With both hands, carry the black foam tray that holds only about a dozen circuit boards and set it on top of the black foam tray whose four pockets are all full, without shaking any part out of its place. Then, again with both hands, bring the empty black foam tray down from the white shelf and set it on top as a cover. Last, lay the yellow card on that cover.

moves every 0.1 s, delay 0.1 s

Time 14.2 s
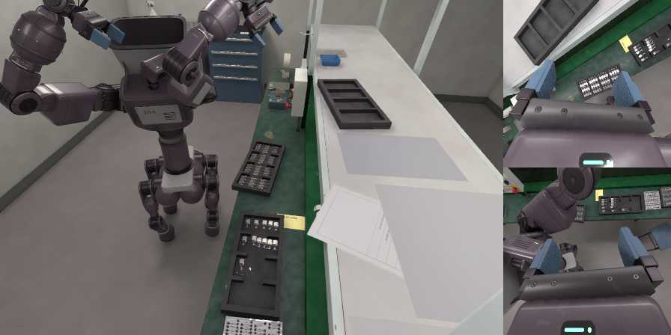C540 R389563491580560492497491400094e304600465 L522570528564571471432534435094e440581489

hold
R500505497 L500504497501500500500
R501514493501500500500e498512493 L501513493e498510492
R501523490502500500500e498519487 L501522491502500500500e499515488
R501526492e502520483 L501525493e501515488
R500518500e507513485 L500519500500500500500e503509494
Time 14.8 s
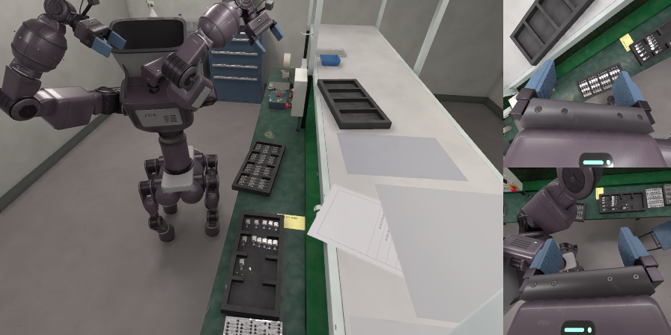C540 R390570488579560494497493400094e303605463 L523577525564572472432536436094e439585486

R499505513498500500500e507502493 L499507511497500500500e501498503
R498496517497500500500 L498498516e498492507
Le497493506
hold
hold
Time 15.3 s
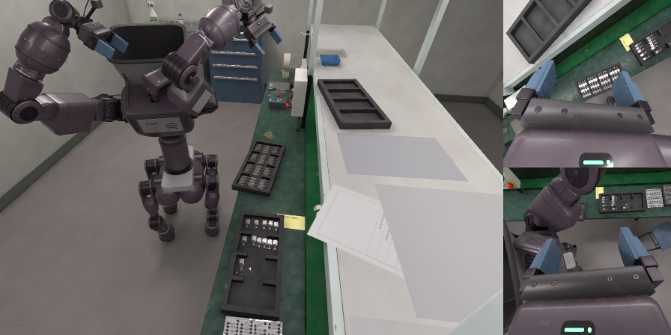C540 R389571493579560492497490401094e305606459 L522579530564571470432534435094e439585486

hold
hold
L500500504
L501504499501499501500
L502508497502497503500
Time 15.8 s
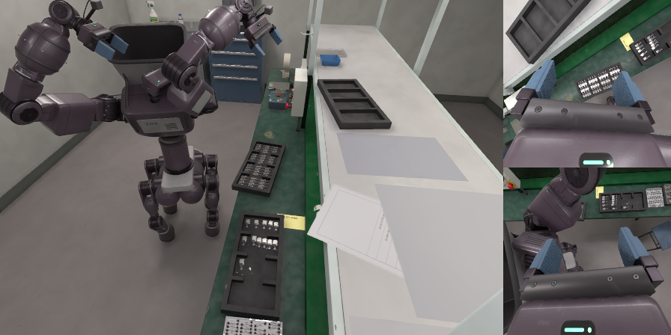C540 R389572492579560492497491400094e305607459 L522580529564571471432534435094e439585486

L503509501503496504500
L503510505503495505500
L503513505504494506500
L503517503505493507500
L504519504506492508500
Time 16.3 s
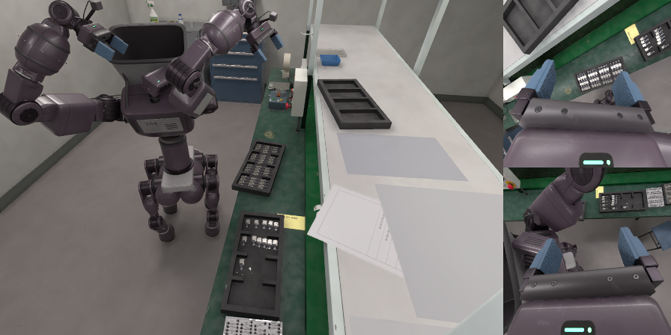C540 R389572491579560492497491400094e305607459 L524585530559578480435532431094e442588483

L503519508507491509500
L502520511508489510500
L502522511508487510500
L501523510509486511500
L500523513510485512500e526523488
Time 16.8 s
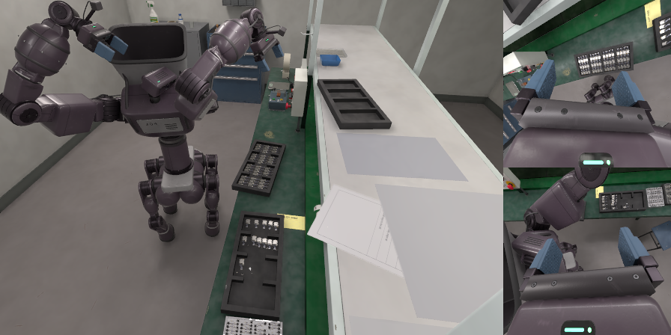C540 R389572491579560492497491400094e305607459 L525596534548588501443532424094e450596478

L498522517511484512500e529525489
L496521519511482512500
L494520519512480512500
L492519520513478512500
L490517521513477513500
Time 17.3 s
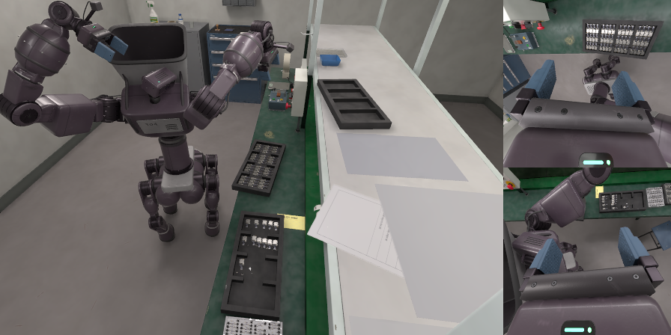C540 R389572491579560492497491400094e305607459 L523607543523592531462537415094e464608472

L487514522514476512500
L485511521515475512500
L482508520516473511500
L481504519516472511500e538537505
L479501518517471511500e539538509
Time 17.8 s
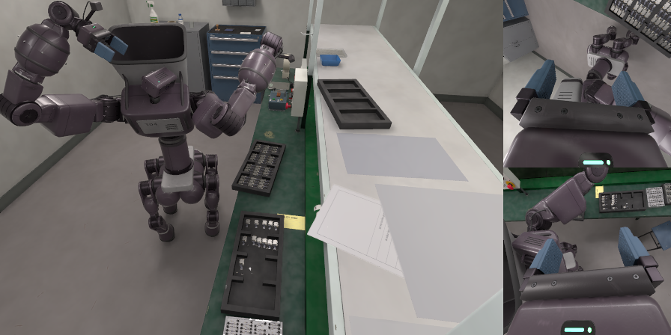C540 R389572491579560492497491400094e305607459 L516612554485582555491555417094e481625471

L477498515518470510500e538537512
L476494511519470509500e536536515
L475491507519469509500e536535518
L475489503520468508500e536533522
L475487500520467507500e536532526
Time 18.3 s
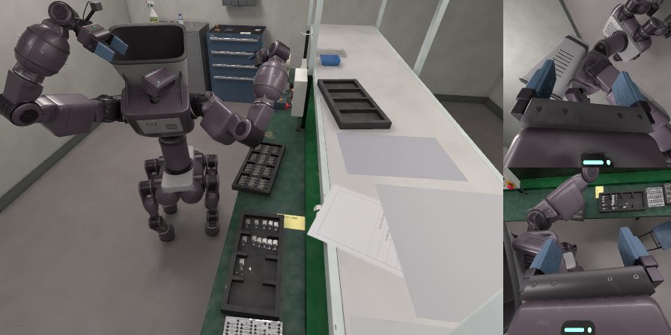C540 R389573491579560492497491400094e305607459 L503610560441557558519579442094e500643477

L476486494520467507500e535530529
L478485490521467507500e534527532
L480484485521466506500e532525534
L482484481521466506500e531521537
L484484478521466505500e529518539
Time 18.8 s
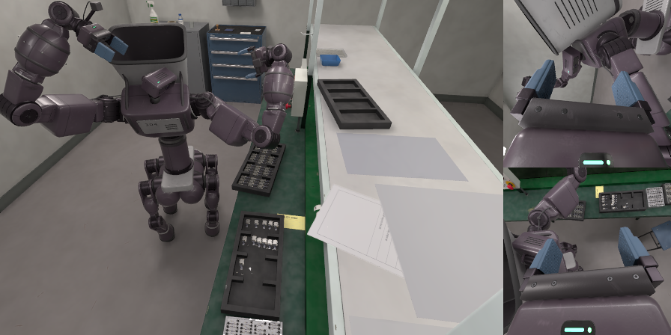C540 R389573491579560492497491400094e305607459 L492602555410532529530595491094e517658492

L487485474521466505500e527515540
L490486471520466505500e525510542
L493488469519466504500e523507542
L496489468518467503500e521503542
L498493468518468502500e518500541
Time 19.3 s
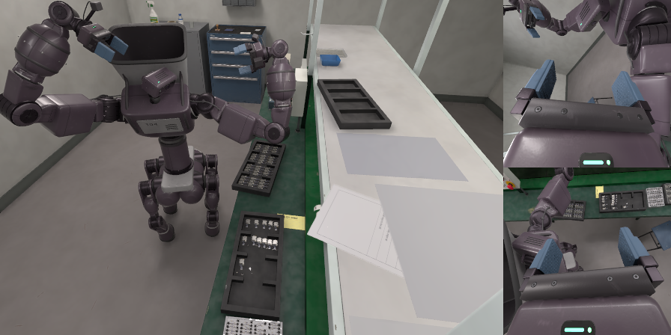C540 R389572491579560492497491400094e305607459 L486595541404522481513591540094e531664513

L498499470518473500500e515499538
L496507475519479497500e512500534
L495513477520485497500e509501530
L496515476520486498500e507502527
L499516474520486499500e506502526
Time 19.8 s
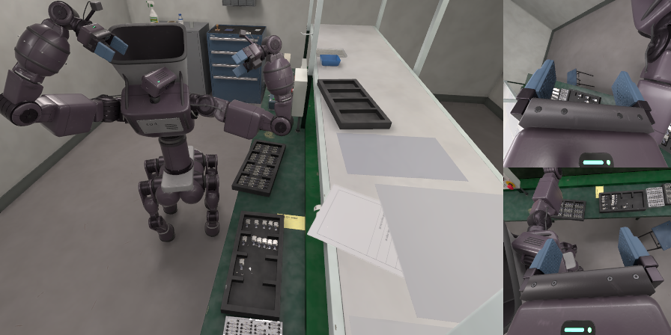C540 R389572491579560492497491400094e305607459 L484597527418536455494572569094e538664531

L500516474520486499500e506499525
L501517475519486500500e505499524
L502517474518485500500e504498522
L505517472517484502500e503498521
L509516469516482504500e502499519
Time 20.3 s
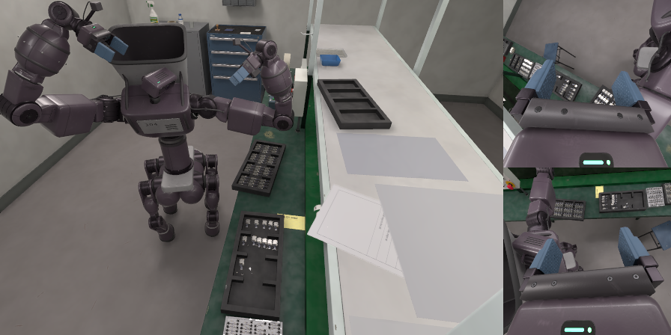C540 R389572491579560492497491400094e305607459 L484605513431553451474545585094e541664544

L513517466515480505500e502500518
L516518465513479505500e501498517
L517519468512480504500e501499515
L518519471511481503500e501498514
L518520474510481503500e501499515
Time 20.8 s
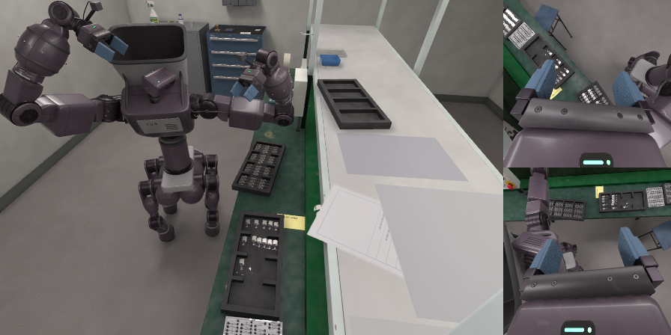C540 R389572491579560492497491400094e305607459 L492615496444561444443520579094e542664553

L518522475509482503500e501500516
L518522478509483502500e500497512
L517521481508484501500e500496511
L517520483507485500500e500497510
L517521485506486500500e500497512
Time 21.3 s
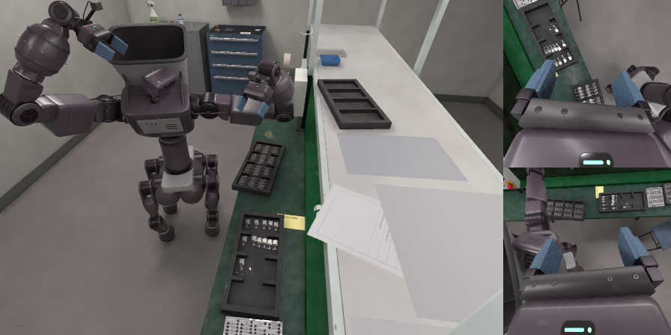C540 R389572491579560492497491400094e305607459 L500625484460569440421506561094e542663560

L516520487506488500500e500497510
L515518490506489500500e500497509
L514516491505489500500e500498508
L512515492504490499500e500497507
L511515493504492499500e500497506
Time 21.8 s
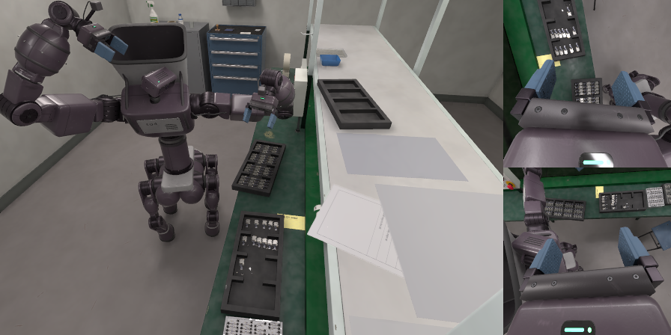C540 R389572491579560492497491400094e305607459 L508635478472575440410501543094e542661565

L510513494503493499500e500498506
L509510496503493500500
L507508498502495500500
L506507497502496499500
L504506498501497499500
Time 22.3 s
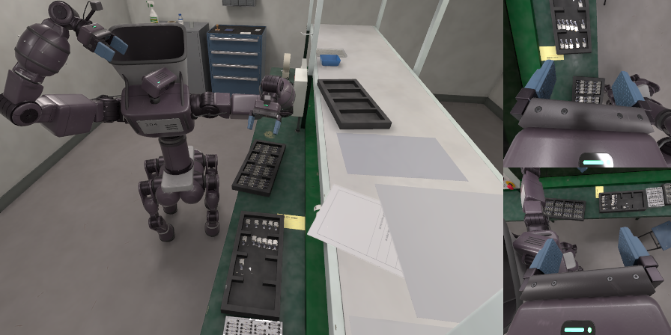C540 R389572491579560492497491400094e305607459 L513641476479578441406500533094e542660567

L502503499
L501502500500499500500
hold
hold
hold
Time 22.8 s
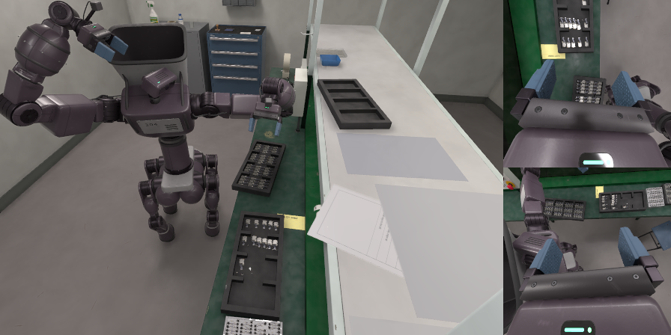C540 R389572491579560492497491400094e305607459 L514642475481579441405500530094e542660567

R502506496 L501502499
R505513491500501500497 L502505497
R508520485501503500500 L502508496
R510523483501503500494 L502508495500499500495
R513529479500504500500 L503511494
R515536474500504500490 L504514493500499500493
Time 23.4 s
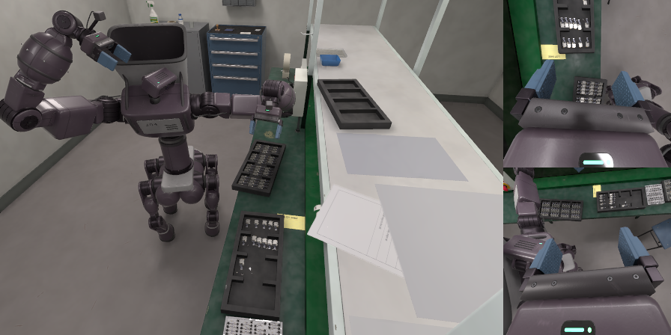C540 R392580486579560491494492400094e304612457 L515645474482579441405500530094e542661568

R518542469501505500500 L505518491500499500500
R518544468501506500497 L505519490500499500496e499501503
R518544469501506501500 L505520489499498500500
R518543470501505501497 L506522489499498500496
R519545467501505501500 L507526488
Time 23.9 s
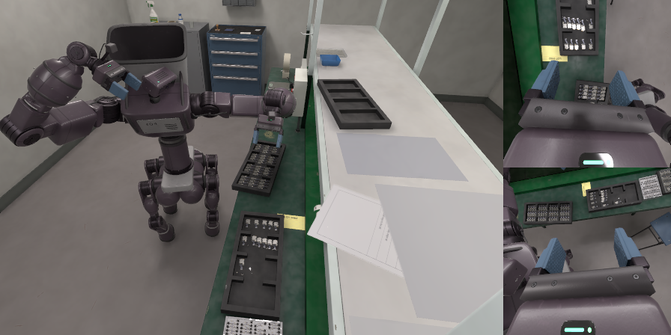C540 R401600471578561484485493401081e302625453 L517653469483579441404500528083e542663569

R519546465501506500496 L507527485500499500496
R518544468501506500500 L507525487499498500500
R517542470500506500497 L507523488499498501496
R518544468500506500500 L507526487499498501500
R518546467501506500496 L507527485500498500496
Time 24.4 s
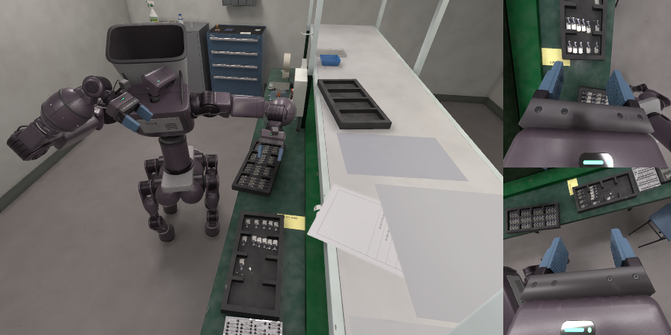C540 R410622455576562478476495403071e303639450 L521666463484578439403500525071e542665569

R518545468501505500500 L507527486500498500500
R518543469501505501497 L507525487499498500496
R518544468501506501500 L507526487499498500500e501499498
R518545468501506500496e511523496 L507526486499498500496e501498495
R518545467501506500500 L507527486500498500500
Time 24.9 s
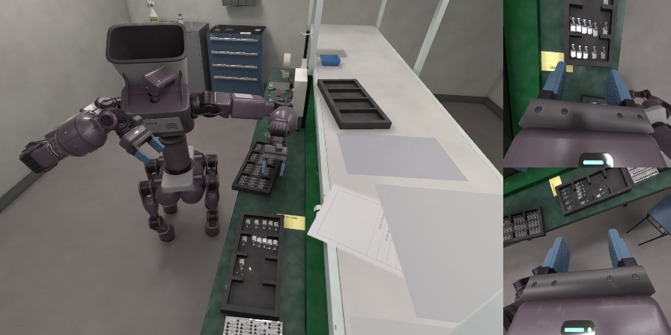C540 R420645439573563472467496406064e308653447 L524680456486577438402500522063e542666568

R518542468500506500497 L507525486499498500496
R518543470500506500500 L507526488
R518545468501506500496 L507527486500499500496
R518545467501505500500 L507527486500498500500
R518544469500505500497 L507525487499498500496
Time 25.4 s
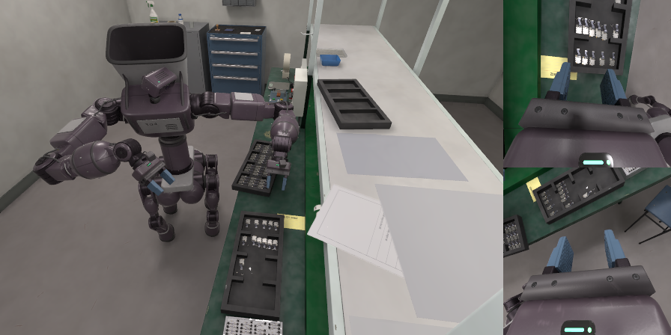C540 R429668422569563465457498410053e315666447 L528694448488577438402500519051e542667563

R517543469500506501500 L507525487499498500500
R518544468501506501497 L507525486499498500496
R518544468501506500500e524516503 L507526487
R518544469501505500496 L506525488500498500500
R517543469500505500500 L505521489
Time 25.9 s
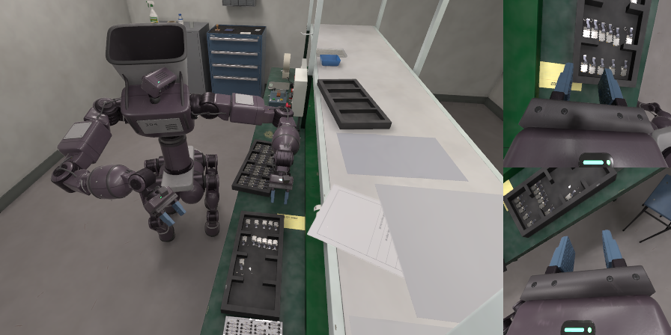C540 R438691406565565460449499414047e326676447 L532707441490577436401500516043e541672558

R518544468501506500497 L505519490499499500495
R517542469501506500500 L505518491499499500500
R516538472500505500500 L505516492
R513531477500504500500 L503512493500499500500
R511526481500504500497 L503510495
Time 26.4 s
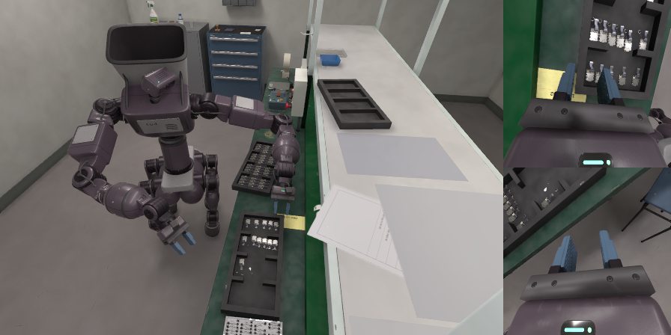C540 R447713390561565455441499419040e342683450 L534717436491576436401500514038e540679553

R509519484500503500500 L502507496500499500500
R507515488500502500500 L502507497500499500497
R504508493
R501503498500501500500 L500502499
hold
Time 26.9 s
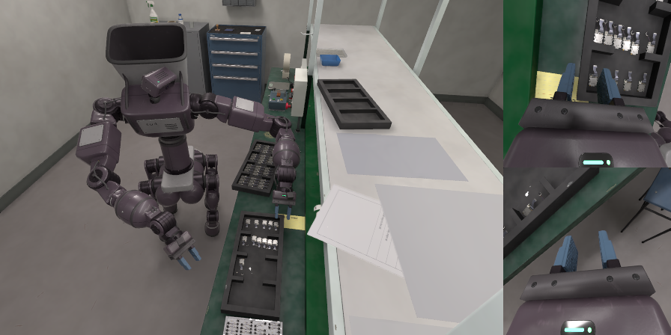C540 R452723383559566453438500422037e352685453 L535721434492576436401500512036e539682551

hold
hold
hold
hold
hold
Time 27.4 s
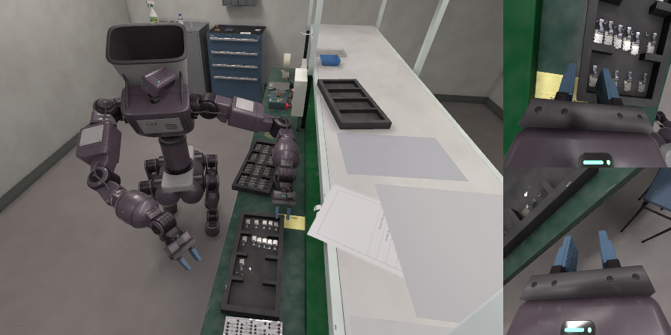C540 R451722383559566452437500422037e352685453 L535721434492576436401500512035e539682551

L501506500
L501512500
L501518500
L501520500
L500519500
L500514500
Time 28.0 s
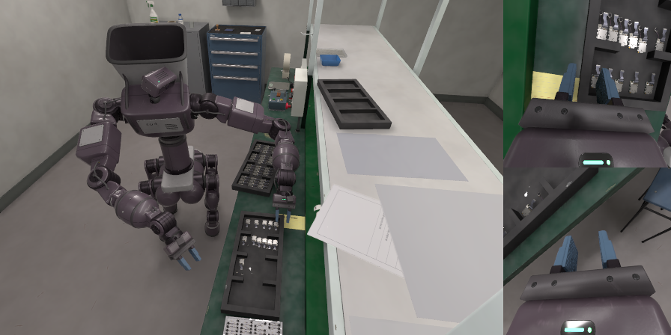C540 R451722383559566452437500422037e352685453 L536727434492576436401500512035e538685551

L500508500
hold
hold
L500500500500500500479
hold
hold
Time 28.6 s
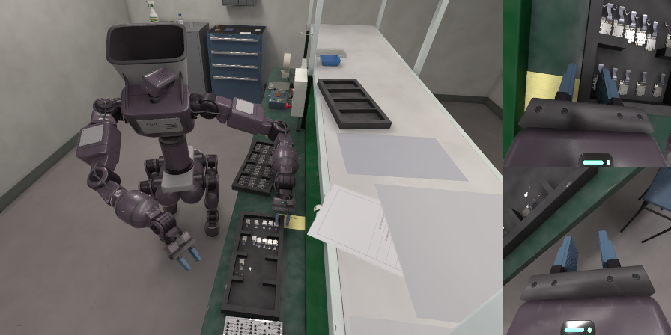C540 R451722383559566452437500422037e352685453 L536731434492576436401500512035e537687550

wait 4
L500500500500500500496
hold
hold
L500500502
L501500504500501500500
L502500507500502500500
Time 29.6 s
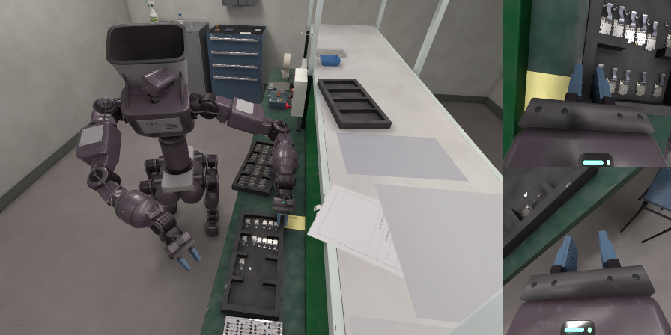C540 R451722383559566452437500422037e352685453 L536731435492576436401500512018e537687551

L502500508500504500500
L503500507500507500500
L503500504500510500500
L502500500500513501500
L501500497500515501500
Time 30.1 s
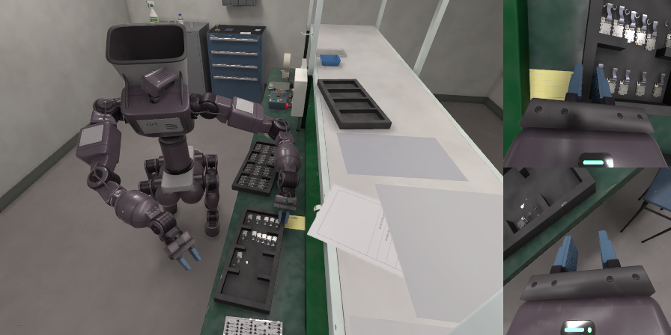C540 R451722383559566452437500422037e352685453 L537731438485576437403500524018e537686553

L500500493500516500500
L499500491500517500500
L498500490500516500500
L497500491499515501500
L497499492500512500500
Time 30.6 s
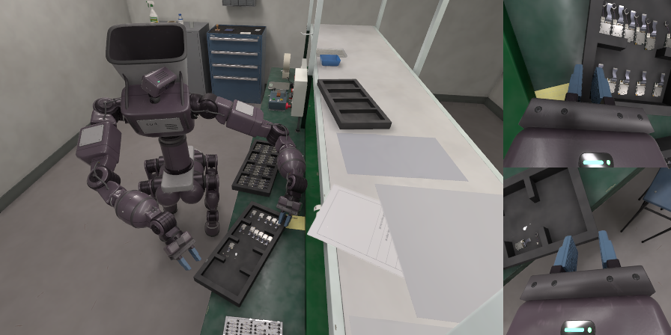C540 R451722383559566452437500422037e352685453 L537731434468577444413500550018e535689546

L497500492500510500500
L497499493499507501500
L497500496499506501500
hold
hold
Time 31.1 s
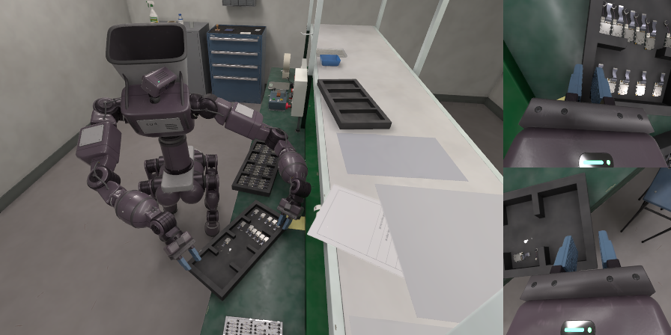C540 R451722383559566452437500422037e352685453 L536731431460576449422500563018e533691539

hold
R501505499
R502511499 L500499499
R503516499501499499500
R502516500
R500514500500500500500
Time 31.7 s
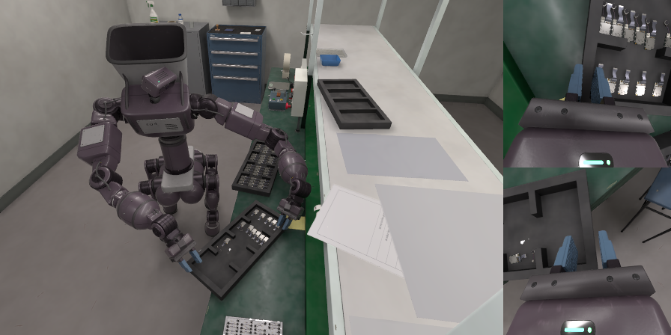C540 R452726383559566453438500422037e354686454 L535731431460576449422501563018e533691538

R500512500
R500507500
hold
hold
R500500500500500500477
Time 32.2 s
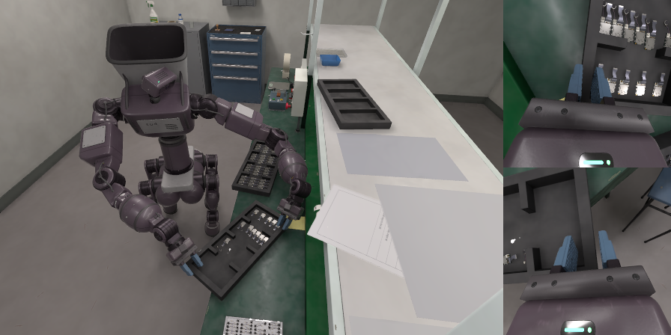C540 R452731382559566453438500422037e356688455 L536731431460576449422501563018e533691538

R500501500
hold
hold
hold
hold
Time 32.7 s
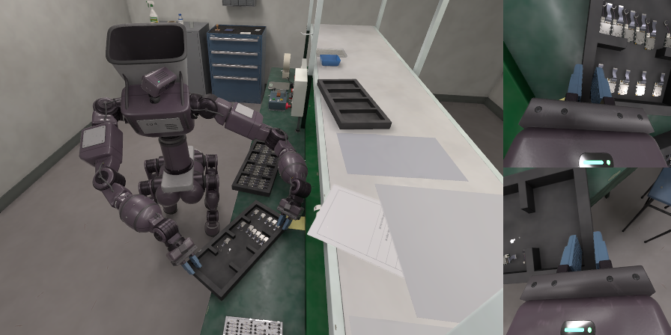C540 R452731382559566453437500422020e356688455 L536731431460576449422501563018e533691538

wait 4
R501496501 L500496501
R501491502 L500492502
R501483503 L500484504
R502479506500499499500 L500479507
R504477512 L501477515500499500500
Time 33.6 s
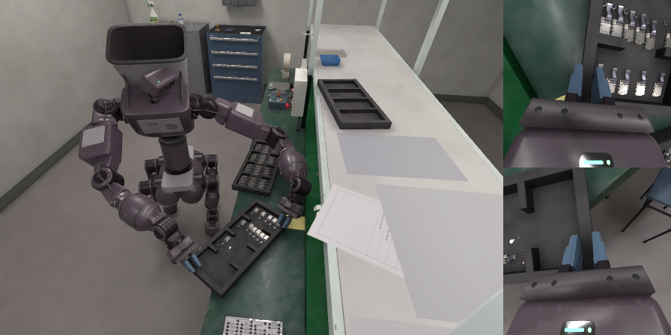C540 R452728383559566453438500422020e354687455 L536728432460576449422500562018e534690540

R507480519500497500500 L502480525501498500500e509487527
R510487528500496500500 L504487537501497501500
R512494535500496500500 L505495545501496501500
R513500539500495499500 L505500551501496500500
R513500539500495499500 L505499552500496500500
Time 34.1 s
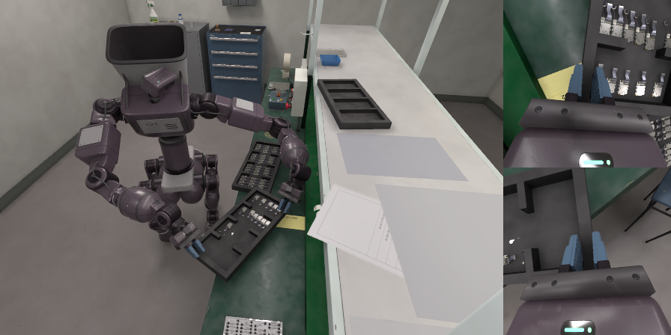C540 R456720394560566455441500420020e350687453 L537720446462576448419500559018e539683556

R513500540500495499500 L505500553501496500500
R514500541500495499500 L506500554501496500500e494497553
R514500542500495499500e500506502 L506500554501496500500
R514501542500495499500 L506501555501496501500
R515498541500494500500 L505499554500496501500
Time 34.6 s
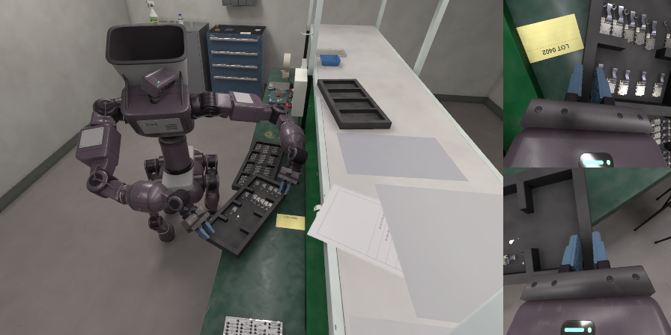C540 R463720415564566460447500415020e349691455 L540720472466576445415501553018e537679583

R515501543500494500500 L505501556501496501500
R515501542500495499500 L505500554501496500500
R514501542500495499500 L505500554500496500500
R514499542500494500500 L504500555500496501500
R515501543500494500500 L504500555500496501500
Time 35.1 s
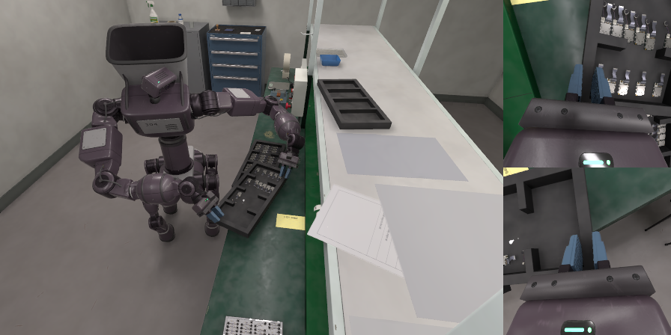C540 R470720436567566465453500412020e353695457 L542719500471576442411501546018e527679609

R515501543500495499500 L505500554500496501500
R515501543500495499500e513505507 L505500554500496500500
R515500542500494500500 L504500554500495501500
R515500542500494500500 L504500554500495501500
R515500543500495500500 L504500553500496501500
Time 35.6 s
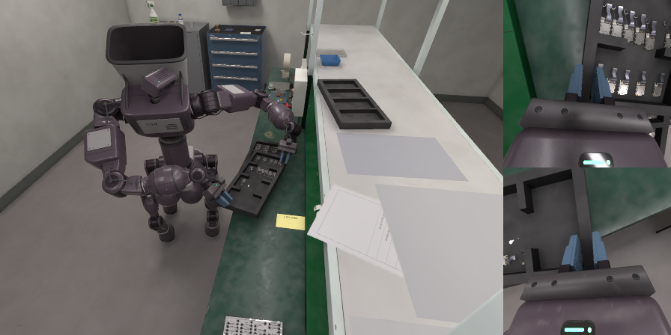C540 R478720458569566471461500408020e360698462 L545720528475576440408501539018e511678630

R515500544500495500500 L504500553500496501500
R515500543500495500500 L504499552500495501500
R515501542500495499500 L503499551500495500500
R513501538500495500500 L503500546500496500500
R512500534500496500500 L503500540500496500500
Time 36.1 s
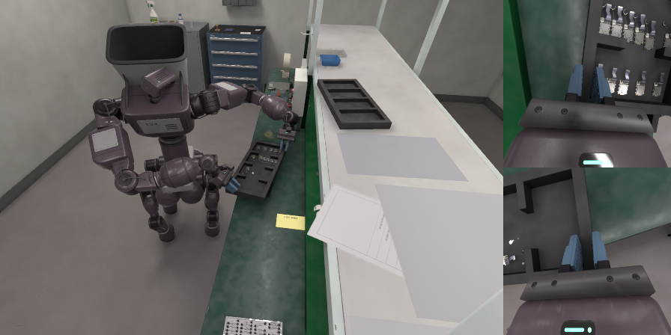C540 R486720480572566476468501405020e370701468 L547720555480576438405501532018e494676644

R510500527500496500500 L503500532500497501500
R508500522e510498506 L502500526501497500500
R505500516500497500500 L501500519
R504499513 L501500516500498500500
R503500509 L501500510
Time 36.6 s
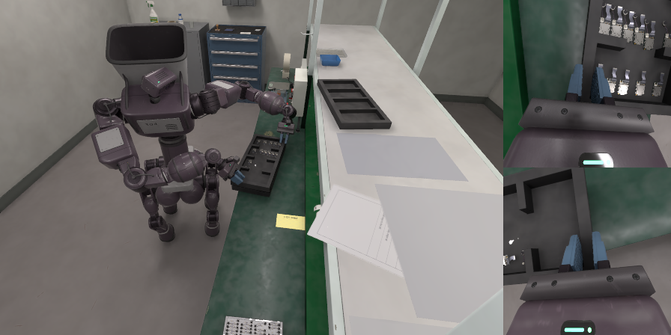C540 R490720494573566480473501404020e376702473 L548720571482576438404500528018e485674649

hold
hold
hold
R499503500 L500504499
R499506501 L500507499500500501500
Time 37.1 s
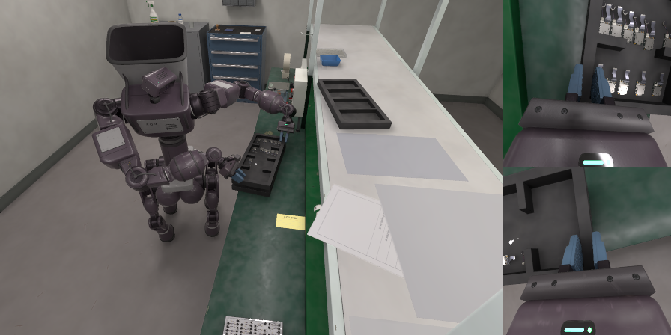C540 R491720496573566480473501404020e377702474 L548720573483576437404500527018e484674650

R499508501500500501500 L501509499
R499507501 L501508500
R499507501 L500507500
R500506500 L500506500
L500504499
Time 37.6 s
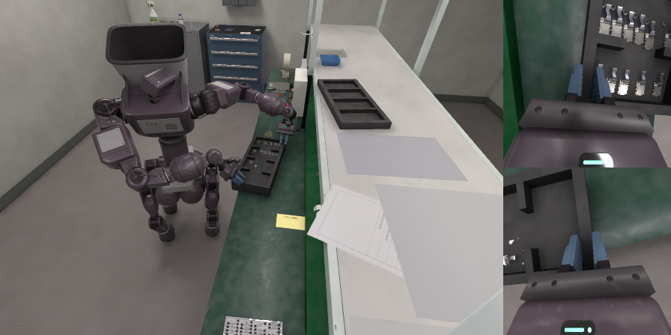C540 R491724496572566480473501404020e377704474 L548724573482576438404500528018e484676649

R500501500
hold
hold
R500501500500499500515 L500501500500500500515
hold
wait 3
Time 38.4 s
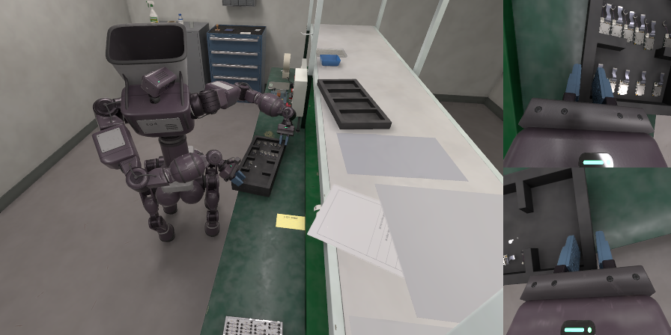C540 R491724496572566480473500404035e377704475 L548724573482576437404500527029e484677649

hold
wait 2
R500499500 L500499500
R500492500499500500500e500491501 L500495499e502496502
R500483499498500500500e498477503 L501487499499500500500e504490507
R500473500498500499500e497464506 L500478499498500500500e506484511
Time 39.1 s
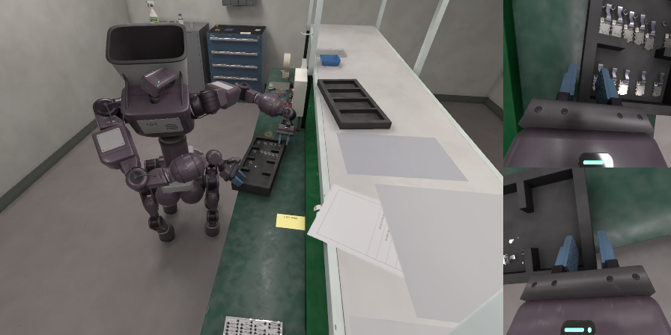C540 R491723496572566480473500404035e377703474 L548724573482576437404500527033e484676649

R500469501e496460509 L500472501e507479514
R499472500500500500500e495462510 L500472501e508478513
R500477499e496465511 L500476501e508480512
R500481500e496467512 L500479501e508481511
R500482501501500500500e496468513 L500480500501500500500e508481511
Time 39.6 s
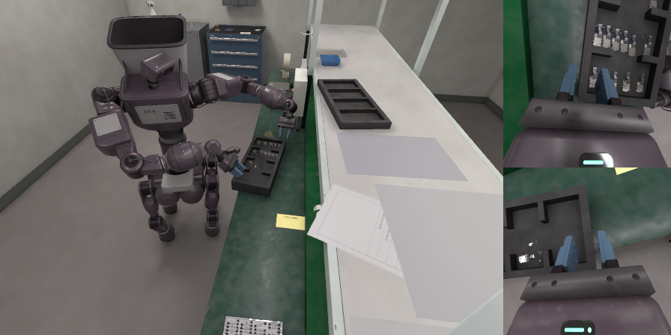C540 R491709496573565478473498404035e375684478 L549711573482575436404500527033e488667655

R499487501e495470514 L500483500e509482510
R499495500502500501500e496478512 L500490501502500500500e508485507
R500501500 L500497501e505491503
hold
hold
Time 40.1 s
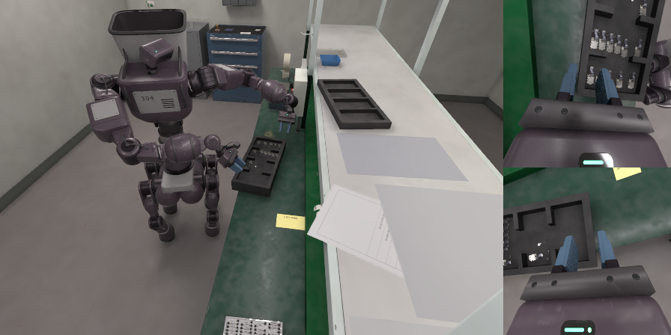C540 R491703496572566480474500404035e373671484 L548704574482576437404500527033e492659659

R500497499 L500498500500500500500
L500499501
R500498499 L500497499500499500500
R499496497500501500500 L500493497500497500500
R499491497500502499500 L500486496500494500500
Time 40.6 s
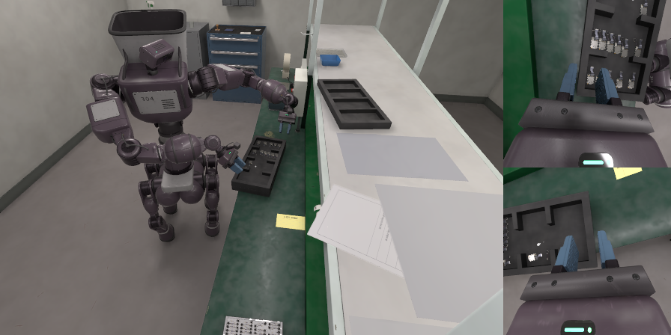C540 R491704496572566480474500404035e373672484 L548704573482576438404499527033e492659659

R499490497 L500479495500490500500
R500488495500502500500 L501472492501487500500e496492505
R499484493500503500500 L501464490501484501500e495497504
R499480492500504500500 L501459488501482501500e496502502
R499479490500504500500 L501457489501481500500e498504500
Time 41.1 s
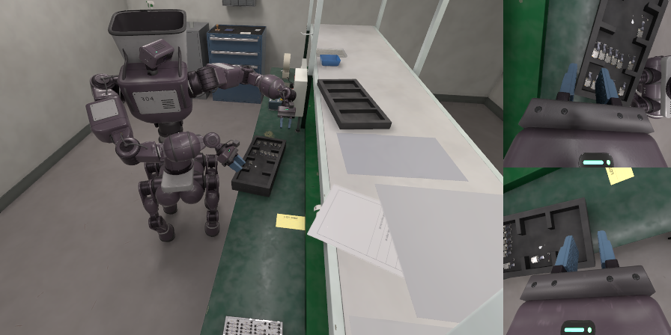C540 R490698494572566477470500405035e373670483 L549692570493577436400499509033e490655661

R499476489500505500500 L501457489501481500500e501499500
R499474489500505500500 L501457489501480500500e505499497
R499472488500505499500 L501456489501480500500e510498494
R498471487500506499500 L501456488501480501500e514501492
R498470487499506500500 L501456489501480501500e519498489
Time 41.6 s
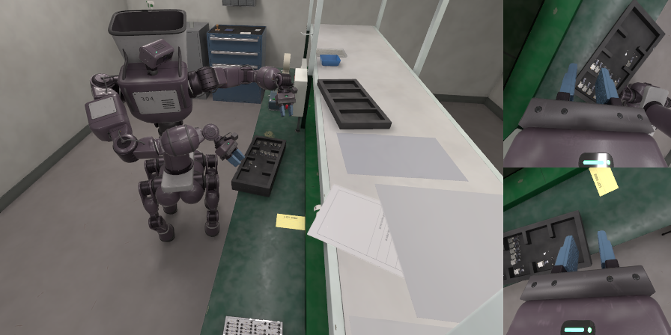C540 R490686488570566472462500407035e373664480 L549670564515578439403498475033e492655660

R498470487499506500500 L501457489501480501500e521486491
R499470486500506500500 L502457489501480500500e523481490
R498470486500506499500 L503457489501480500500e527484484
R498470487500506500500 L506458489500480500500e529481480
R498470487500506500500 L509460488501480500500e529475481
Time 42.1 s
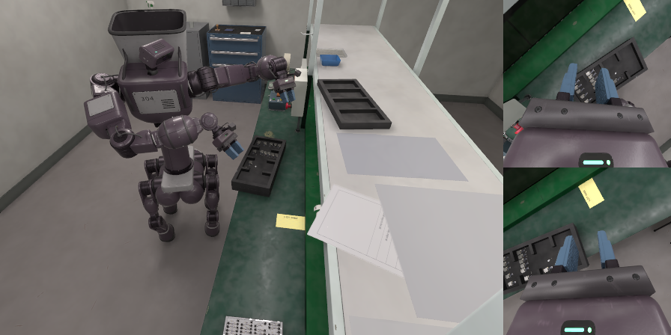C540 R489671481567565464453500412035e375656478 L550647558534579449418498443033e503649654

R499469487499506500500 L513462487501481500500e532478474
R498470487499506499500 L516464487501481500500e532479470
R499470486500506499500 L522466486501480501500e529472471
R498470487500506500500 L526468486501480500500e524465473
R497470487500506500503 L533471485501480500500
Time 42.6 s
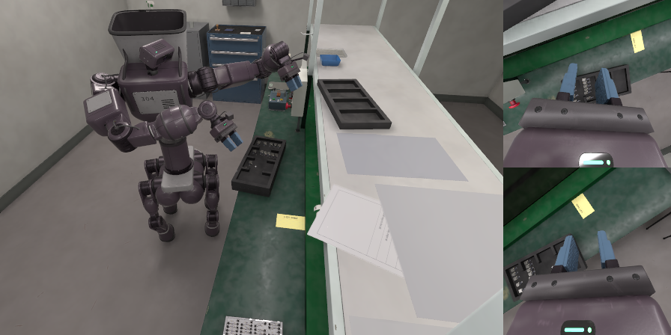C540 R488656474563565457444500417035e376647476 L557628552548580464442498418033e518637641

R498470487500506500500 L541476484501481500500
R499470486500506499500 L548482483501482500500
R498470487499506500500 L552488484501483500500
R498470488499506500500 L555494484500486500500e518488462
R498471488500506500500 L556499484500488500500
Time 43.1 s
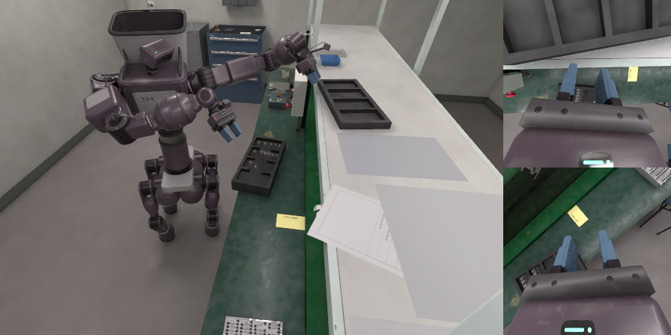C540 R487640468558564450435500424038e378637476 L578617544556581483472499404033e529621624

R499474488500505499500 L557503485500490499500
R498476489500505499500 L557505486501490499500
R497478490500504500500 L555505486501491499500e510489460
R499479491500504500500 L555505486500491500500
R500483492499503500500 L550505488500492500500
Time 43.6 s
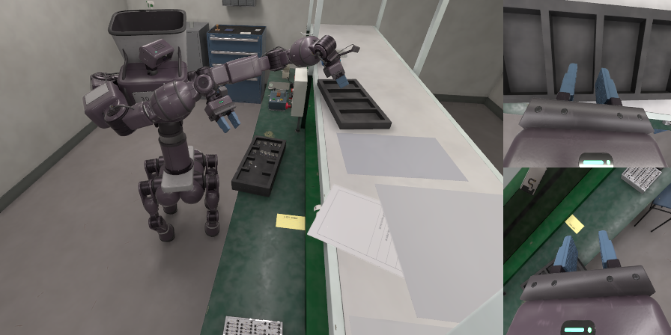C540 R485627462554564445429500430038e380628477 L606617536558581495491500400033e535615605

R499486495499503500500 L543504490500493499500
R498489496500502500500 L532503493500495499500
R499491496500502500500 L523502495500497499500
R500494497 L515502497500498499500
L507501499
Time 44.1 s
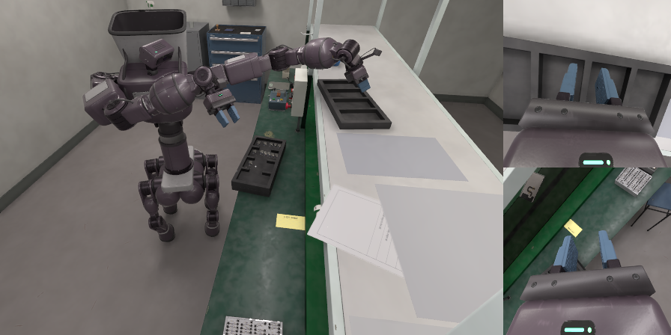C540 R485620459551564443426500433038e381623478 L625619531558581501503500400033e536606585

L502500500500500500500
hold
hold
hold
L499505500
L498510500
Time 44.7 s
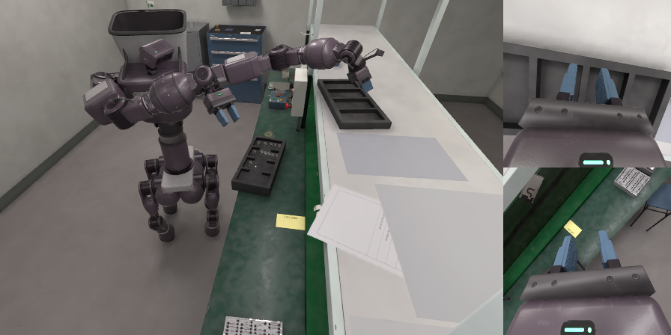C540 R485620459551564442425500434038e381622478 L627619530558581502503500400033e536605583

L497515500499501500500
L498518500
L498517500
L499515500
L499513499
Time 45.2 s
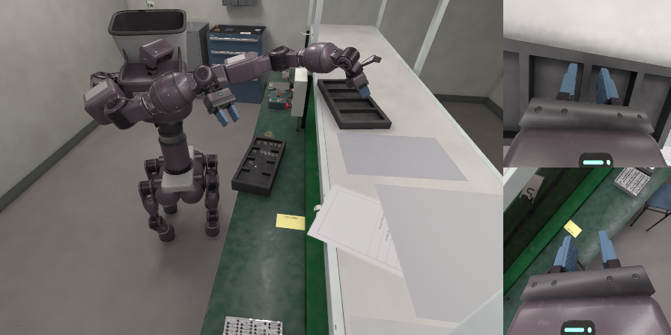C540 R485620459551564442425500434038e381622478 L626626530559581501503499400033e536608587

L500511500
hold
L500502500
hold
L500500500500500500478
hold
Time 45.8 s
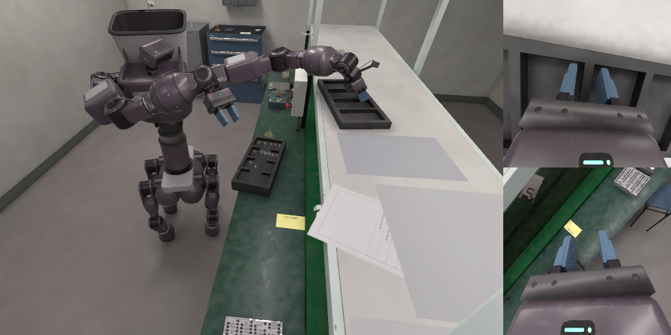C540 R485620459551564442425500434038e381622478 L626630530558581501502499400033e536609588

hold
hold
hold
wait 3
L496500500500501500492
L490500501500502500500
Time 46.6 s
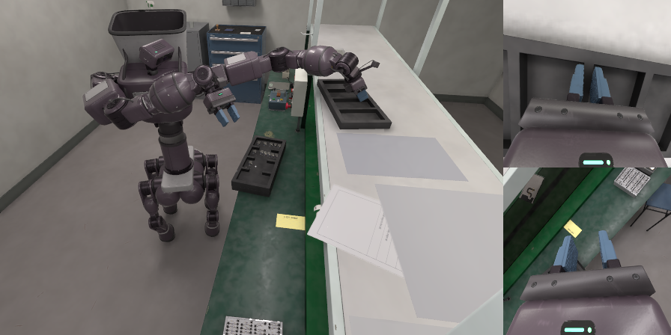C540 R485620459551564442425500434038e381622478 L626631530558581501503499400015e536609588

L483500502500504500500
L476500503500505500500
L469500503500507500500e497512531
L463500502500509500500e496512532
L457500500500510500500e495513531
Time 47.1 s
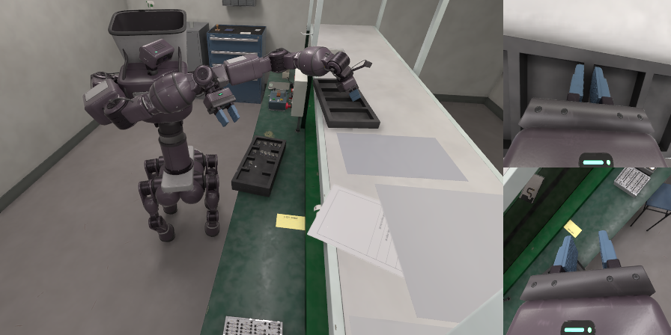C540 R485620459551564442425500434038e381622478 L616631531558581497495499400015e536613599

L453500497500511501500e495513527
L452500493500512501500e495511523
L452500489500512501500
L452500485500512501500
L454501480500513501500
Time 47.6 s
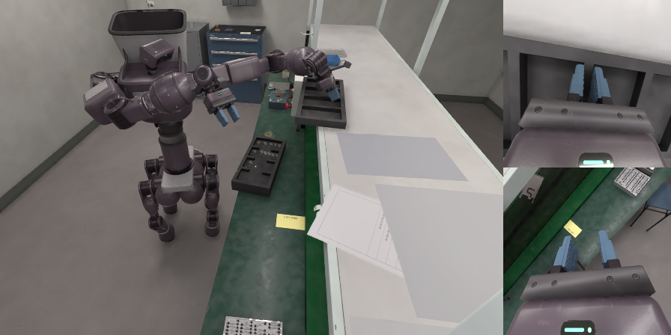C540 R485619459551564442425500434038e381622478 L593630529557581485476499403014e534619612

L456501476500513500500
L457500473500512500500
L459500470500512501500e503493488
L462500466500512501500e503489486
L465501464500512501500
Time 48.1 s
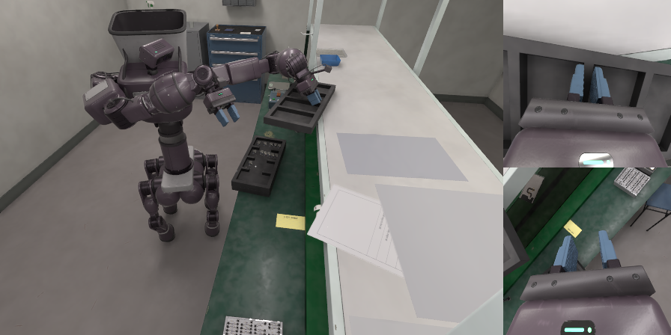C540 R485620459551564442425500434038e381622478 L571631517553581473456499410014e534620611

L467500462500511500500
L470500461500511501500
L472500459500511501500
L474500458500510500500
L475501457500509500500
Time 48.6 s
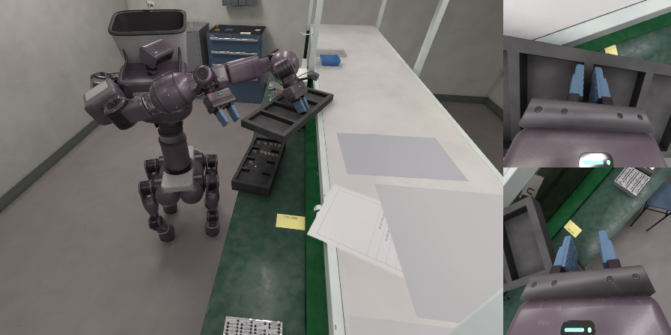C540 R485620459551564442425500434038e381622478 L556631500547581465440499420014e536614599

L478500459500509500500
L481500462500508501500
L485500468499507501500
L488500473499506500500
L492500480
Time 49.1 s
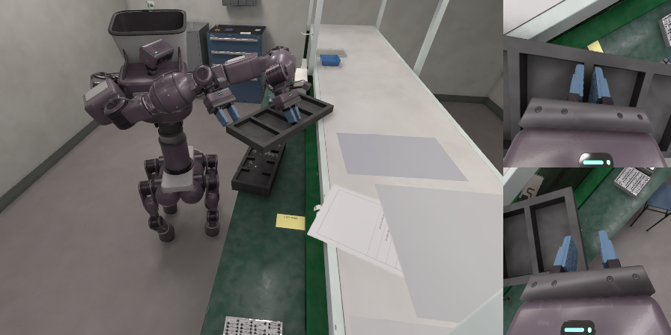C540 R485620459551564442425500434038e381622478 L543631478540581458428500431014e536605583

L495500486500503501500
L497500493
hold
hold
hold
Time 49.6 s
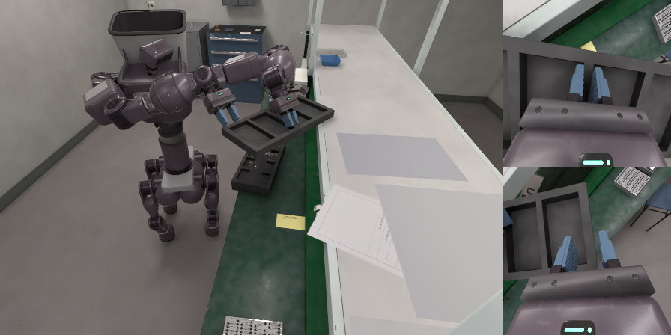C540 R485620459551564442425500434038e381622478 L540631471538581456425499434014e535603578

R500504501
R500508501
R500514502501499500500
R500516502
R500517501
R500514500
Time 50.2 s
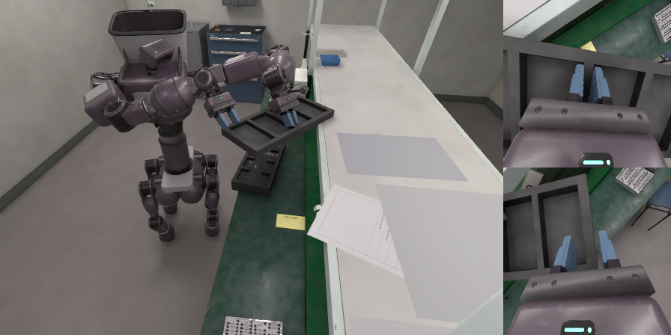C540 R485624459552564443426500433038e381625477 L541631471538581456425499434014e535603578

R500513500
R500510500
hold
hold
hold
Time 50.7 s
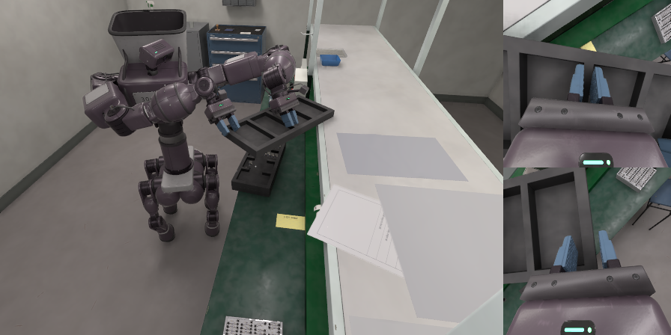C540 R485630459552564443426500433038e380629476 L541631471538581456425499434014e535603578

R500500500500500500477
hold
hold
hold
hold
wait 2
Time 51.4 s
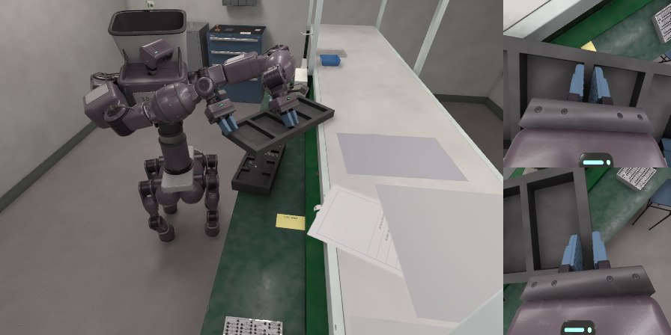C540 R485630459551564443426500433020e380629476 L541631471538581456425499434014e535603578

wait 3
R499497500500498500500 L498497503500498500500
R498494499500495500500 L495494506500495500500
R496493498500492500500 L491493511500492500500
R494495498500489500500 L488494516500490500500
R494498498500486500500 L484497522500486500500
R494502500500483500500 L482501528499484500500
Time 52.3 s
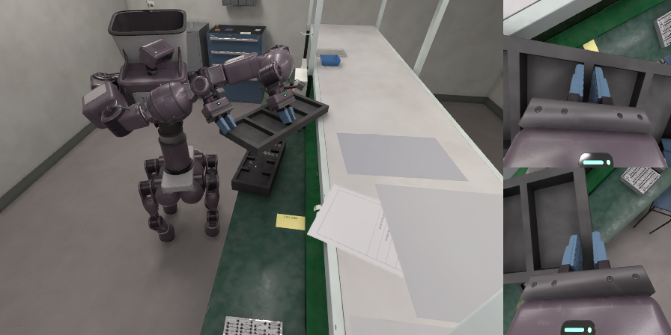C540 R484628458557564448432500426020e376629474 L538629476542581460432499427014e535603579

R496514507500483500500 L482513535499484500500e501505517
R499527515501484500500 L486525541499485500500e502510524
R503538521501487500500 L491537542500488500500
R504543523501490501500 L495542539499491500500
R505547525500493501500 L498546535499494500500
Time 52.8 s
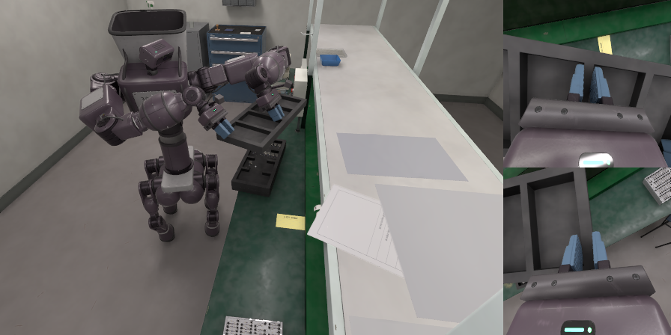C540 R482636463569563464454500411020e370638471 L530637494552581472453500412014e536607588

R505548526500494501500 L500547535499495500500e500522530
R505549527501495501500 L500547534499496500500
R505549526501495501500 L500547533500496501500
R505549526501495501500 L500547533500496501500
R505548526500495501500 L500547533499496501500e495522530
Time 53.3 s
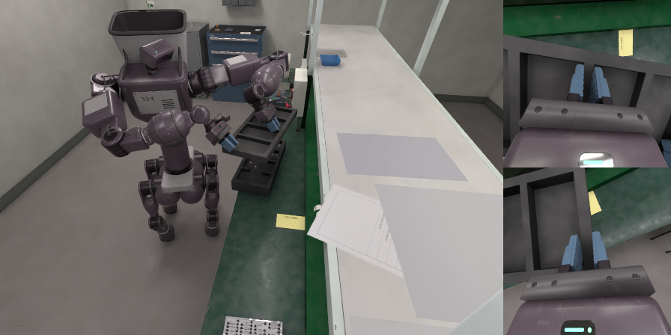C540 R485660476572563471462500407020e369653474 L530661511554581477461500408014e536617602

R506549526500495501500 L500547533499496501500e494523528
R505549525500495501500 L500547532499496501500e493518525
R505551524500495501500 L500548530499496501500e493511521
R504551522500496501500 L500548527499497501500e495507517
R504551519500496501500 L500548523499497501500e498507508
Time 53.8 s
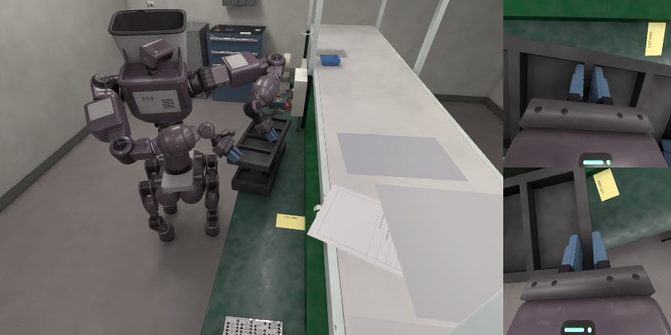C540 R488685489574563477469501405020e370668480 L530686527556581481469500405014e533625614

R503549515 L500546519e499509501
R501544510499498501500 L499541512499498501500e503508495
R500537504e501505503 L499534506e503509492
R500526500499499501500e501497499 L499523502e503507493
R499518500 L499516501e502506496
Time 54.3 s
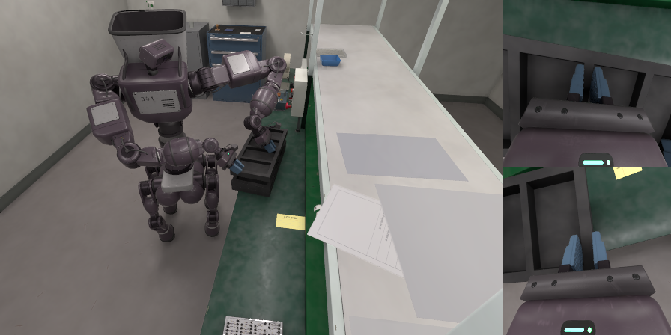C540 R490707496575563480473501404020e370678486 L530708536557580484472500404014e534628613

R499510499 L499508499e501503499
hold
hold
hold
R500504499499499502500 L500503500498500502500
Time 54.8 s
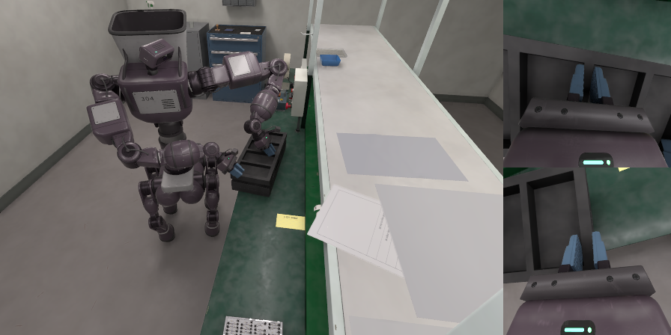C540 R490712496575563480473501404020e370678487 L530713536557580484472501404014e535630610

R501507498 L500507500498499503500
R502509498499499503500 L501509499
R501509498 L500508499
R500508499 L500507500498500502500
R499507499 L499506500e499504501
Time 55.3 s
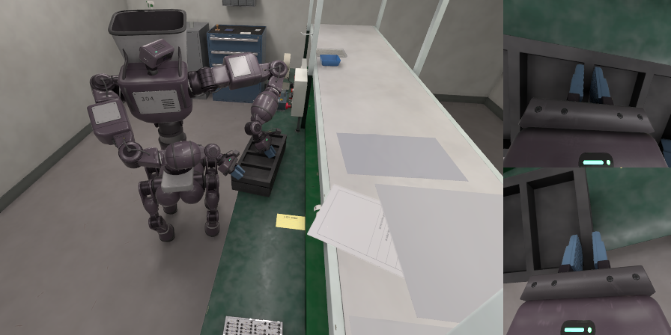C540 R491715496574564480474501404020e371679488 L530716536556581484473500404014e535632610

Le500499502
hold
hold
R500503499499499501514 L500501499499500501516
hold
hold
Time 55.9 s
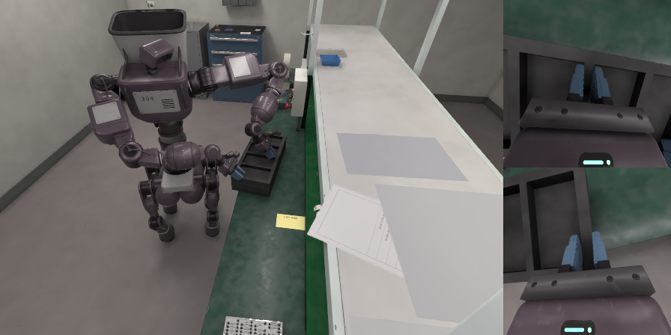C540 R491716496574564480474500404020e371679488 L530718536556581483473499404014e535632609

hold
hold
R500498499
hold
hold
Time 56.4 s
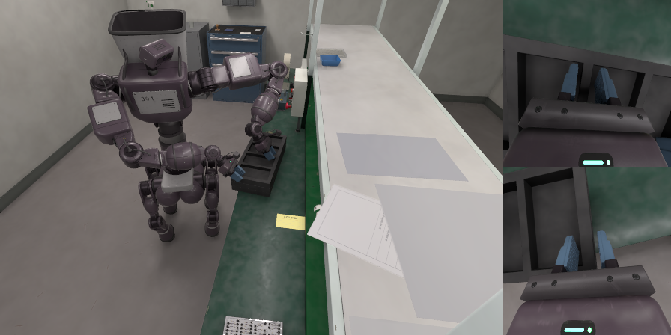C540 R490717496574565480474499403034e372679488 L530718536555582483473498404030e535632610

hold
hold
R500493500 L500494500
R500486500 L500487499
R496476498500501500500 L501477495
R489472495501503501506 L503474488500499500509e501486498
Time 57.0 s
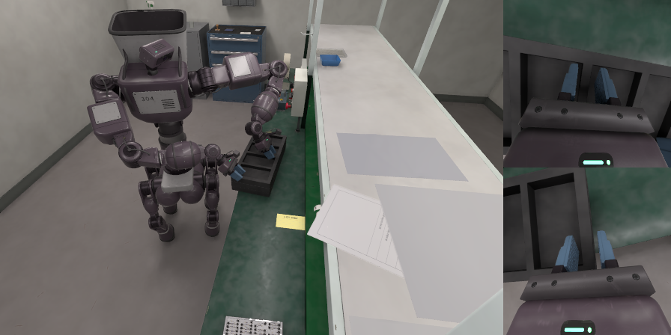C540 R490714496574565480475499403034e372678487 L530716536555582483473498404030e535631611

R473474486501506501500 L507481472e507486474
R461482480501509501510 L511492458500498499517
R462490480501509501500e469499484 L511497458500498498500
R471494486501507501500 L508499468e506483453
R477494489501505501500 L506499477500499499500
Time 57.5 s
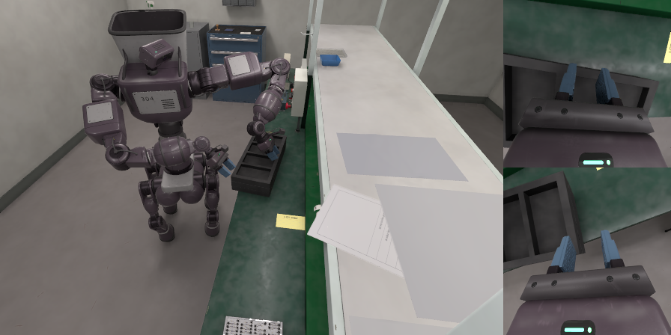C540 R477703489570566474464500407044e361675480 L534708521557581484475498403042e538625597

R478495489501505501500 L506499477e503507482
R476496488501506501505 L507500474500499499508e504532495
R471494486501507501500e489502496 L508502469e503546495
R465492482501508501500e470498493 L509501463500499499500
R459491479501509501505e465496492 L509500457500499499508
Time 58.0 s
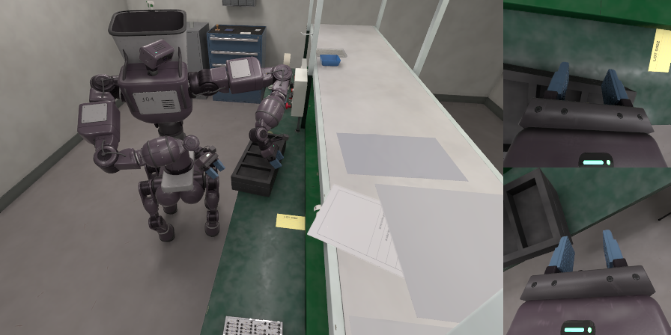C540 R464700483566568467455501411049e350676475 L538708508558580485477499403055e540632587

R453491478501510501500e461496492 L511500451500498498500
R450490476502511502504 L512501446500498498508
R448489474502512502500 L513500443499498498500
R446488474502513502505 L513499443499498498508
R446488474501513502500e455491497 L514499444499498498500
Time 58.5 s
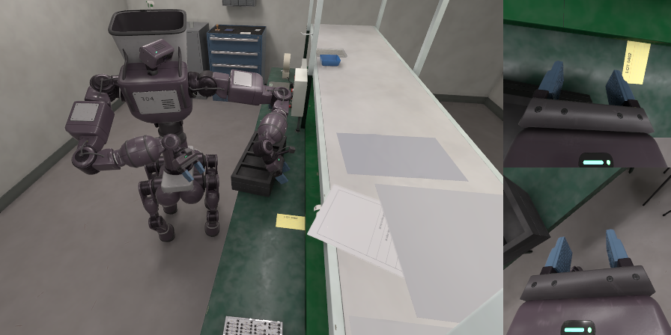C540 R440695472557570458439502420058e330674472 L544708483561578488480500402071e538654571

R446488473501512502504e455488498 L514500443500498498508
R446489474502512502500e455487500 L514501443500498498500
R445489474502513502505 L513506445499498498506
R445488474501513502500 L512517451499498498500e478512453
R446489474501512502504 L510528462499499498500e481507460
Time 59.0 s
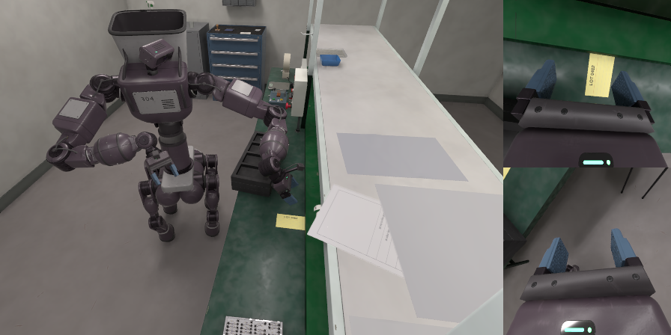C540 R413689459545573449423502436072e307668472 L550709455563577490484501401093e530666545

R447488475502512502500 L507534477e486503473
R451489477502511502503 L504533490499500499500e491503485
R458490481501510501500 L502526498e495504493
R467493485501508501500 L501517501
R476495488501505501500 L501509501
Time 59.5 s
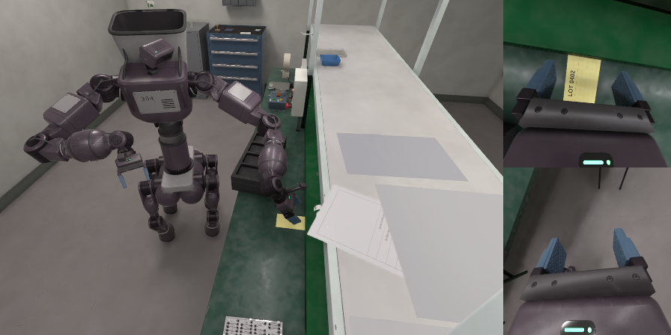C540 R387683447532576443412501452079e286661476 L553723443565575491486500401093e522668532

R485496492500503501500
R492499497
R498500499500501500500 L500501500
hold
hold
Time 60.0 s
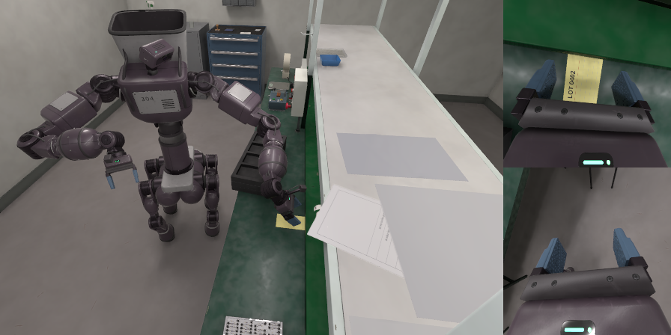C540 R380682443528576442410500457079e281659478 L553725444565575490485500401093e522669532

L499503500
L498508499
L497516499500499500500e495503495
L496519499e495501493
L497518499e495502494
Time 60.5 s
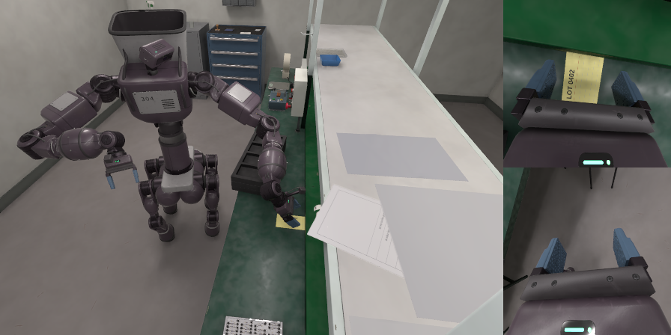C540 R380682443528576442410500457079e281659478 L553729443565575491486500401093e521670531

L498516499
L499513500
L499510500
hold
hold
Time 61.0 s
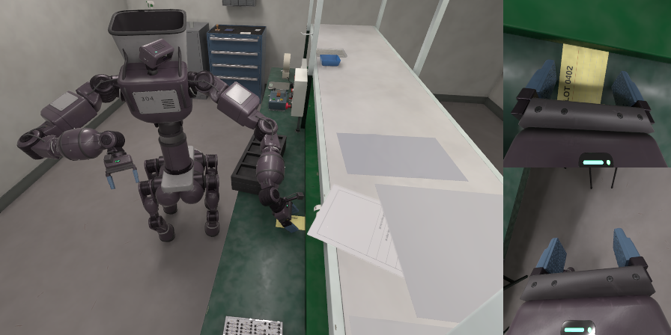C540 R380682443528576442410500457079e281658478 L552736443565575491486499401093e519672529

hold
hold
L500502500500500496500e500498498
L499500499498500492500e501494496
hold
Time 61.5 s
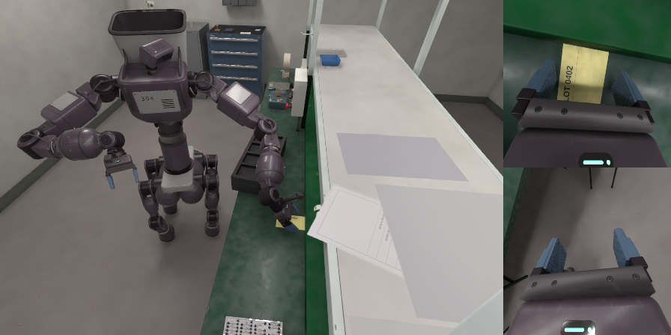C540 R380682443528576442410500457079e281659478 L552736443567574490486499401093e519672529

L499501498499500498500e501494495
L499501496e500494494
L498501494e499494493
L498501493500501500500
L498501491
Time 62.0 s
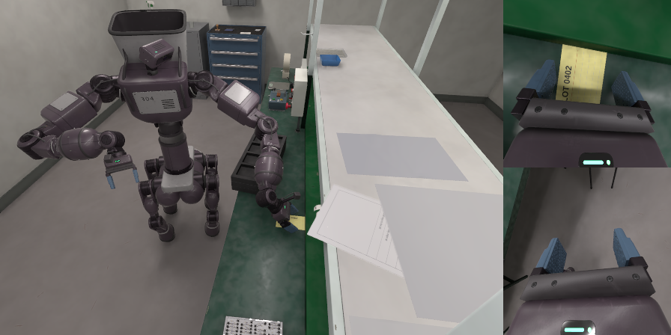C540 R380682443528576442410500457079e281659478 L551735442571570490487499401094e519669526

L498501491499502500500
L498501489
L498502489500502500500
L498502488500502500500
L497501488
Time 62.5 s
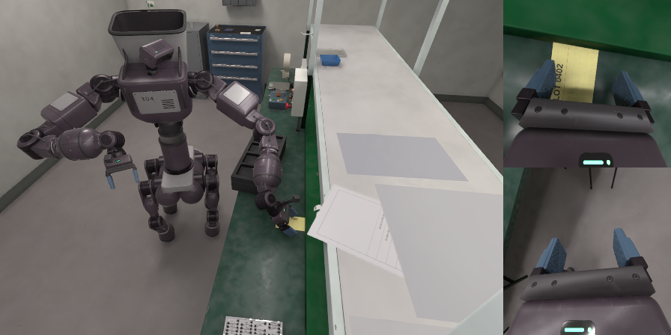C540 R380682443528576442410500457079e281659478 L550735437571570488484499401093e516669522

L498501490499502500500
L499501494
hold
hold
hold
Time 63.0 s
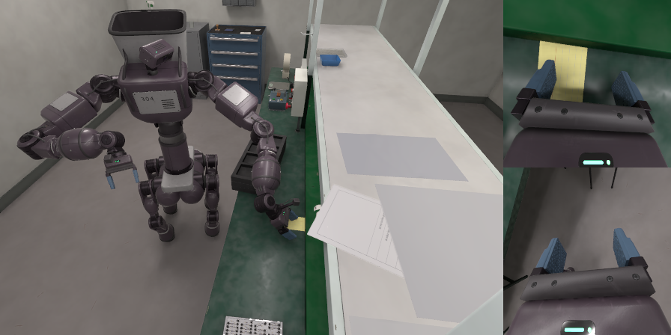C540 R380682443528576442410500457079e281659478 L549735433571569486481499402093e514669520

L502498502
L504494505
L509493512500499500500
L513496519500498500500
L512501518
L509504513
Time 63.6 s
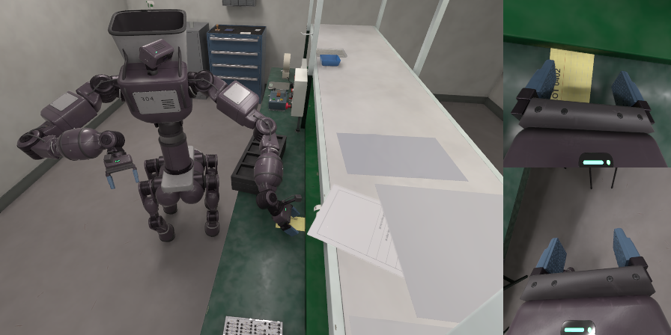C540 R380682443528576442410500457079e281659478 L552733438571569486483498402093e518668524

L504506505
L502506501
L499505498
L499502498
L498501496500501501500
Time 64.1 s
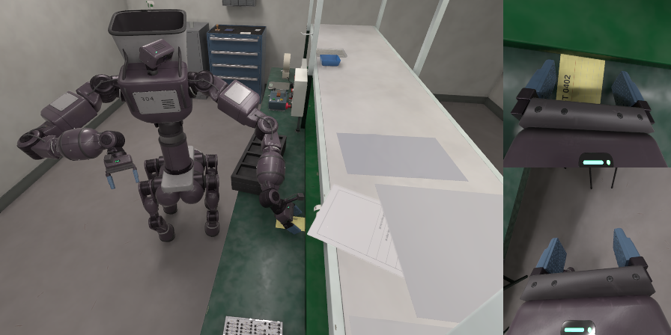C540 R380682443528576442410500457079e281659478 L555735441571569487483499401094e519668526

L497501494
L496501491500503500500
L496501490500505500500
L496501489499506500500
L495501487499507500500
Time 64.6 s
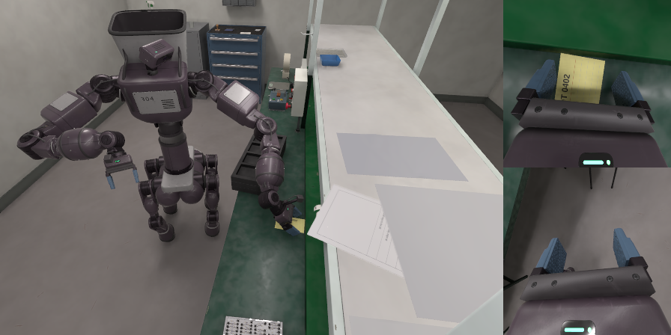C540 R380682443528576442410500457079e281659478 L554735438570570485479499402093e518668524

L495501486500508500500
L496501486500508500500
L495501484499510500500
L494501484500512500500
L492501484500515501500
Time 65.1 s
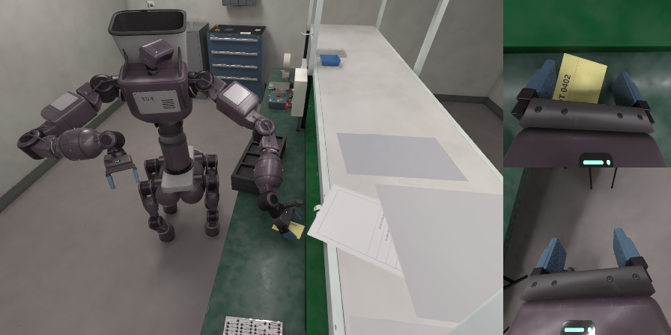C540 R380682443528576442410500457079e281659478 L551735431567569475466499406093e516668522

L492501485500516501500
L490501486499517500500
L490501487499517500500
L490501488499516500500
L492501489499514501500
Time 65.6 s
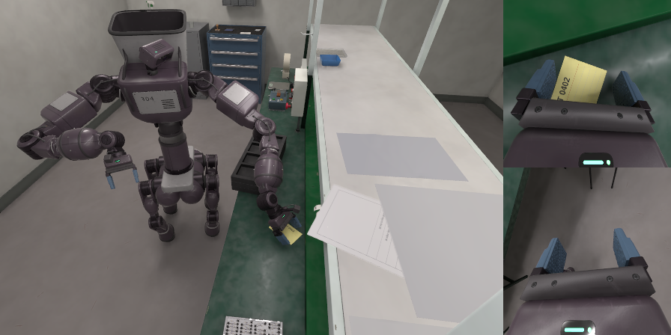C540 R380682443528576442410500457079e281659478 L546735424558570458442499419094e517668522

L495501493500509501500
hold
hold
hold
L499501502499502500500
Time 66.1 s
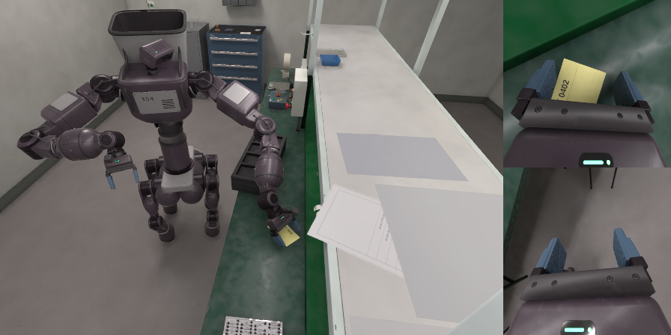C540 R380682443528576442410500457079e281659478 L544735421551570450431499428093e517667522

L498501503499506500500
L496501505500509500500
L496502507500511501500
L496501507500510501500
L497502506500507500500
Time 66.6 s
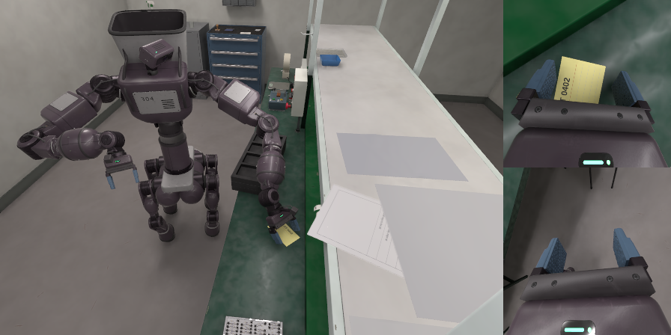C540 R380682443528576442410500457079e281659478 L542735422544569443422499438093e520666526

L497502503500504500500
L497502500501502501500
L496501499501502501500
L494501497500504501500
L491501496499507501500
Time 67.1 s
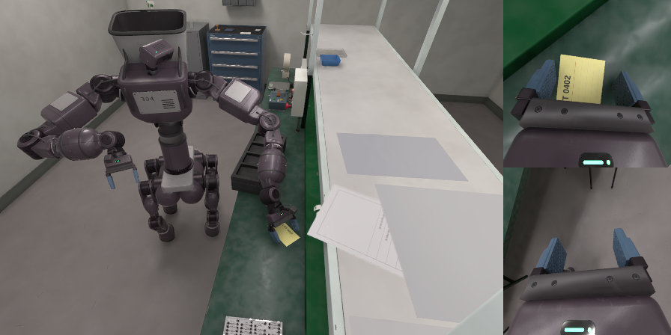C540 R380682443528576442410500457079e281659478 L541735423540570440417500444094e522665528

L490501494500509501500
L490501495500511501500e501493497
L488501494500513501500
L486501495500515501500
L486502495500515501500
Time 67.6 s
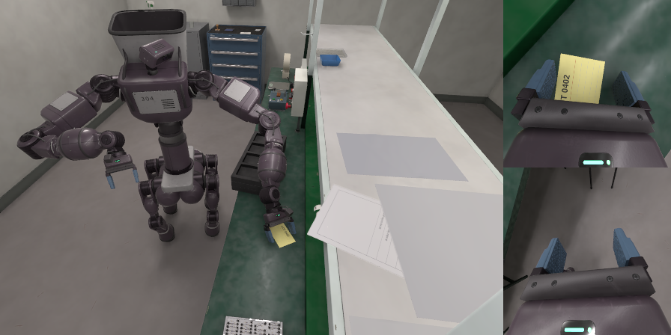C540 R380682443528576442410500457079e281659478 L536735420528570434408499460093e522662527

L485501495499515501500
L487502496500513500500
L491502498500508500500
L497502500500503501500
hold
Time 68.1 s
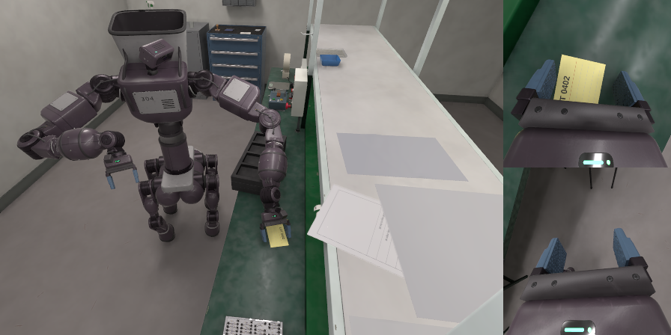C540 R380682443528576442410500457079e281659478 L530735419515569429402500479093e523659526

hold
L500502506500501501500
L499502511500503501500
L500502515501503501500
L499502516501502501500
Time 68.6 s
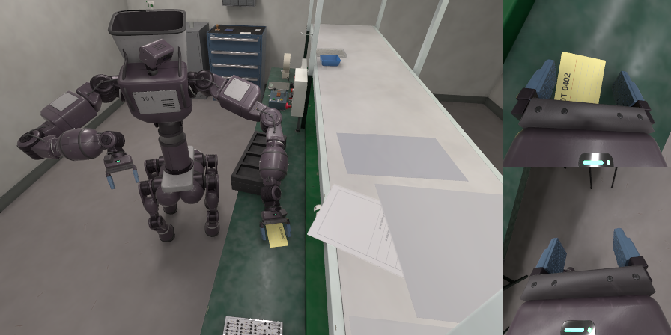C540 R380682443528576442410500457079e281659478 L529735421511569428401499483093e524659528

L499502511501501500500
L499502505
L497501502501499501500
L495501501
L492501500
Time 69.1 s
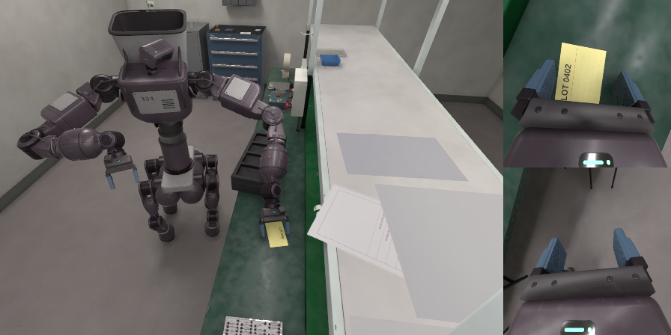C540 R380682443528576442410500457079e281659478 L528735424510569428401499486093e526658531

L492501498
L490501498
L489501498e498501498
L486501498
L485501497
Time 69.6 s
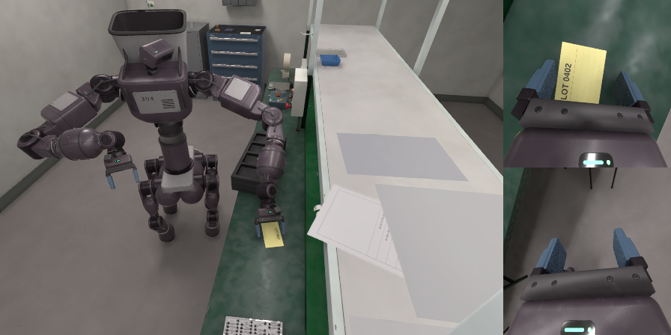C540 R380682443528576442410500457079e281659478 L523735424510569429401499485093e526659531

R500501500 L484501497
L482501497
L481501497
L481501497
L481500497
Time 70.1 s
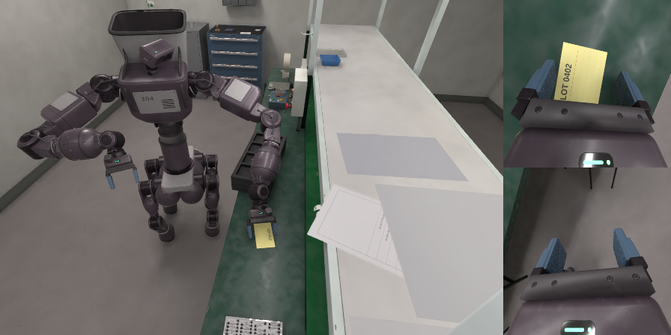C540 R380682443528576442410500457079e281659478 L514735422510570429401499485093e524662530

L481500497
L483500497e496503495
L487500497e497502495
L493500498e498501497
Le499501499
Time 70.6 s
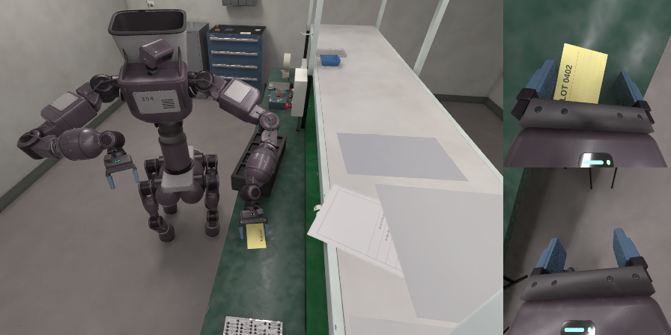C540 R380682443528576442410500457079e281659478 L506735421510570429401499485094e522664529

hold
hold
L500501501500501500500
L499501502500502500500
L498501503500504500500
L497501503500505500500
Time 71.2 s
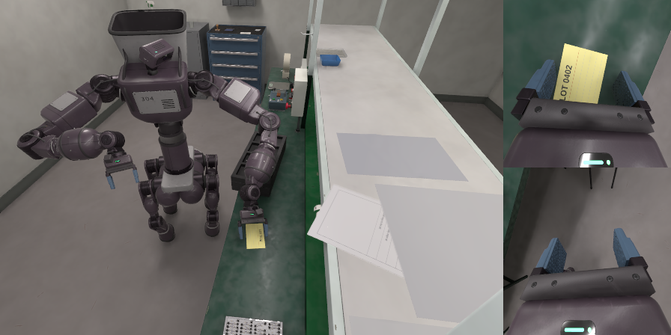C540 R380682443528576442410500457079e281659478 L506735421509570429401499486093e522664529

L494501502
L491501501500502501500
L488501500
L488501499
L486501498500499500500
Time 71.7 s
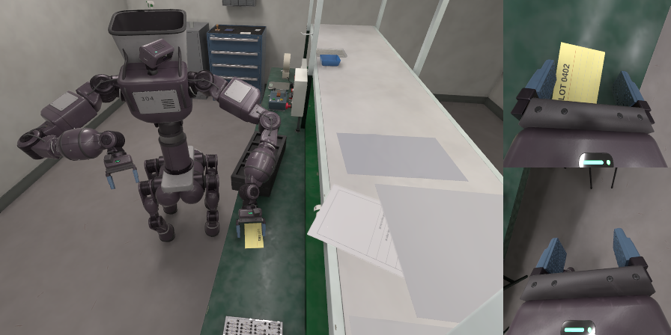C540 R380682443528576442410500457079e281659478 L503735422505569428400499491094e523664529

L484501498
L482500498500499501500e495504494
L482500498500499501500
L482500497500498501500
L481500497500498500500
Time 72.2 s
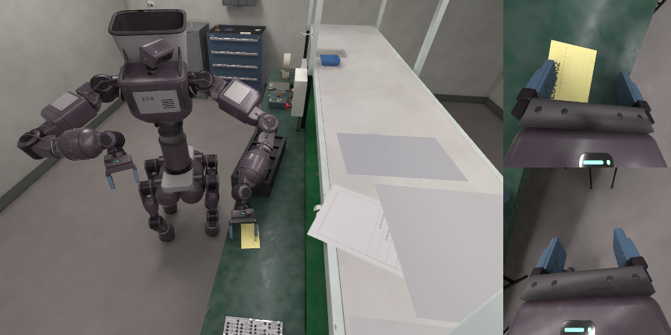C540 R380682443528576442410500457079e281659478 L495735421507569428401499490094e521667527

L480500497
L482500498500499500500
L484500498
L487500498500499500500
L492500499
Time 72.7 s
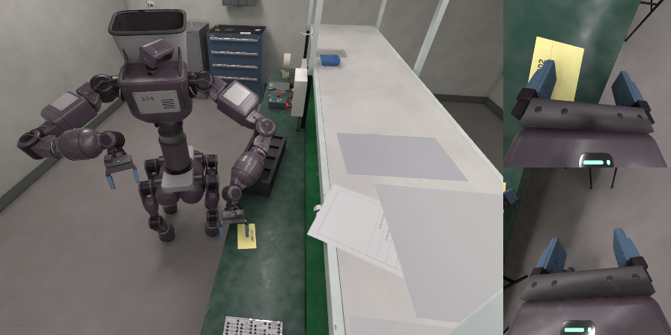C540 R380682443528576442410500457079e281659478 L485735420508570429401499487093e517671525

hold
L500500500
hold
hold
L502497500
L505493501
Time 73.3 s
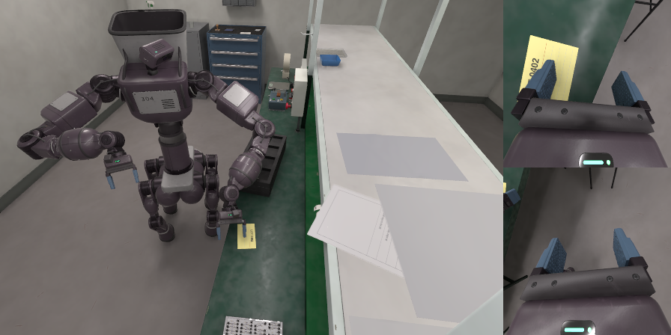C540 R380682443528576442410500457079e281659478 L483735420509570429401499487093e516671524

L513493503500502500500e509488504
L521497505500504500500e512486507
L528500505500504500500e513485509
L526501505500504500500
L519501503500504500500
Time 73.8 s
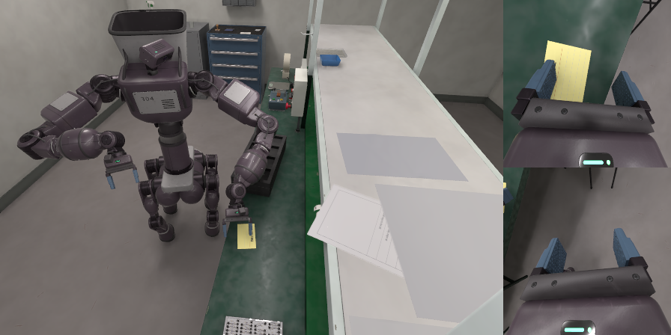C540 R380682443528576442410500457079e281659478 L491733421506570428400499491093e521666527

L511504503
L504506501
L501506500
L498503500
L498501500
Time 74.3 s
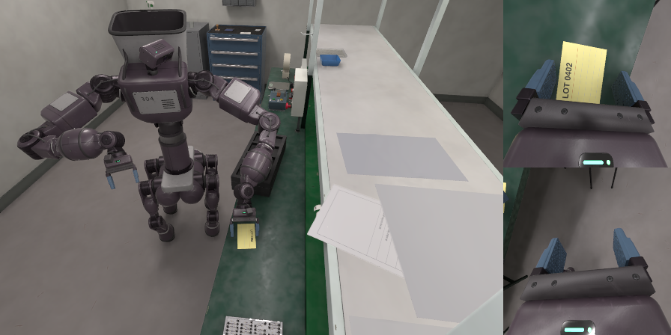C540 R380682443528576442410500457079e281659478 L496735422503570428400499494093e522665528

L496500500
L495500500
L494501500
L493501499500499500500
L492501499500498500500
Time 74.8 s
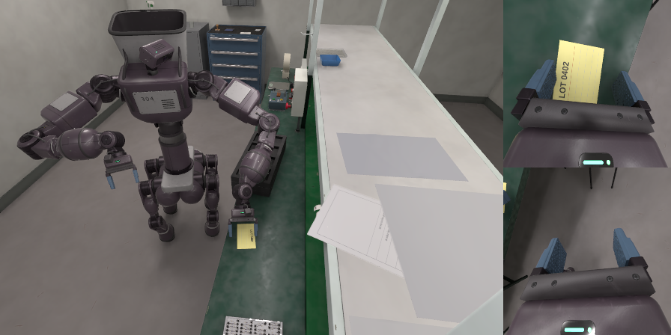C540 R380682443528576442410500457079e281659478 L495735422503569428400499494093e522666528

L490500499
L489500499500498501500
L488500499500498501500
L486500499500498500500
L486500499500497500500
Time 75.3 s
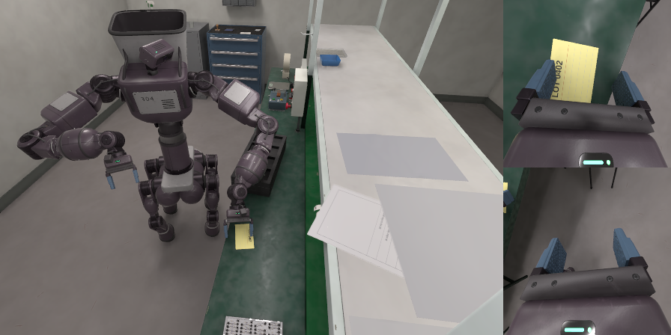C540 R380682443528576442410500457079e281659478 L490735422505570428400498491093e520668527

L487500498
L489500498500498500500
L493500499
hold
hold
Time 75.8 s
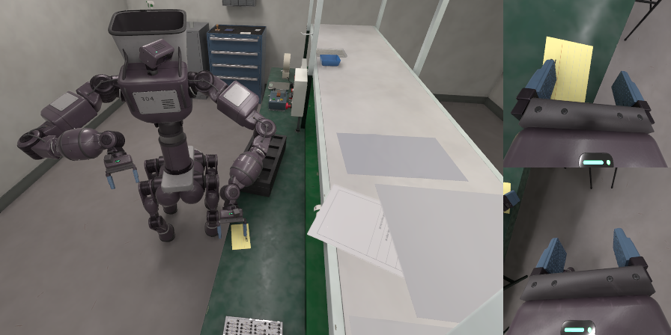C540 R380682443528576442410500457079e281659478 L484735421508570429401499487093e517672526

L502496500e502494499
L504493500e504491500
L512493501500501500500e507490502
L518499502e508492505
L517502501500501500500
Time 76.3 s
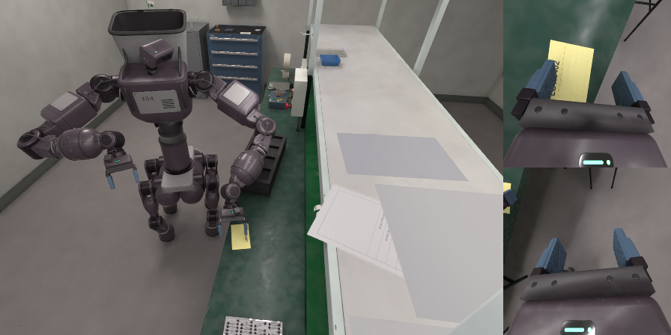C540 R380682443528576442410500457079e281659478 L486733421508570429401499488093e519669526

L510504501500501500500
L503505501
L501506500
L498504499
L498502500
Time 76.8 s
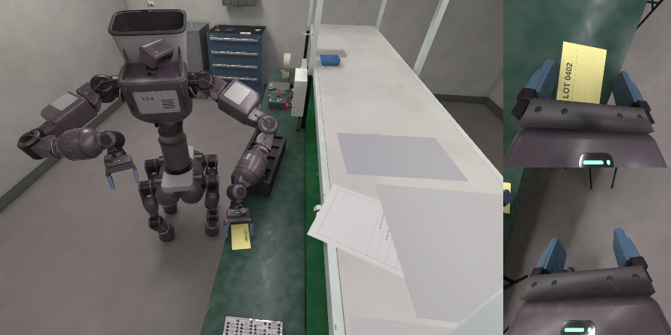C540 R380682443528576442410500457079e281659478 L490735422507570429401499489093e520668527

L496501500
L496500500
L493500499
L493500499500499500500
L491500499500498500500
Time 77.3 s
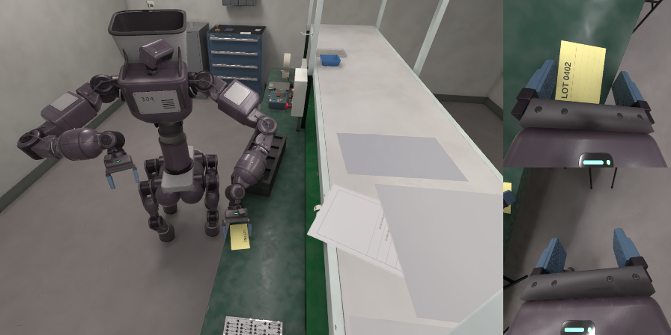C540 R380682443528576442410500457079e281659478 L488735422507570429401499489093e519669526

L491500499
L490500498500498500500
L491500498
L494500499
hold
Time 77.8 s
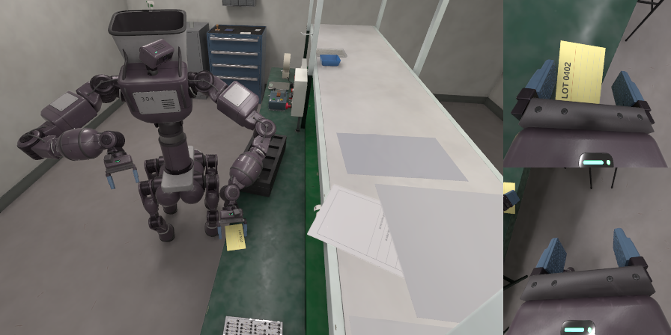C540 R380682443528576442410500457079e281659478 L484735421509570429401499486093e517672525

hold
L499500506501499501500
L498501512502499501500
L499501518504499501500
L499501521505499500500e508493508
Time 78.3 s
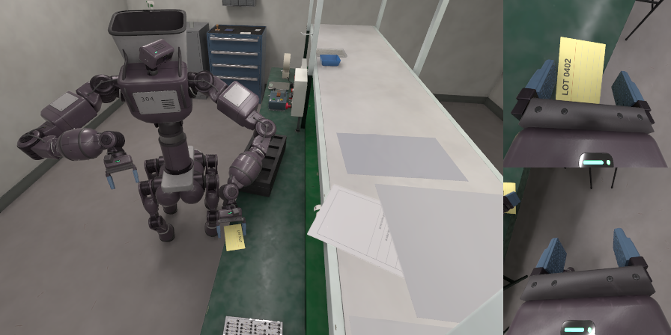C540 R380682443528576442410500457079e281659478 L483735423509571430401498485093e518672526

L499501521505499501500e508493507
L498501517503498501500e506495506
L498501509502497500500e502500503
L497501502501496500500e497503499
L495500499500493500500
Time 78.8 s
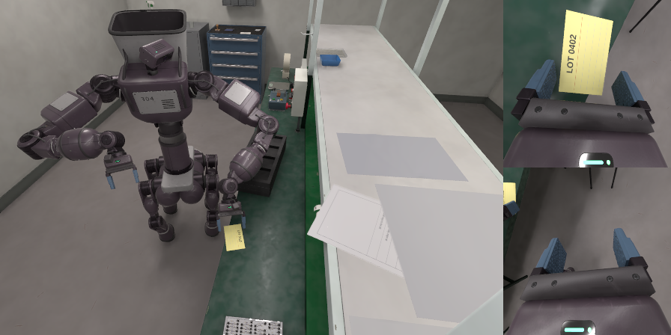C540 R380682443528576442410500457079e281659478 L482736432511575435402499482093e521669529

L493500498500489501500
L492500497500486500500
L493500495500484500500
L493500495500482500500
L493500494500481500500
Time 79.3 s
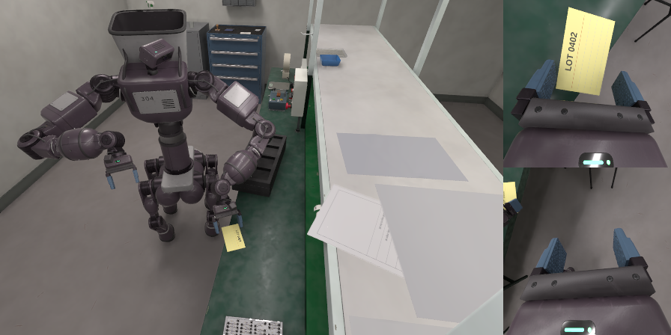C540 R380682443528576442410500457079e281659478 L479736431523575438407499464093e516675526

L493500494500481500500
L493500494500481500500e481508483
L494500494500481500500e482502480
L494500493500482500500e482496477
L495500493500482500500e481494476
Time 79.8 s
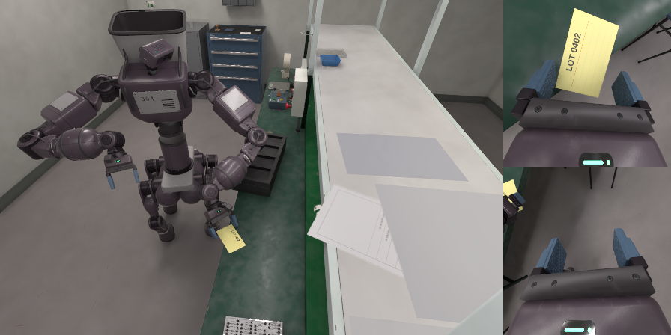C540 R380682443528576442410500457079e281659478 L476736428542575449424498435093e506679518

L495500493500482500500e480493476
L495500492500481500500e479492476
L497500491500481500500e478491476
L497500492501481500500e478491477
L498499492501482499500e477491478
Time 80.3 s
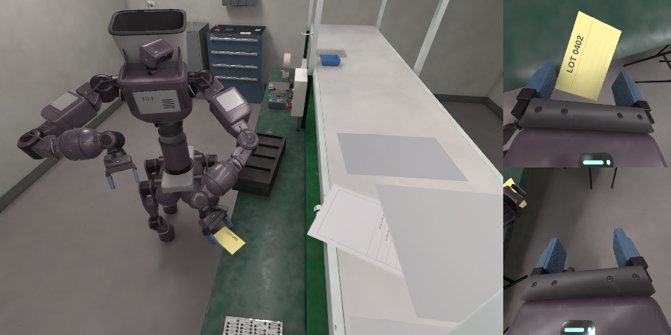C540 R380682443528576442410500457079e281659478 L474736424556575466450498414093e496676507

L498500491500482499500e476491479
L498500491500482500500e475491481
L498500493500484500500e477494485
L499499495500487500500e481495488
L500500497500492500500e489497493
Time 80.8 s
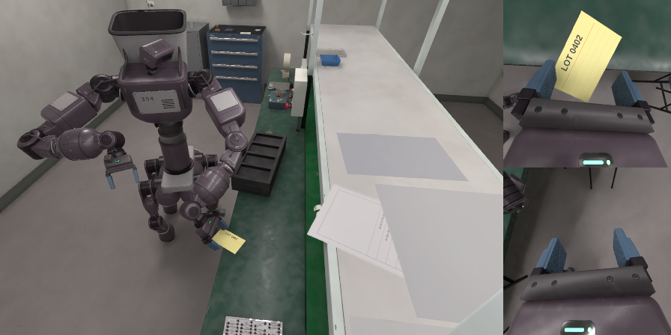C540 R380682443528576442410500457079e281659478 L473736419564575485479499402093e484671497

hold
hold
hold
L500496500500502500500
L500493501500504500500
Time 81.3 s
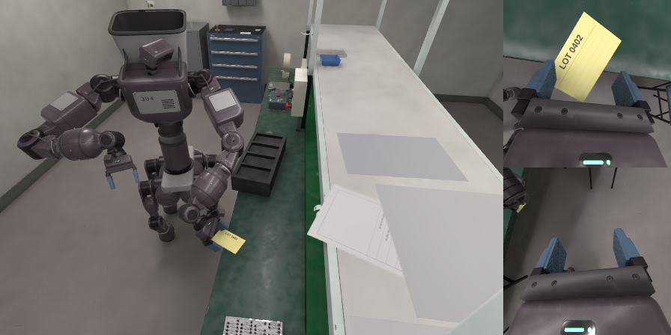C540 R380682443528576442410500457079e281659478 L473736419565575490486499401093e481671495

L500494503500508500500
L500497505500512500500
L499500507500515500500
L499499506500516500500
L499500506500516500500
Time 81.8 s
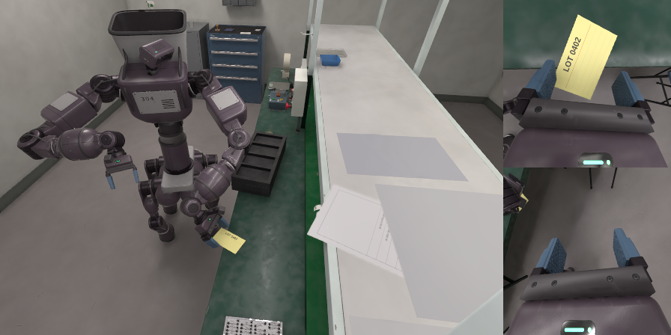C540 R380682443528576442410500457079e281659478 L472734421562575478468499405093e488669497

L500500505500514500500
L500503504500511500500
L499504503500508500500
L498506501
L499505499
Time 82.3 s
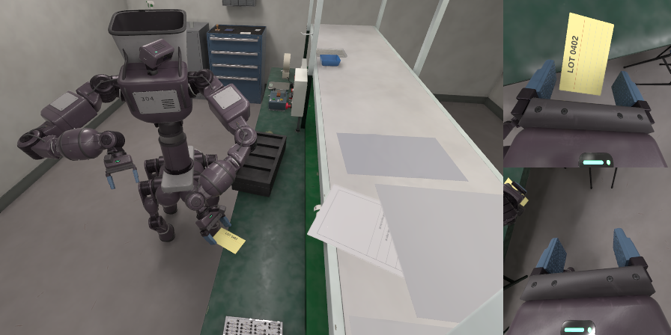C540 R380682443528576442410500457079e281659478 L472735423556575465449499414093e496668501

L499504498500499500500
L499501497500497500500
L498500495500494500500
L497499494500491500500
L497500493500488500500
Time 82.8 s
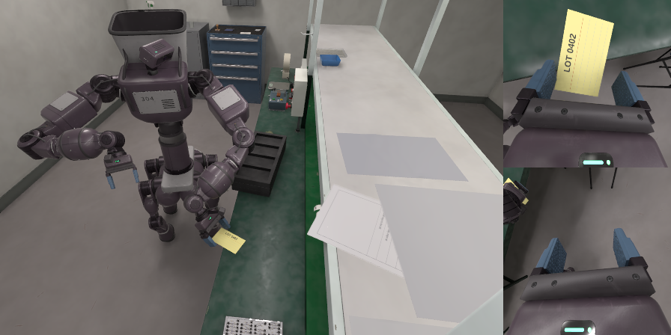C540 R380682443528576442410500457079e281659478 L471736421558575469454499411093e493669500

L498500493500486500500
L499500493500485500500
L499500493500484500500
L499500494500486500500
L499500495500489500500
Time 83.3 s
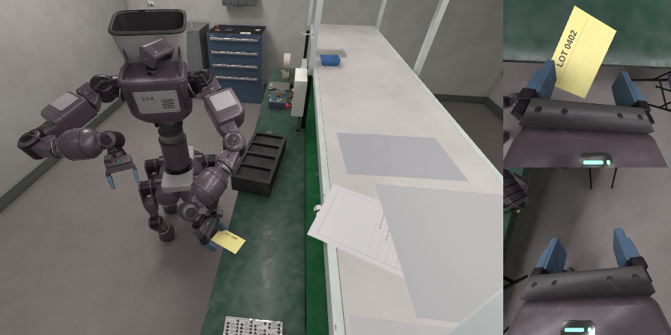C540 R380682443528576442410500457079e281659478 L470736418564575484478499402093e483671495

L500499497500494500500
hold
hold
L500501500500500500500
hold
hold
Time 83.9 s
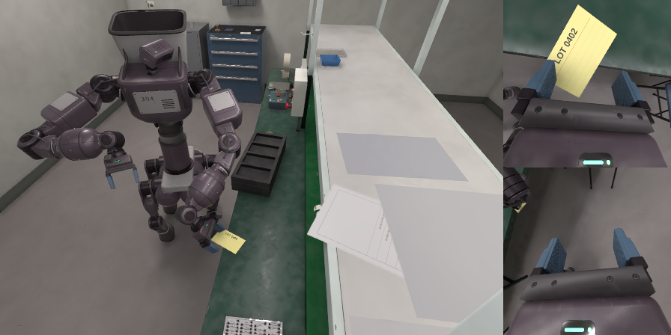C540 R380682443528576442410500457079e281659478 L470736417565575489486499401093e478671494

L500496501500501500500
L501493503500504500500
L502493505500508500500
L503497507500512500500
L502500508500515500500
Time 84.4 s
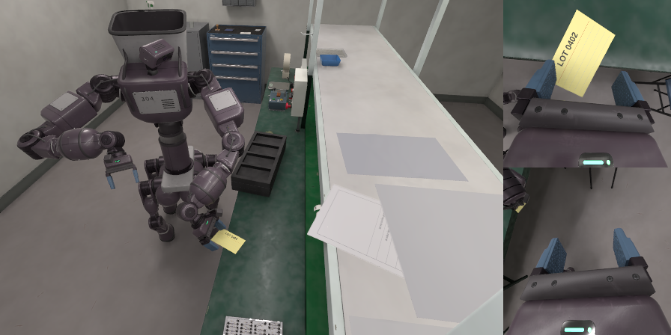C540 R380682443528576442410500457079e281659478 L471734418564575484478499402093e482670495

L502500509500517500500
L502499510500516500500
L503500509500514500500
L502503506500511500500
L501504503500508500500
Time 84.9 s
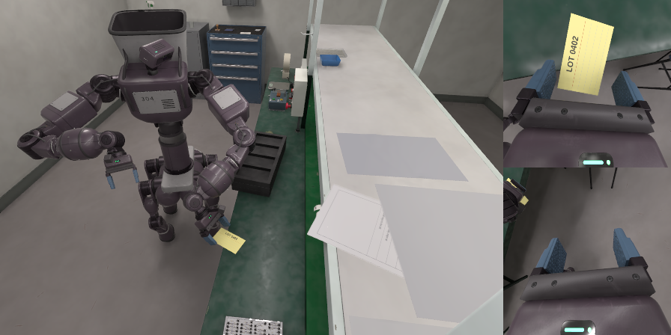C540 R380682443528576442410500457079e281659478 L472734423558575468453499412093e494668500

L499505501
L499505500
L499504498500499500500
L499502497500497500500
L498500495500494500500
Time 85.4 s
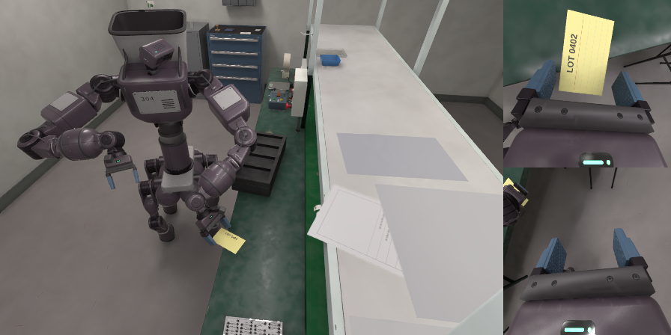C540 R380682443528576442410500457079e281659478 L472736423556575465449499414093e495669502

L497500494500491500500
L497499493500488500500
L497500493500486500500
L498499492500484500500
L499500493500484500500
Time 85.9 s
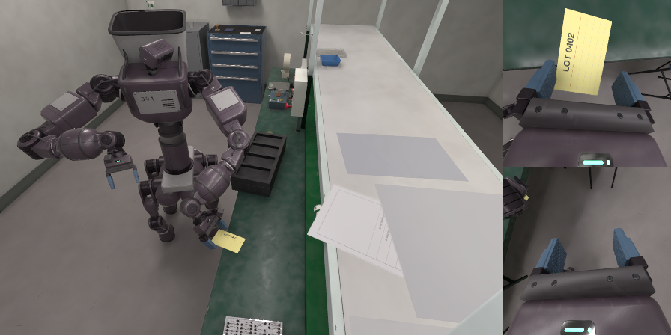C540 R380682443528576442410500457079e281659478 L470736419562575477466499406093e488670498

L499499494500486500500
L499500496500489500500
L500500497500493500500
hold
hold
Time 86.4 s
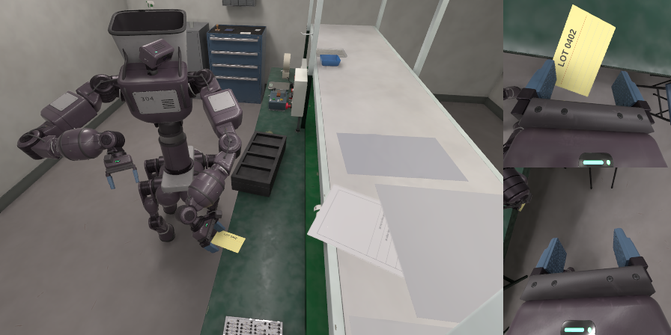C540 R380682443528576442410500457079e281659478 L470736417565575490486499401093e478671494

hold
L500496501500502500500
L501493503500505500500
L503493506500509500500
L503497509500513500500
L502502509500513500500
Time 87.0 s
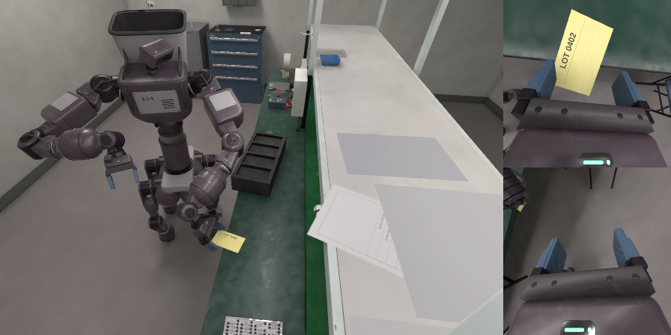C540 R380682443528576442410500457079e281659478 L471734418564575485479499402093e482670495

L502504506500510500500
L501505503500505500500
L500505500
L499504498500498500500
L499502496500496500500
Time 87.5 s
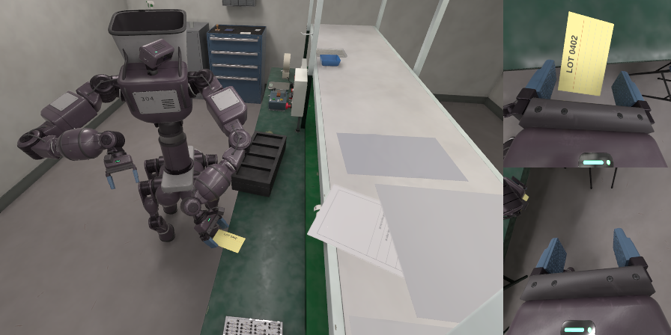C540 R380682443528576442410500457079e281659478 L471735421562575476465499406093e489670498

L499500494500492500500
L498500493500489500500
L498500493500488500500
L499500494500489500500
L500499497500493500500
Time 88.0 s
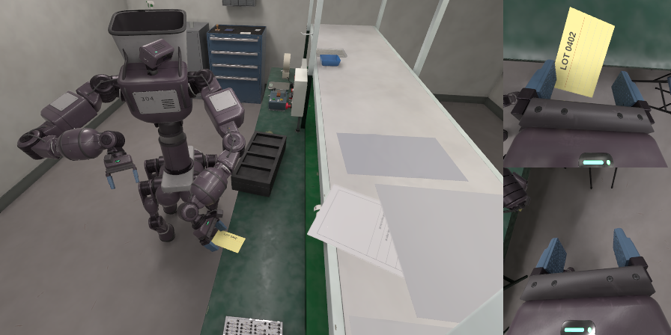C540 R380682443528576442410500457079e281659478 L471736418564575485479499402093e481671495

hold
L500500500
hold
hold
L499499504500504500500
L498498508501509501500
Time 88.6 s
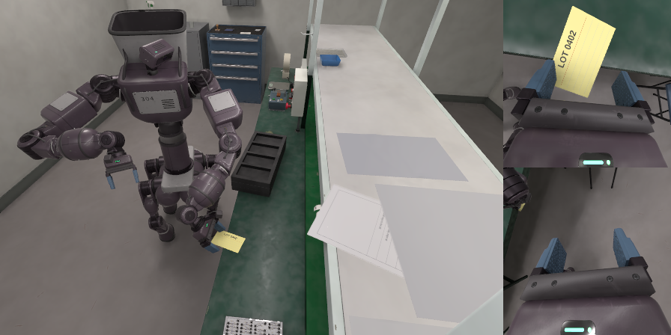C540 R380682443528576442410500457079e281659478 L471736417565575489485499401093e478671494

L497499513501514501500
L496500515501516501500
L497507512501512501500
L499513505
L500516500
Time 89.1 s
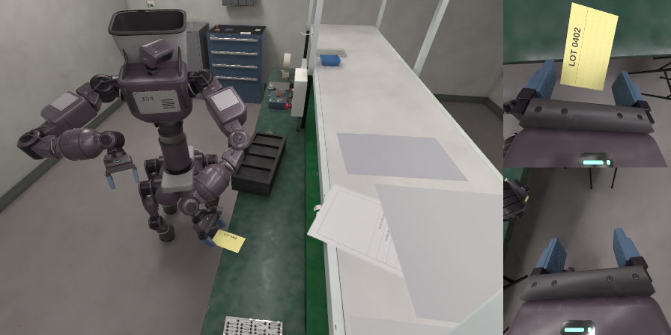C540 R380682443528576442410500457079e281659478 L469736423560576477465500406093e489671499

L500514500
L500508501
hold
hold
L500500500500500500477
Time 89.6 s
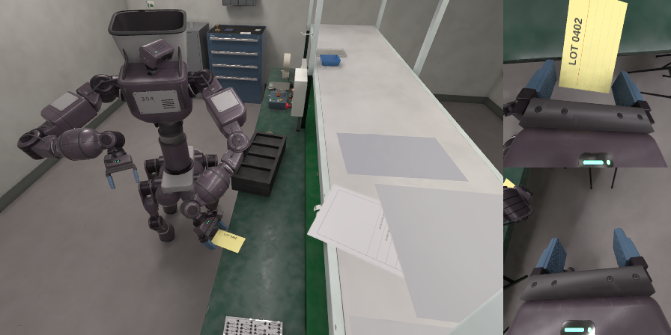C540 R380682443528576442410500457079e281659478 L469741423560576477465500407093e487673499

hold
L500500500
hold
hold
hold
hold
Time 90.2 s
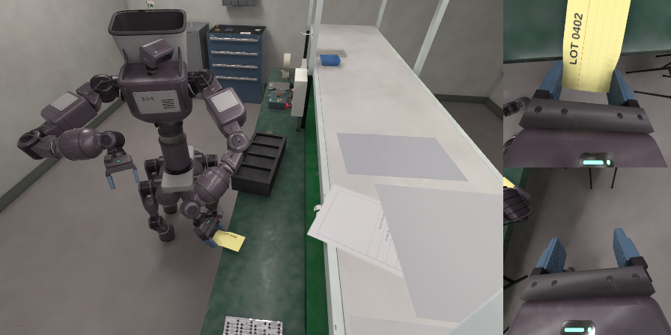C540 R380682443528576442410500457079e281659478 L469741423560576477465500407071e487673499

hold
hold
L500494500
L500487500
L501477501
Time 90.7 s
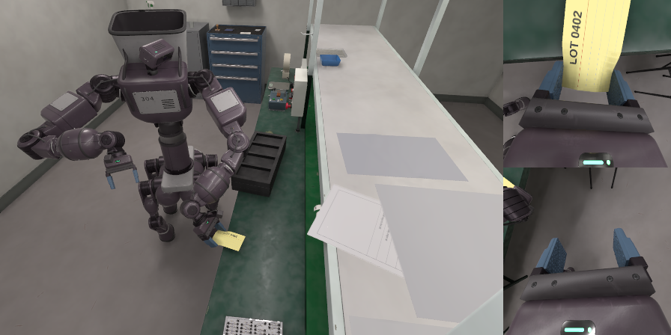C540 R380682443528576442410500457079e281659478 L469741423560576477465500407071e487673499

L504470504e516482500
L513465514500498500500
L521464525500497500500
L527466533501496500500
L529465534501496501500
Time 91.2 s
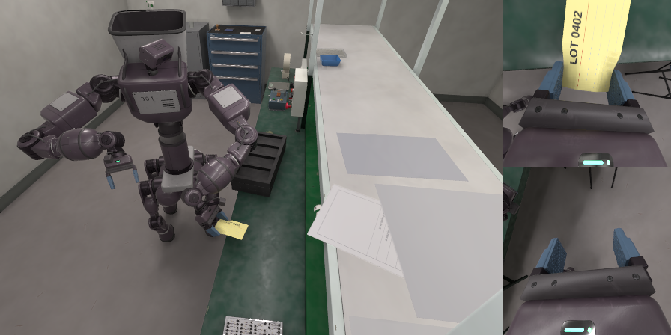C540 R380682443528576442410500457079e281659478 L473726428561576478466499406071e498665502

L529466535501495501500
L529466537500495500500
L527470540500495500500
L525476544501495500500
L522485550501495500500
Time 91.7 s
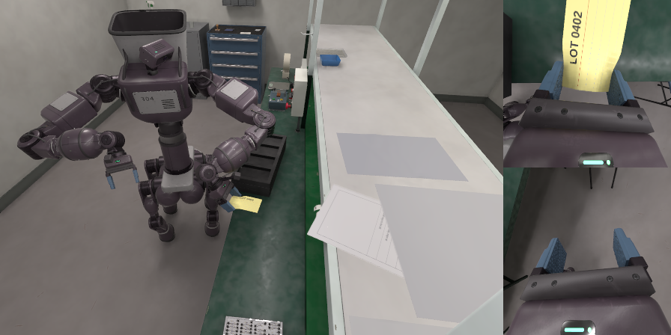C540 R380682443528576442410500457079e281659478 L486710445561577482472499404071e517654516

L518494554501495500500e526484536
L515500556500495501500
L514502556500495501500
L514503557501495500500
L514502556501495500500
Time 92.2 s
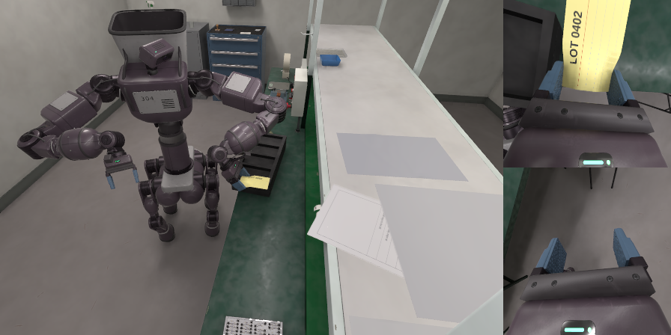C540 R380682443528576442410500457079e281659479 L496705474562578487481499402071e530647534

L513503556501495501500
L513503556500496501500e513477537
L513504554500496500500e511476535
L512506550501496500500e508478531
L510510541501496500500
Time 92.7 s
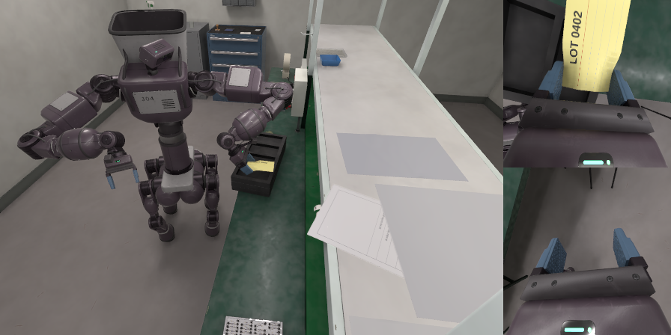C540 R380682443528576442410500457079e281659478 L503706502562578492488499401071e538637553

L508515532500497501500
L504519519
L502520508500499500500
L500518501
L500515500
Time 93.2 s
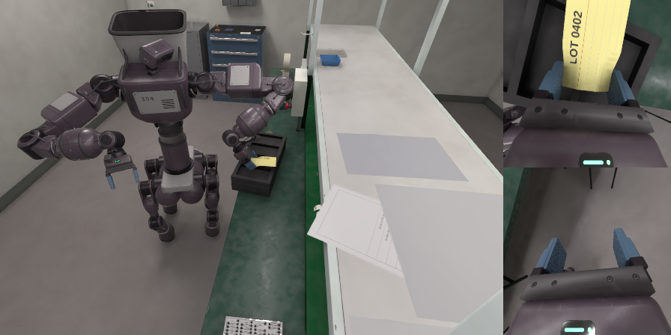C540 R380682443528576442410500457079e281659478 L506714516562578495492499400071e539635561

L499508500
L500503500
hold
hold
L500500500500500500518
hold
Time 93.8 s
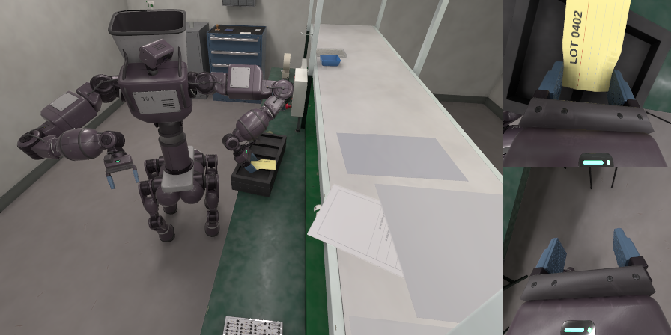C540 R380682443528576442410500457079e281659478 L506718516562578495493500400071e539638560

hold
hold
L500499500
L500494500
L500487500
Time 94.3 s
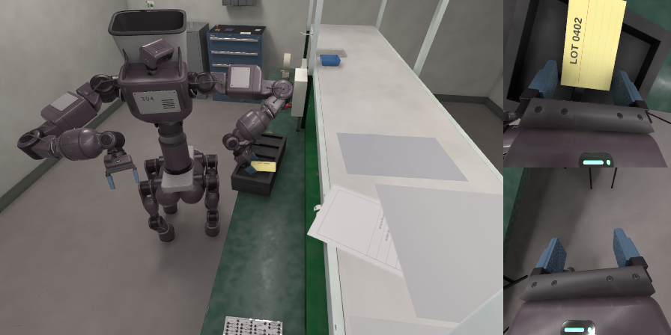C540 R380682443528576442410500457079e281659478 L506718516562578495493500400089e539638560

L499477499
L497468496
L492462489
L487460482
L483460476e497494481
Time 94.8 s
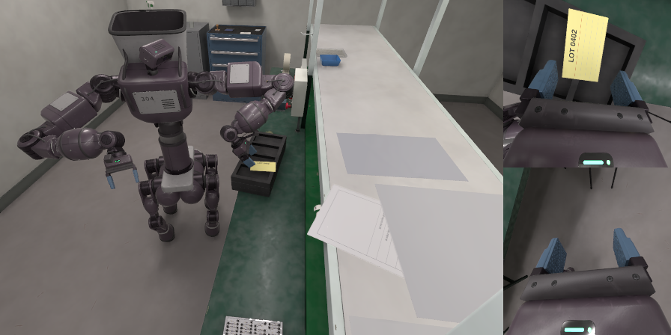C540 R380682443528576442410500457079e281659478 L504703513562578495493499400089e539631561

L481461474e496497476
L482465476
L485471480
L490480486
L493486491
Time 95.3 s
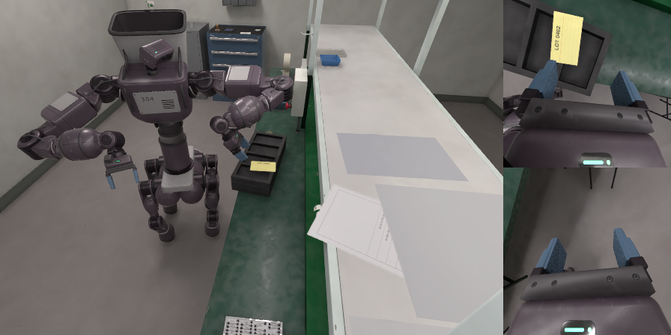C540 R380682443528576442410500457079e281659478 L495685502562579495493499400089e538629551

L496493496
hold
hold
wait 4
L500500499
hold
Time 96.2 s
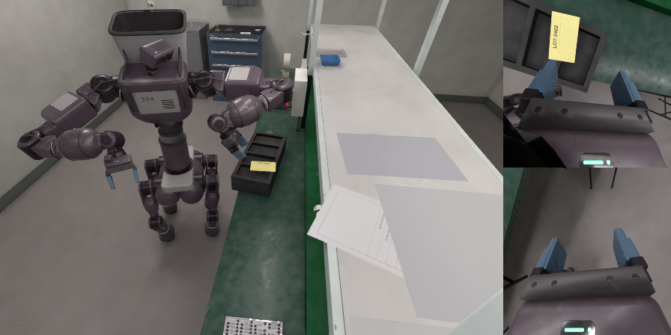C540 R380682443528576442410500457079e281659478 L494683500562579495493500400089e537630548

hold
hold
hold
hold
hold
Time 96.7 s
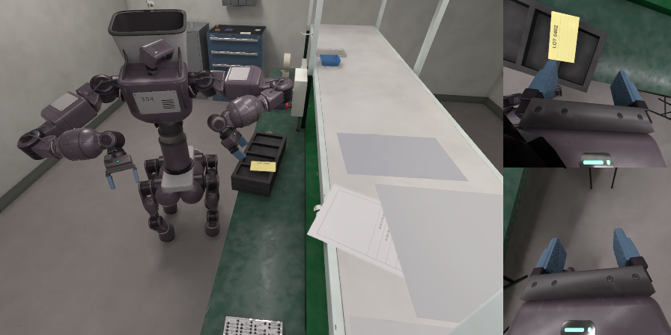C540 R380682443528576442410500457079e281659478 L494683500562579495493500400089e537630548

hold
hold
hold
hold
hold
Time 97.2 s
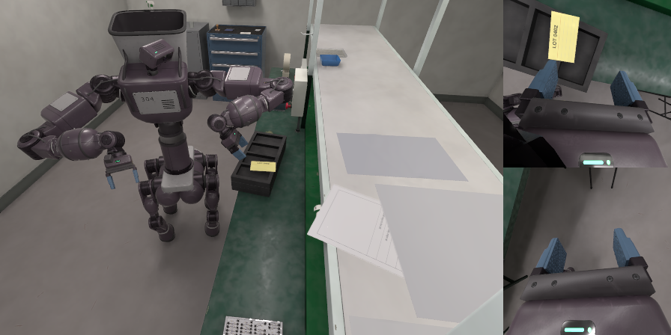C540 R380682443528576442410500457079e281659478 L494683500562579495493500400089e537630548

done
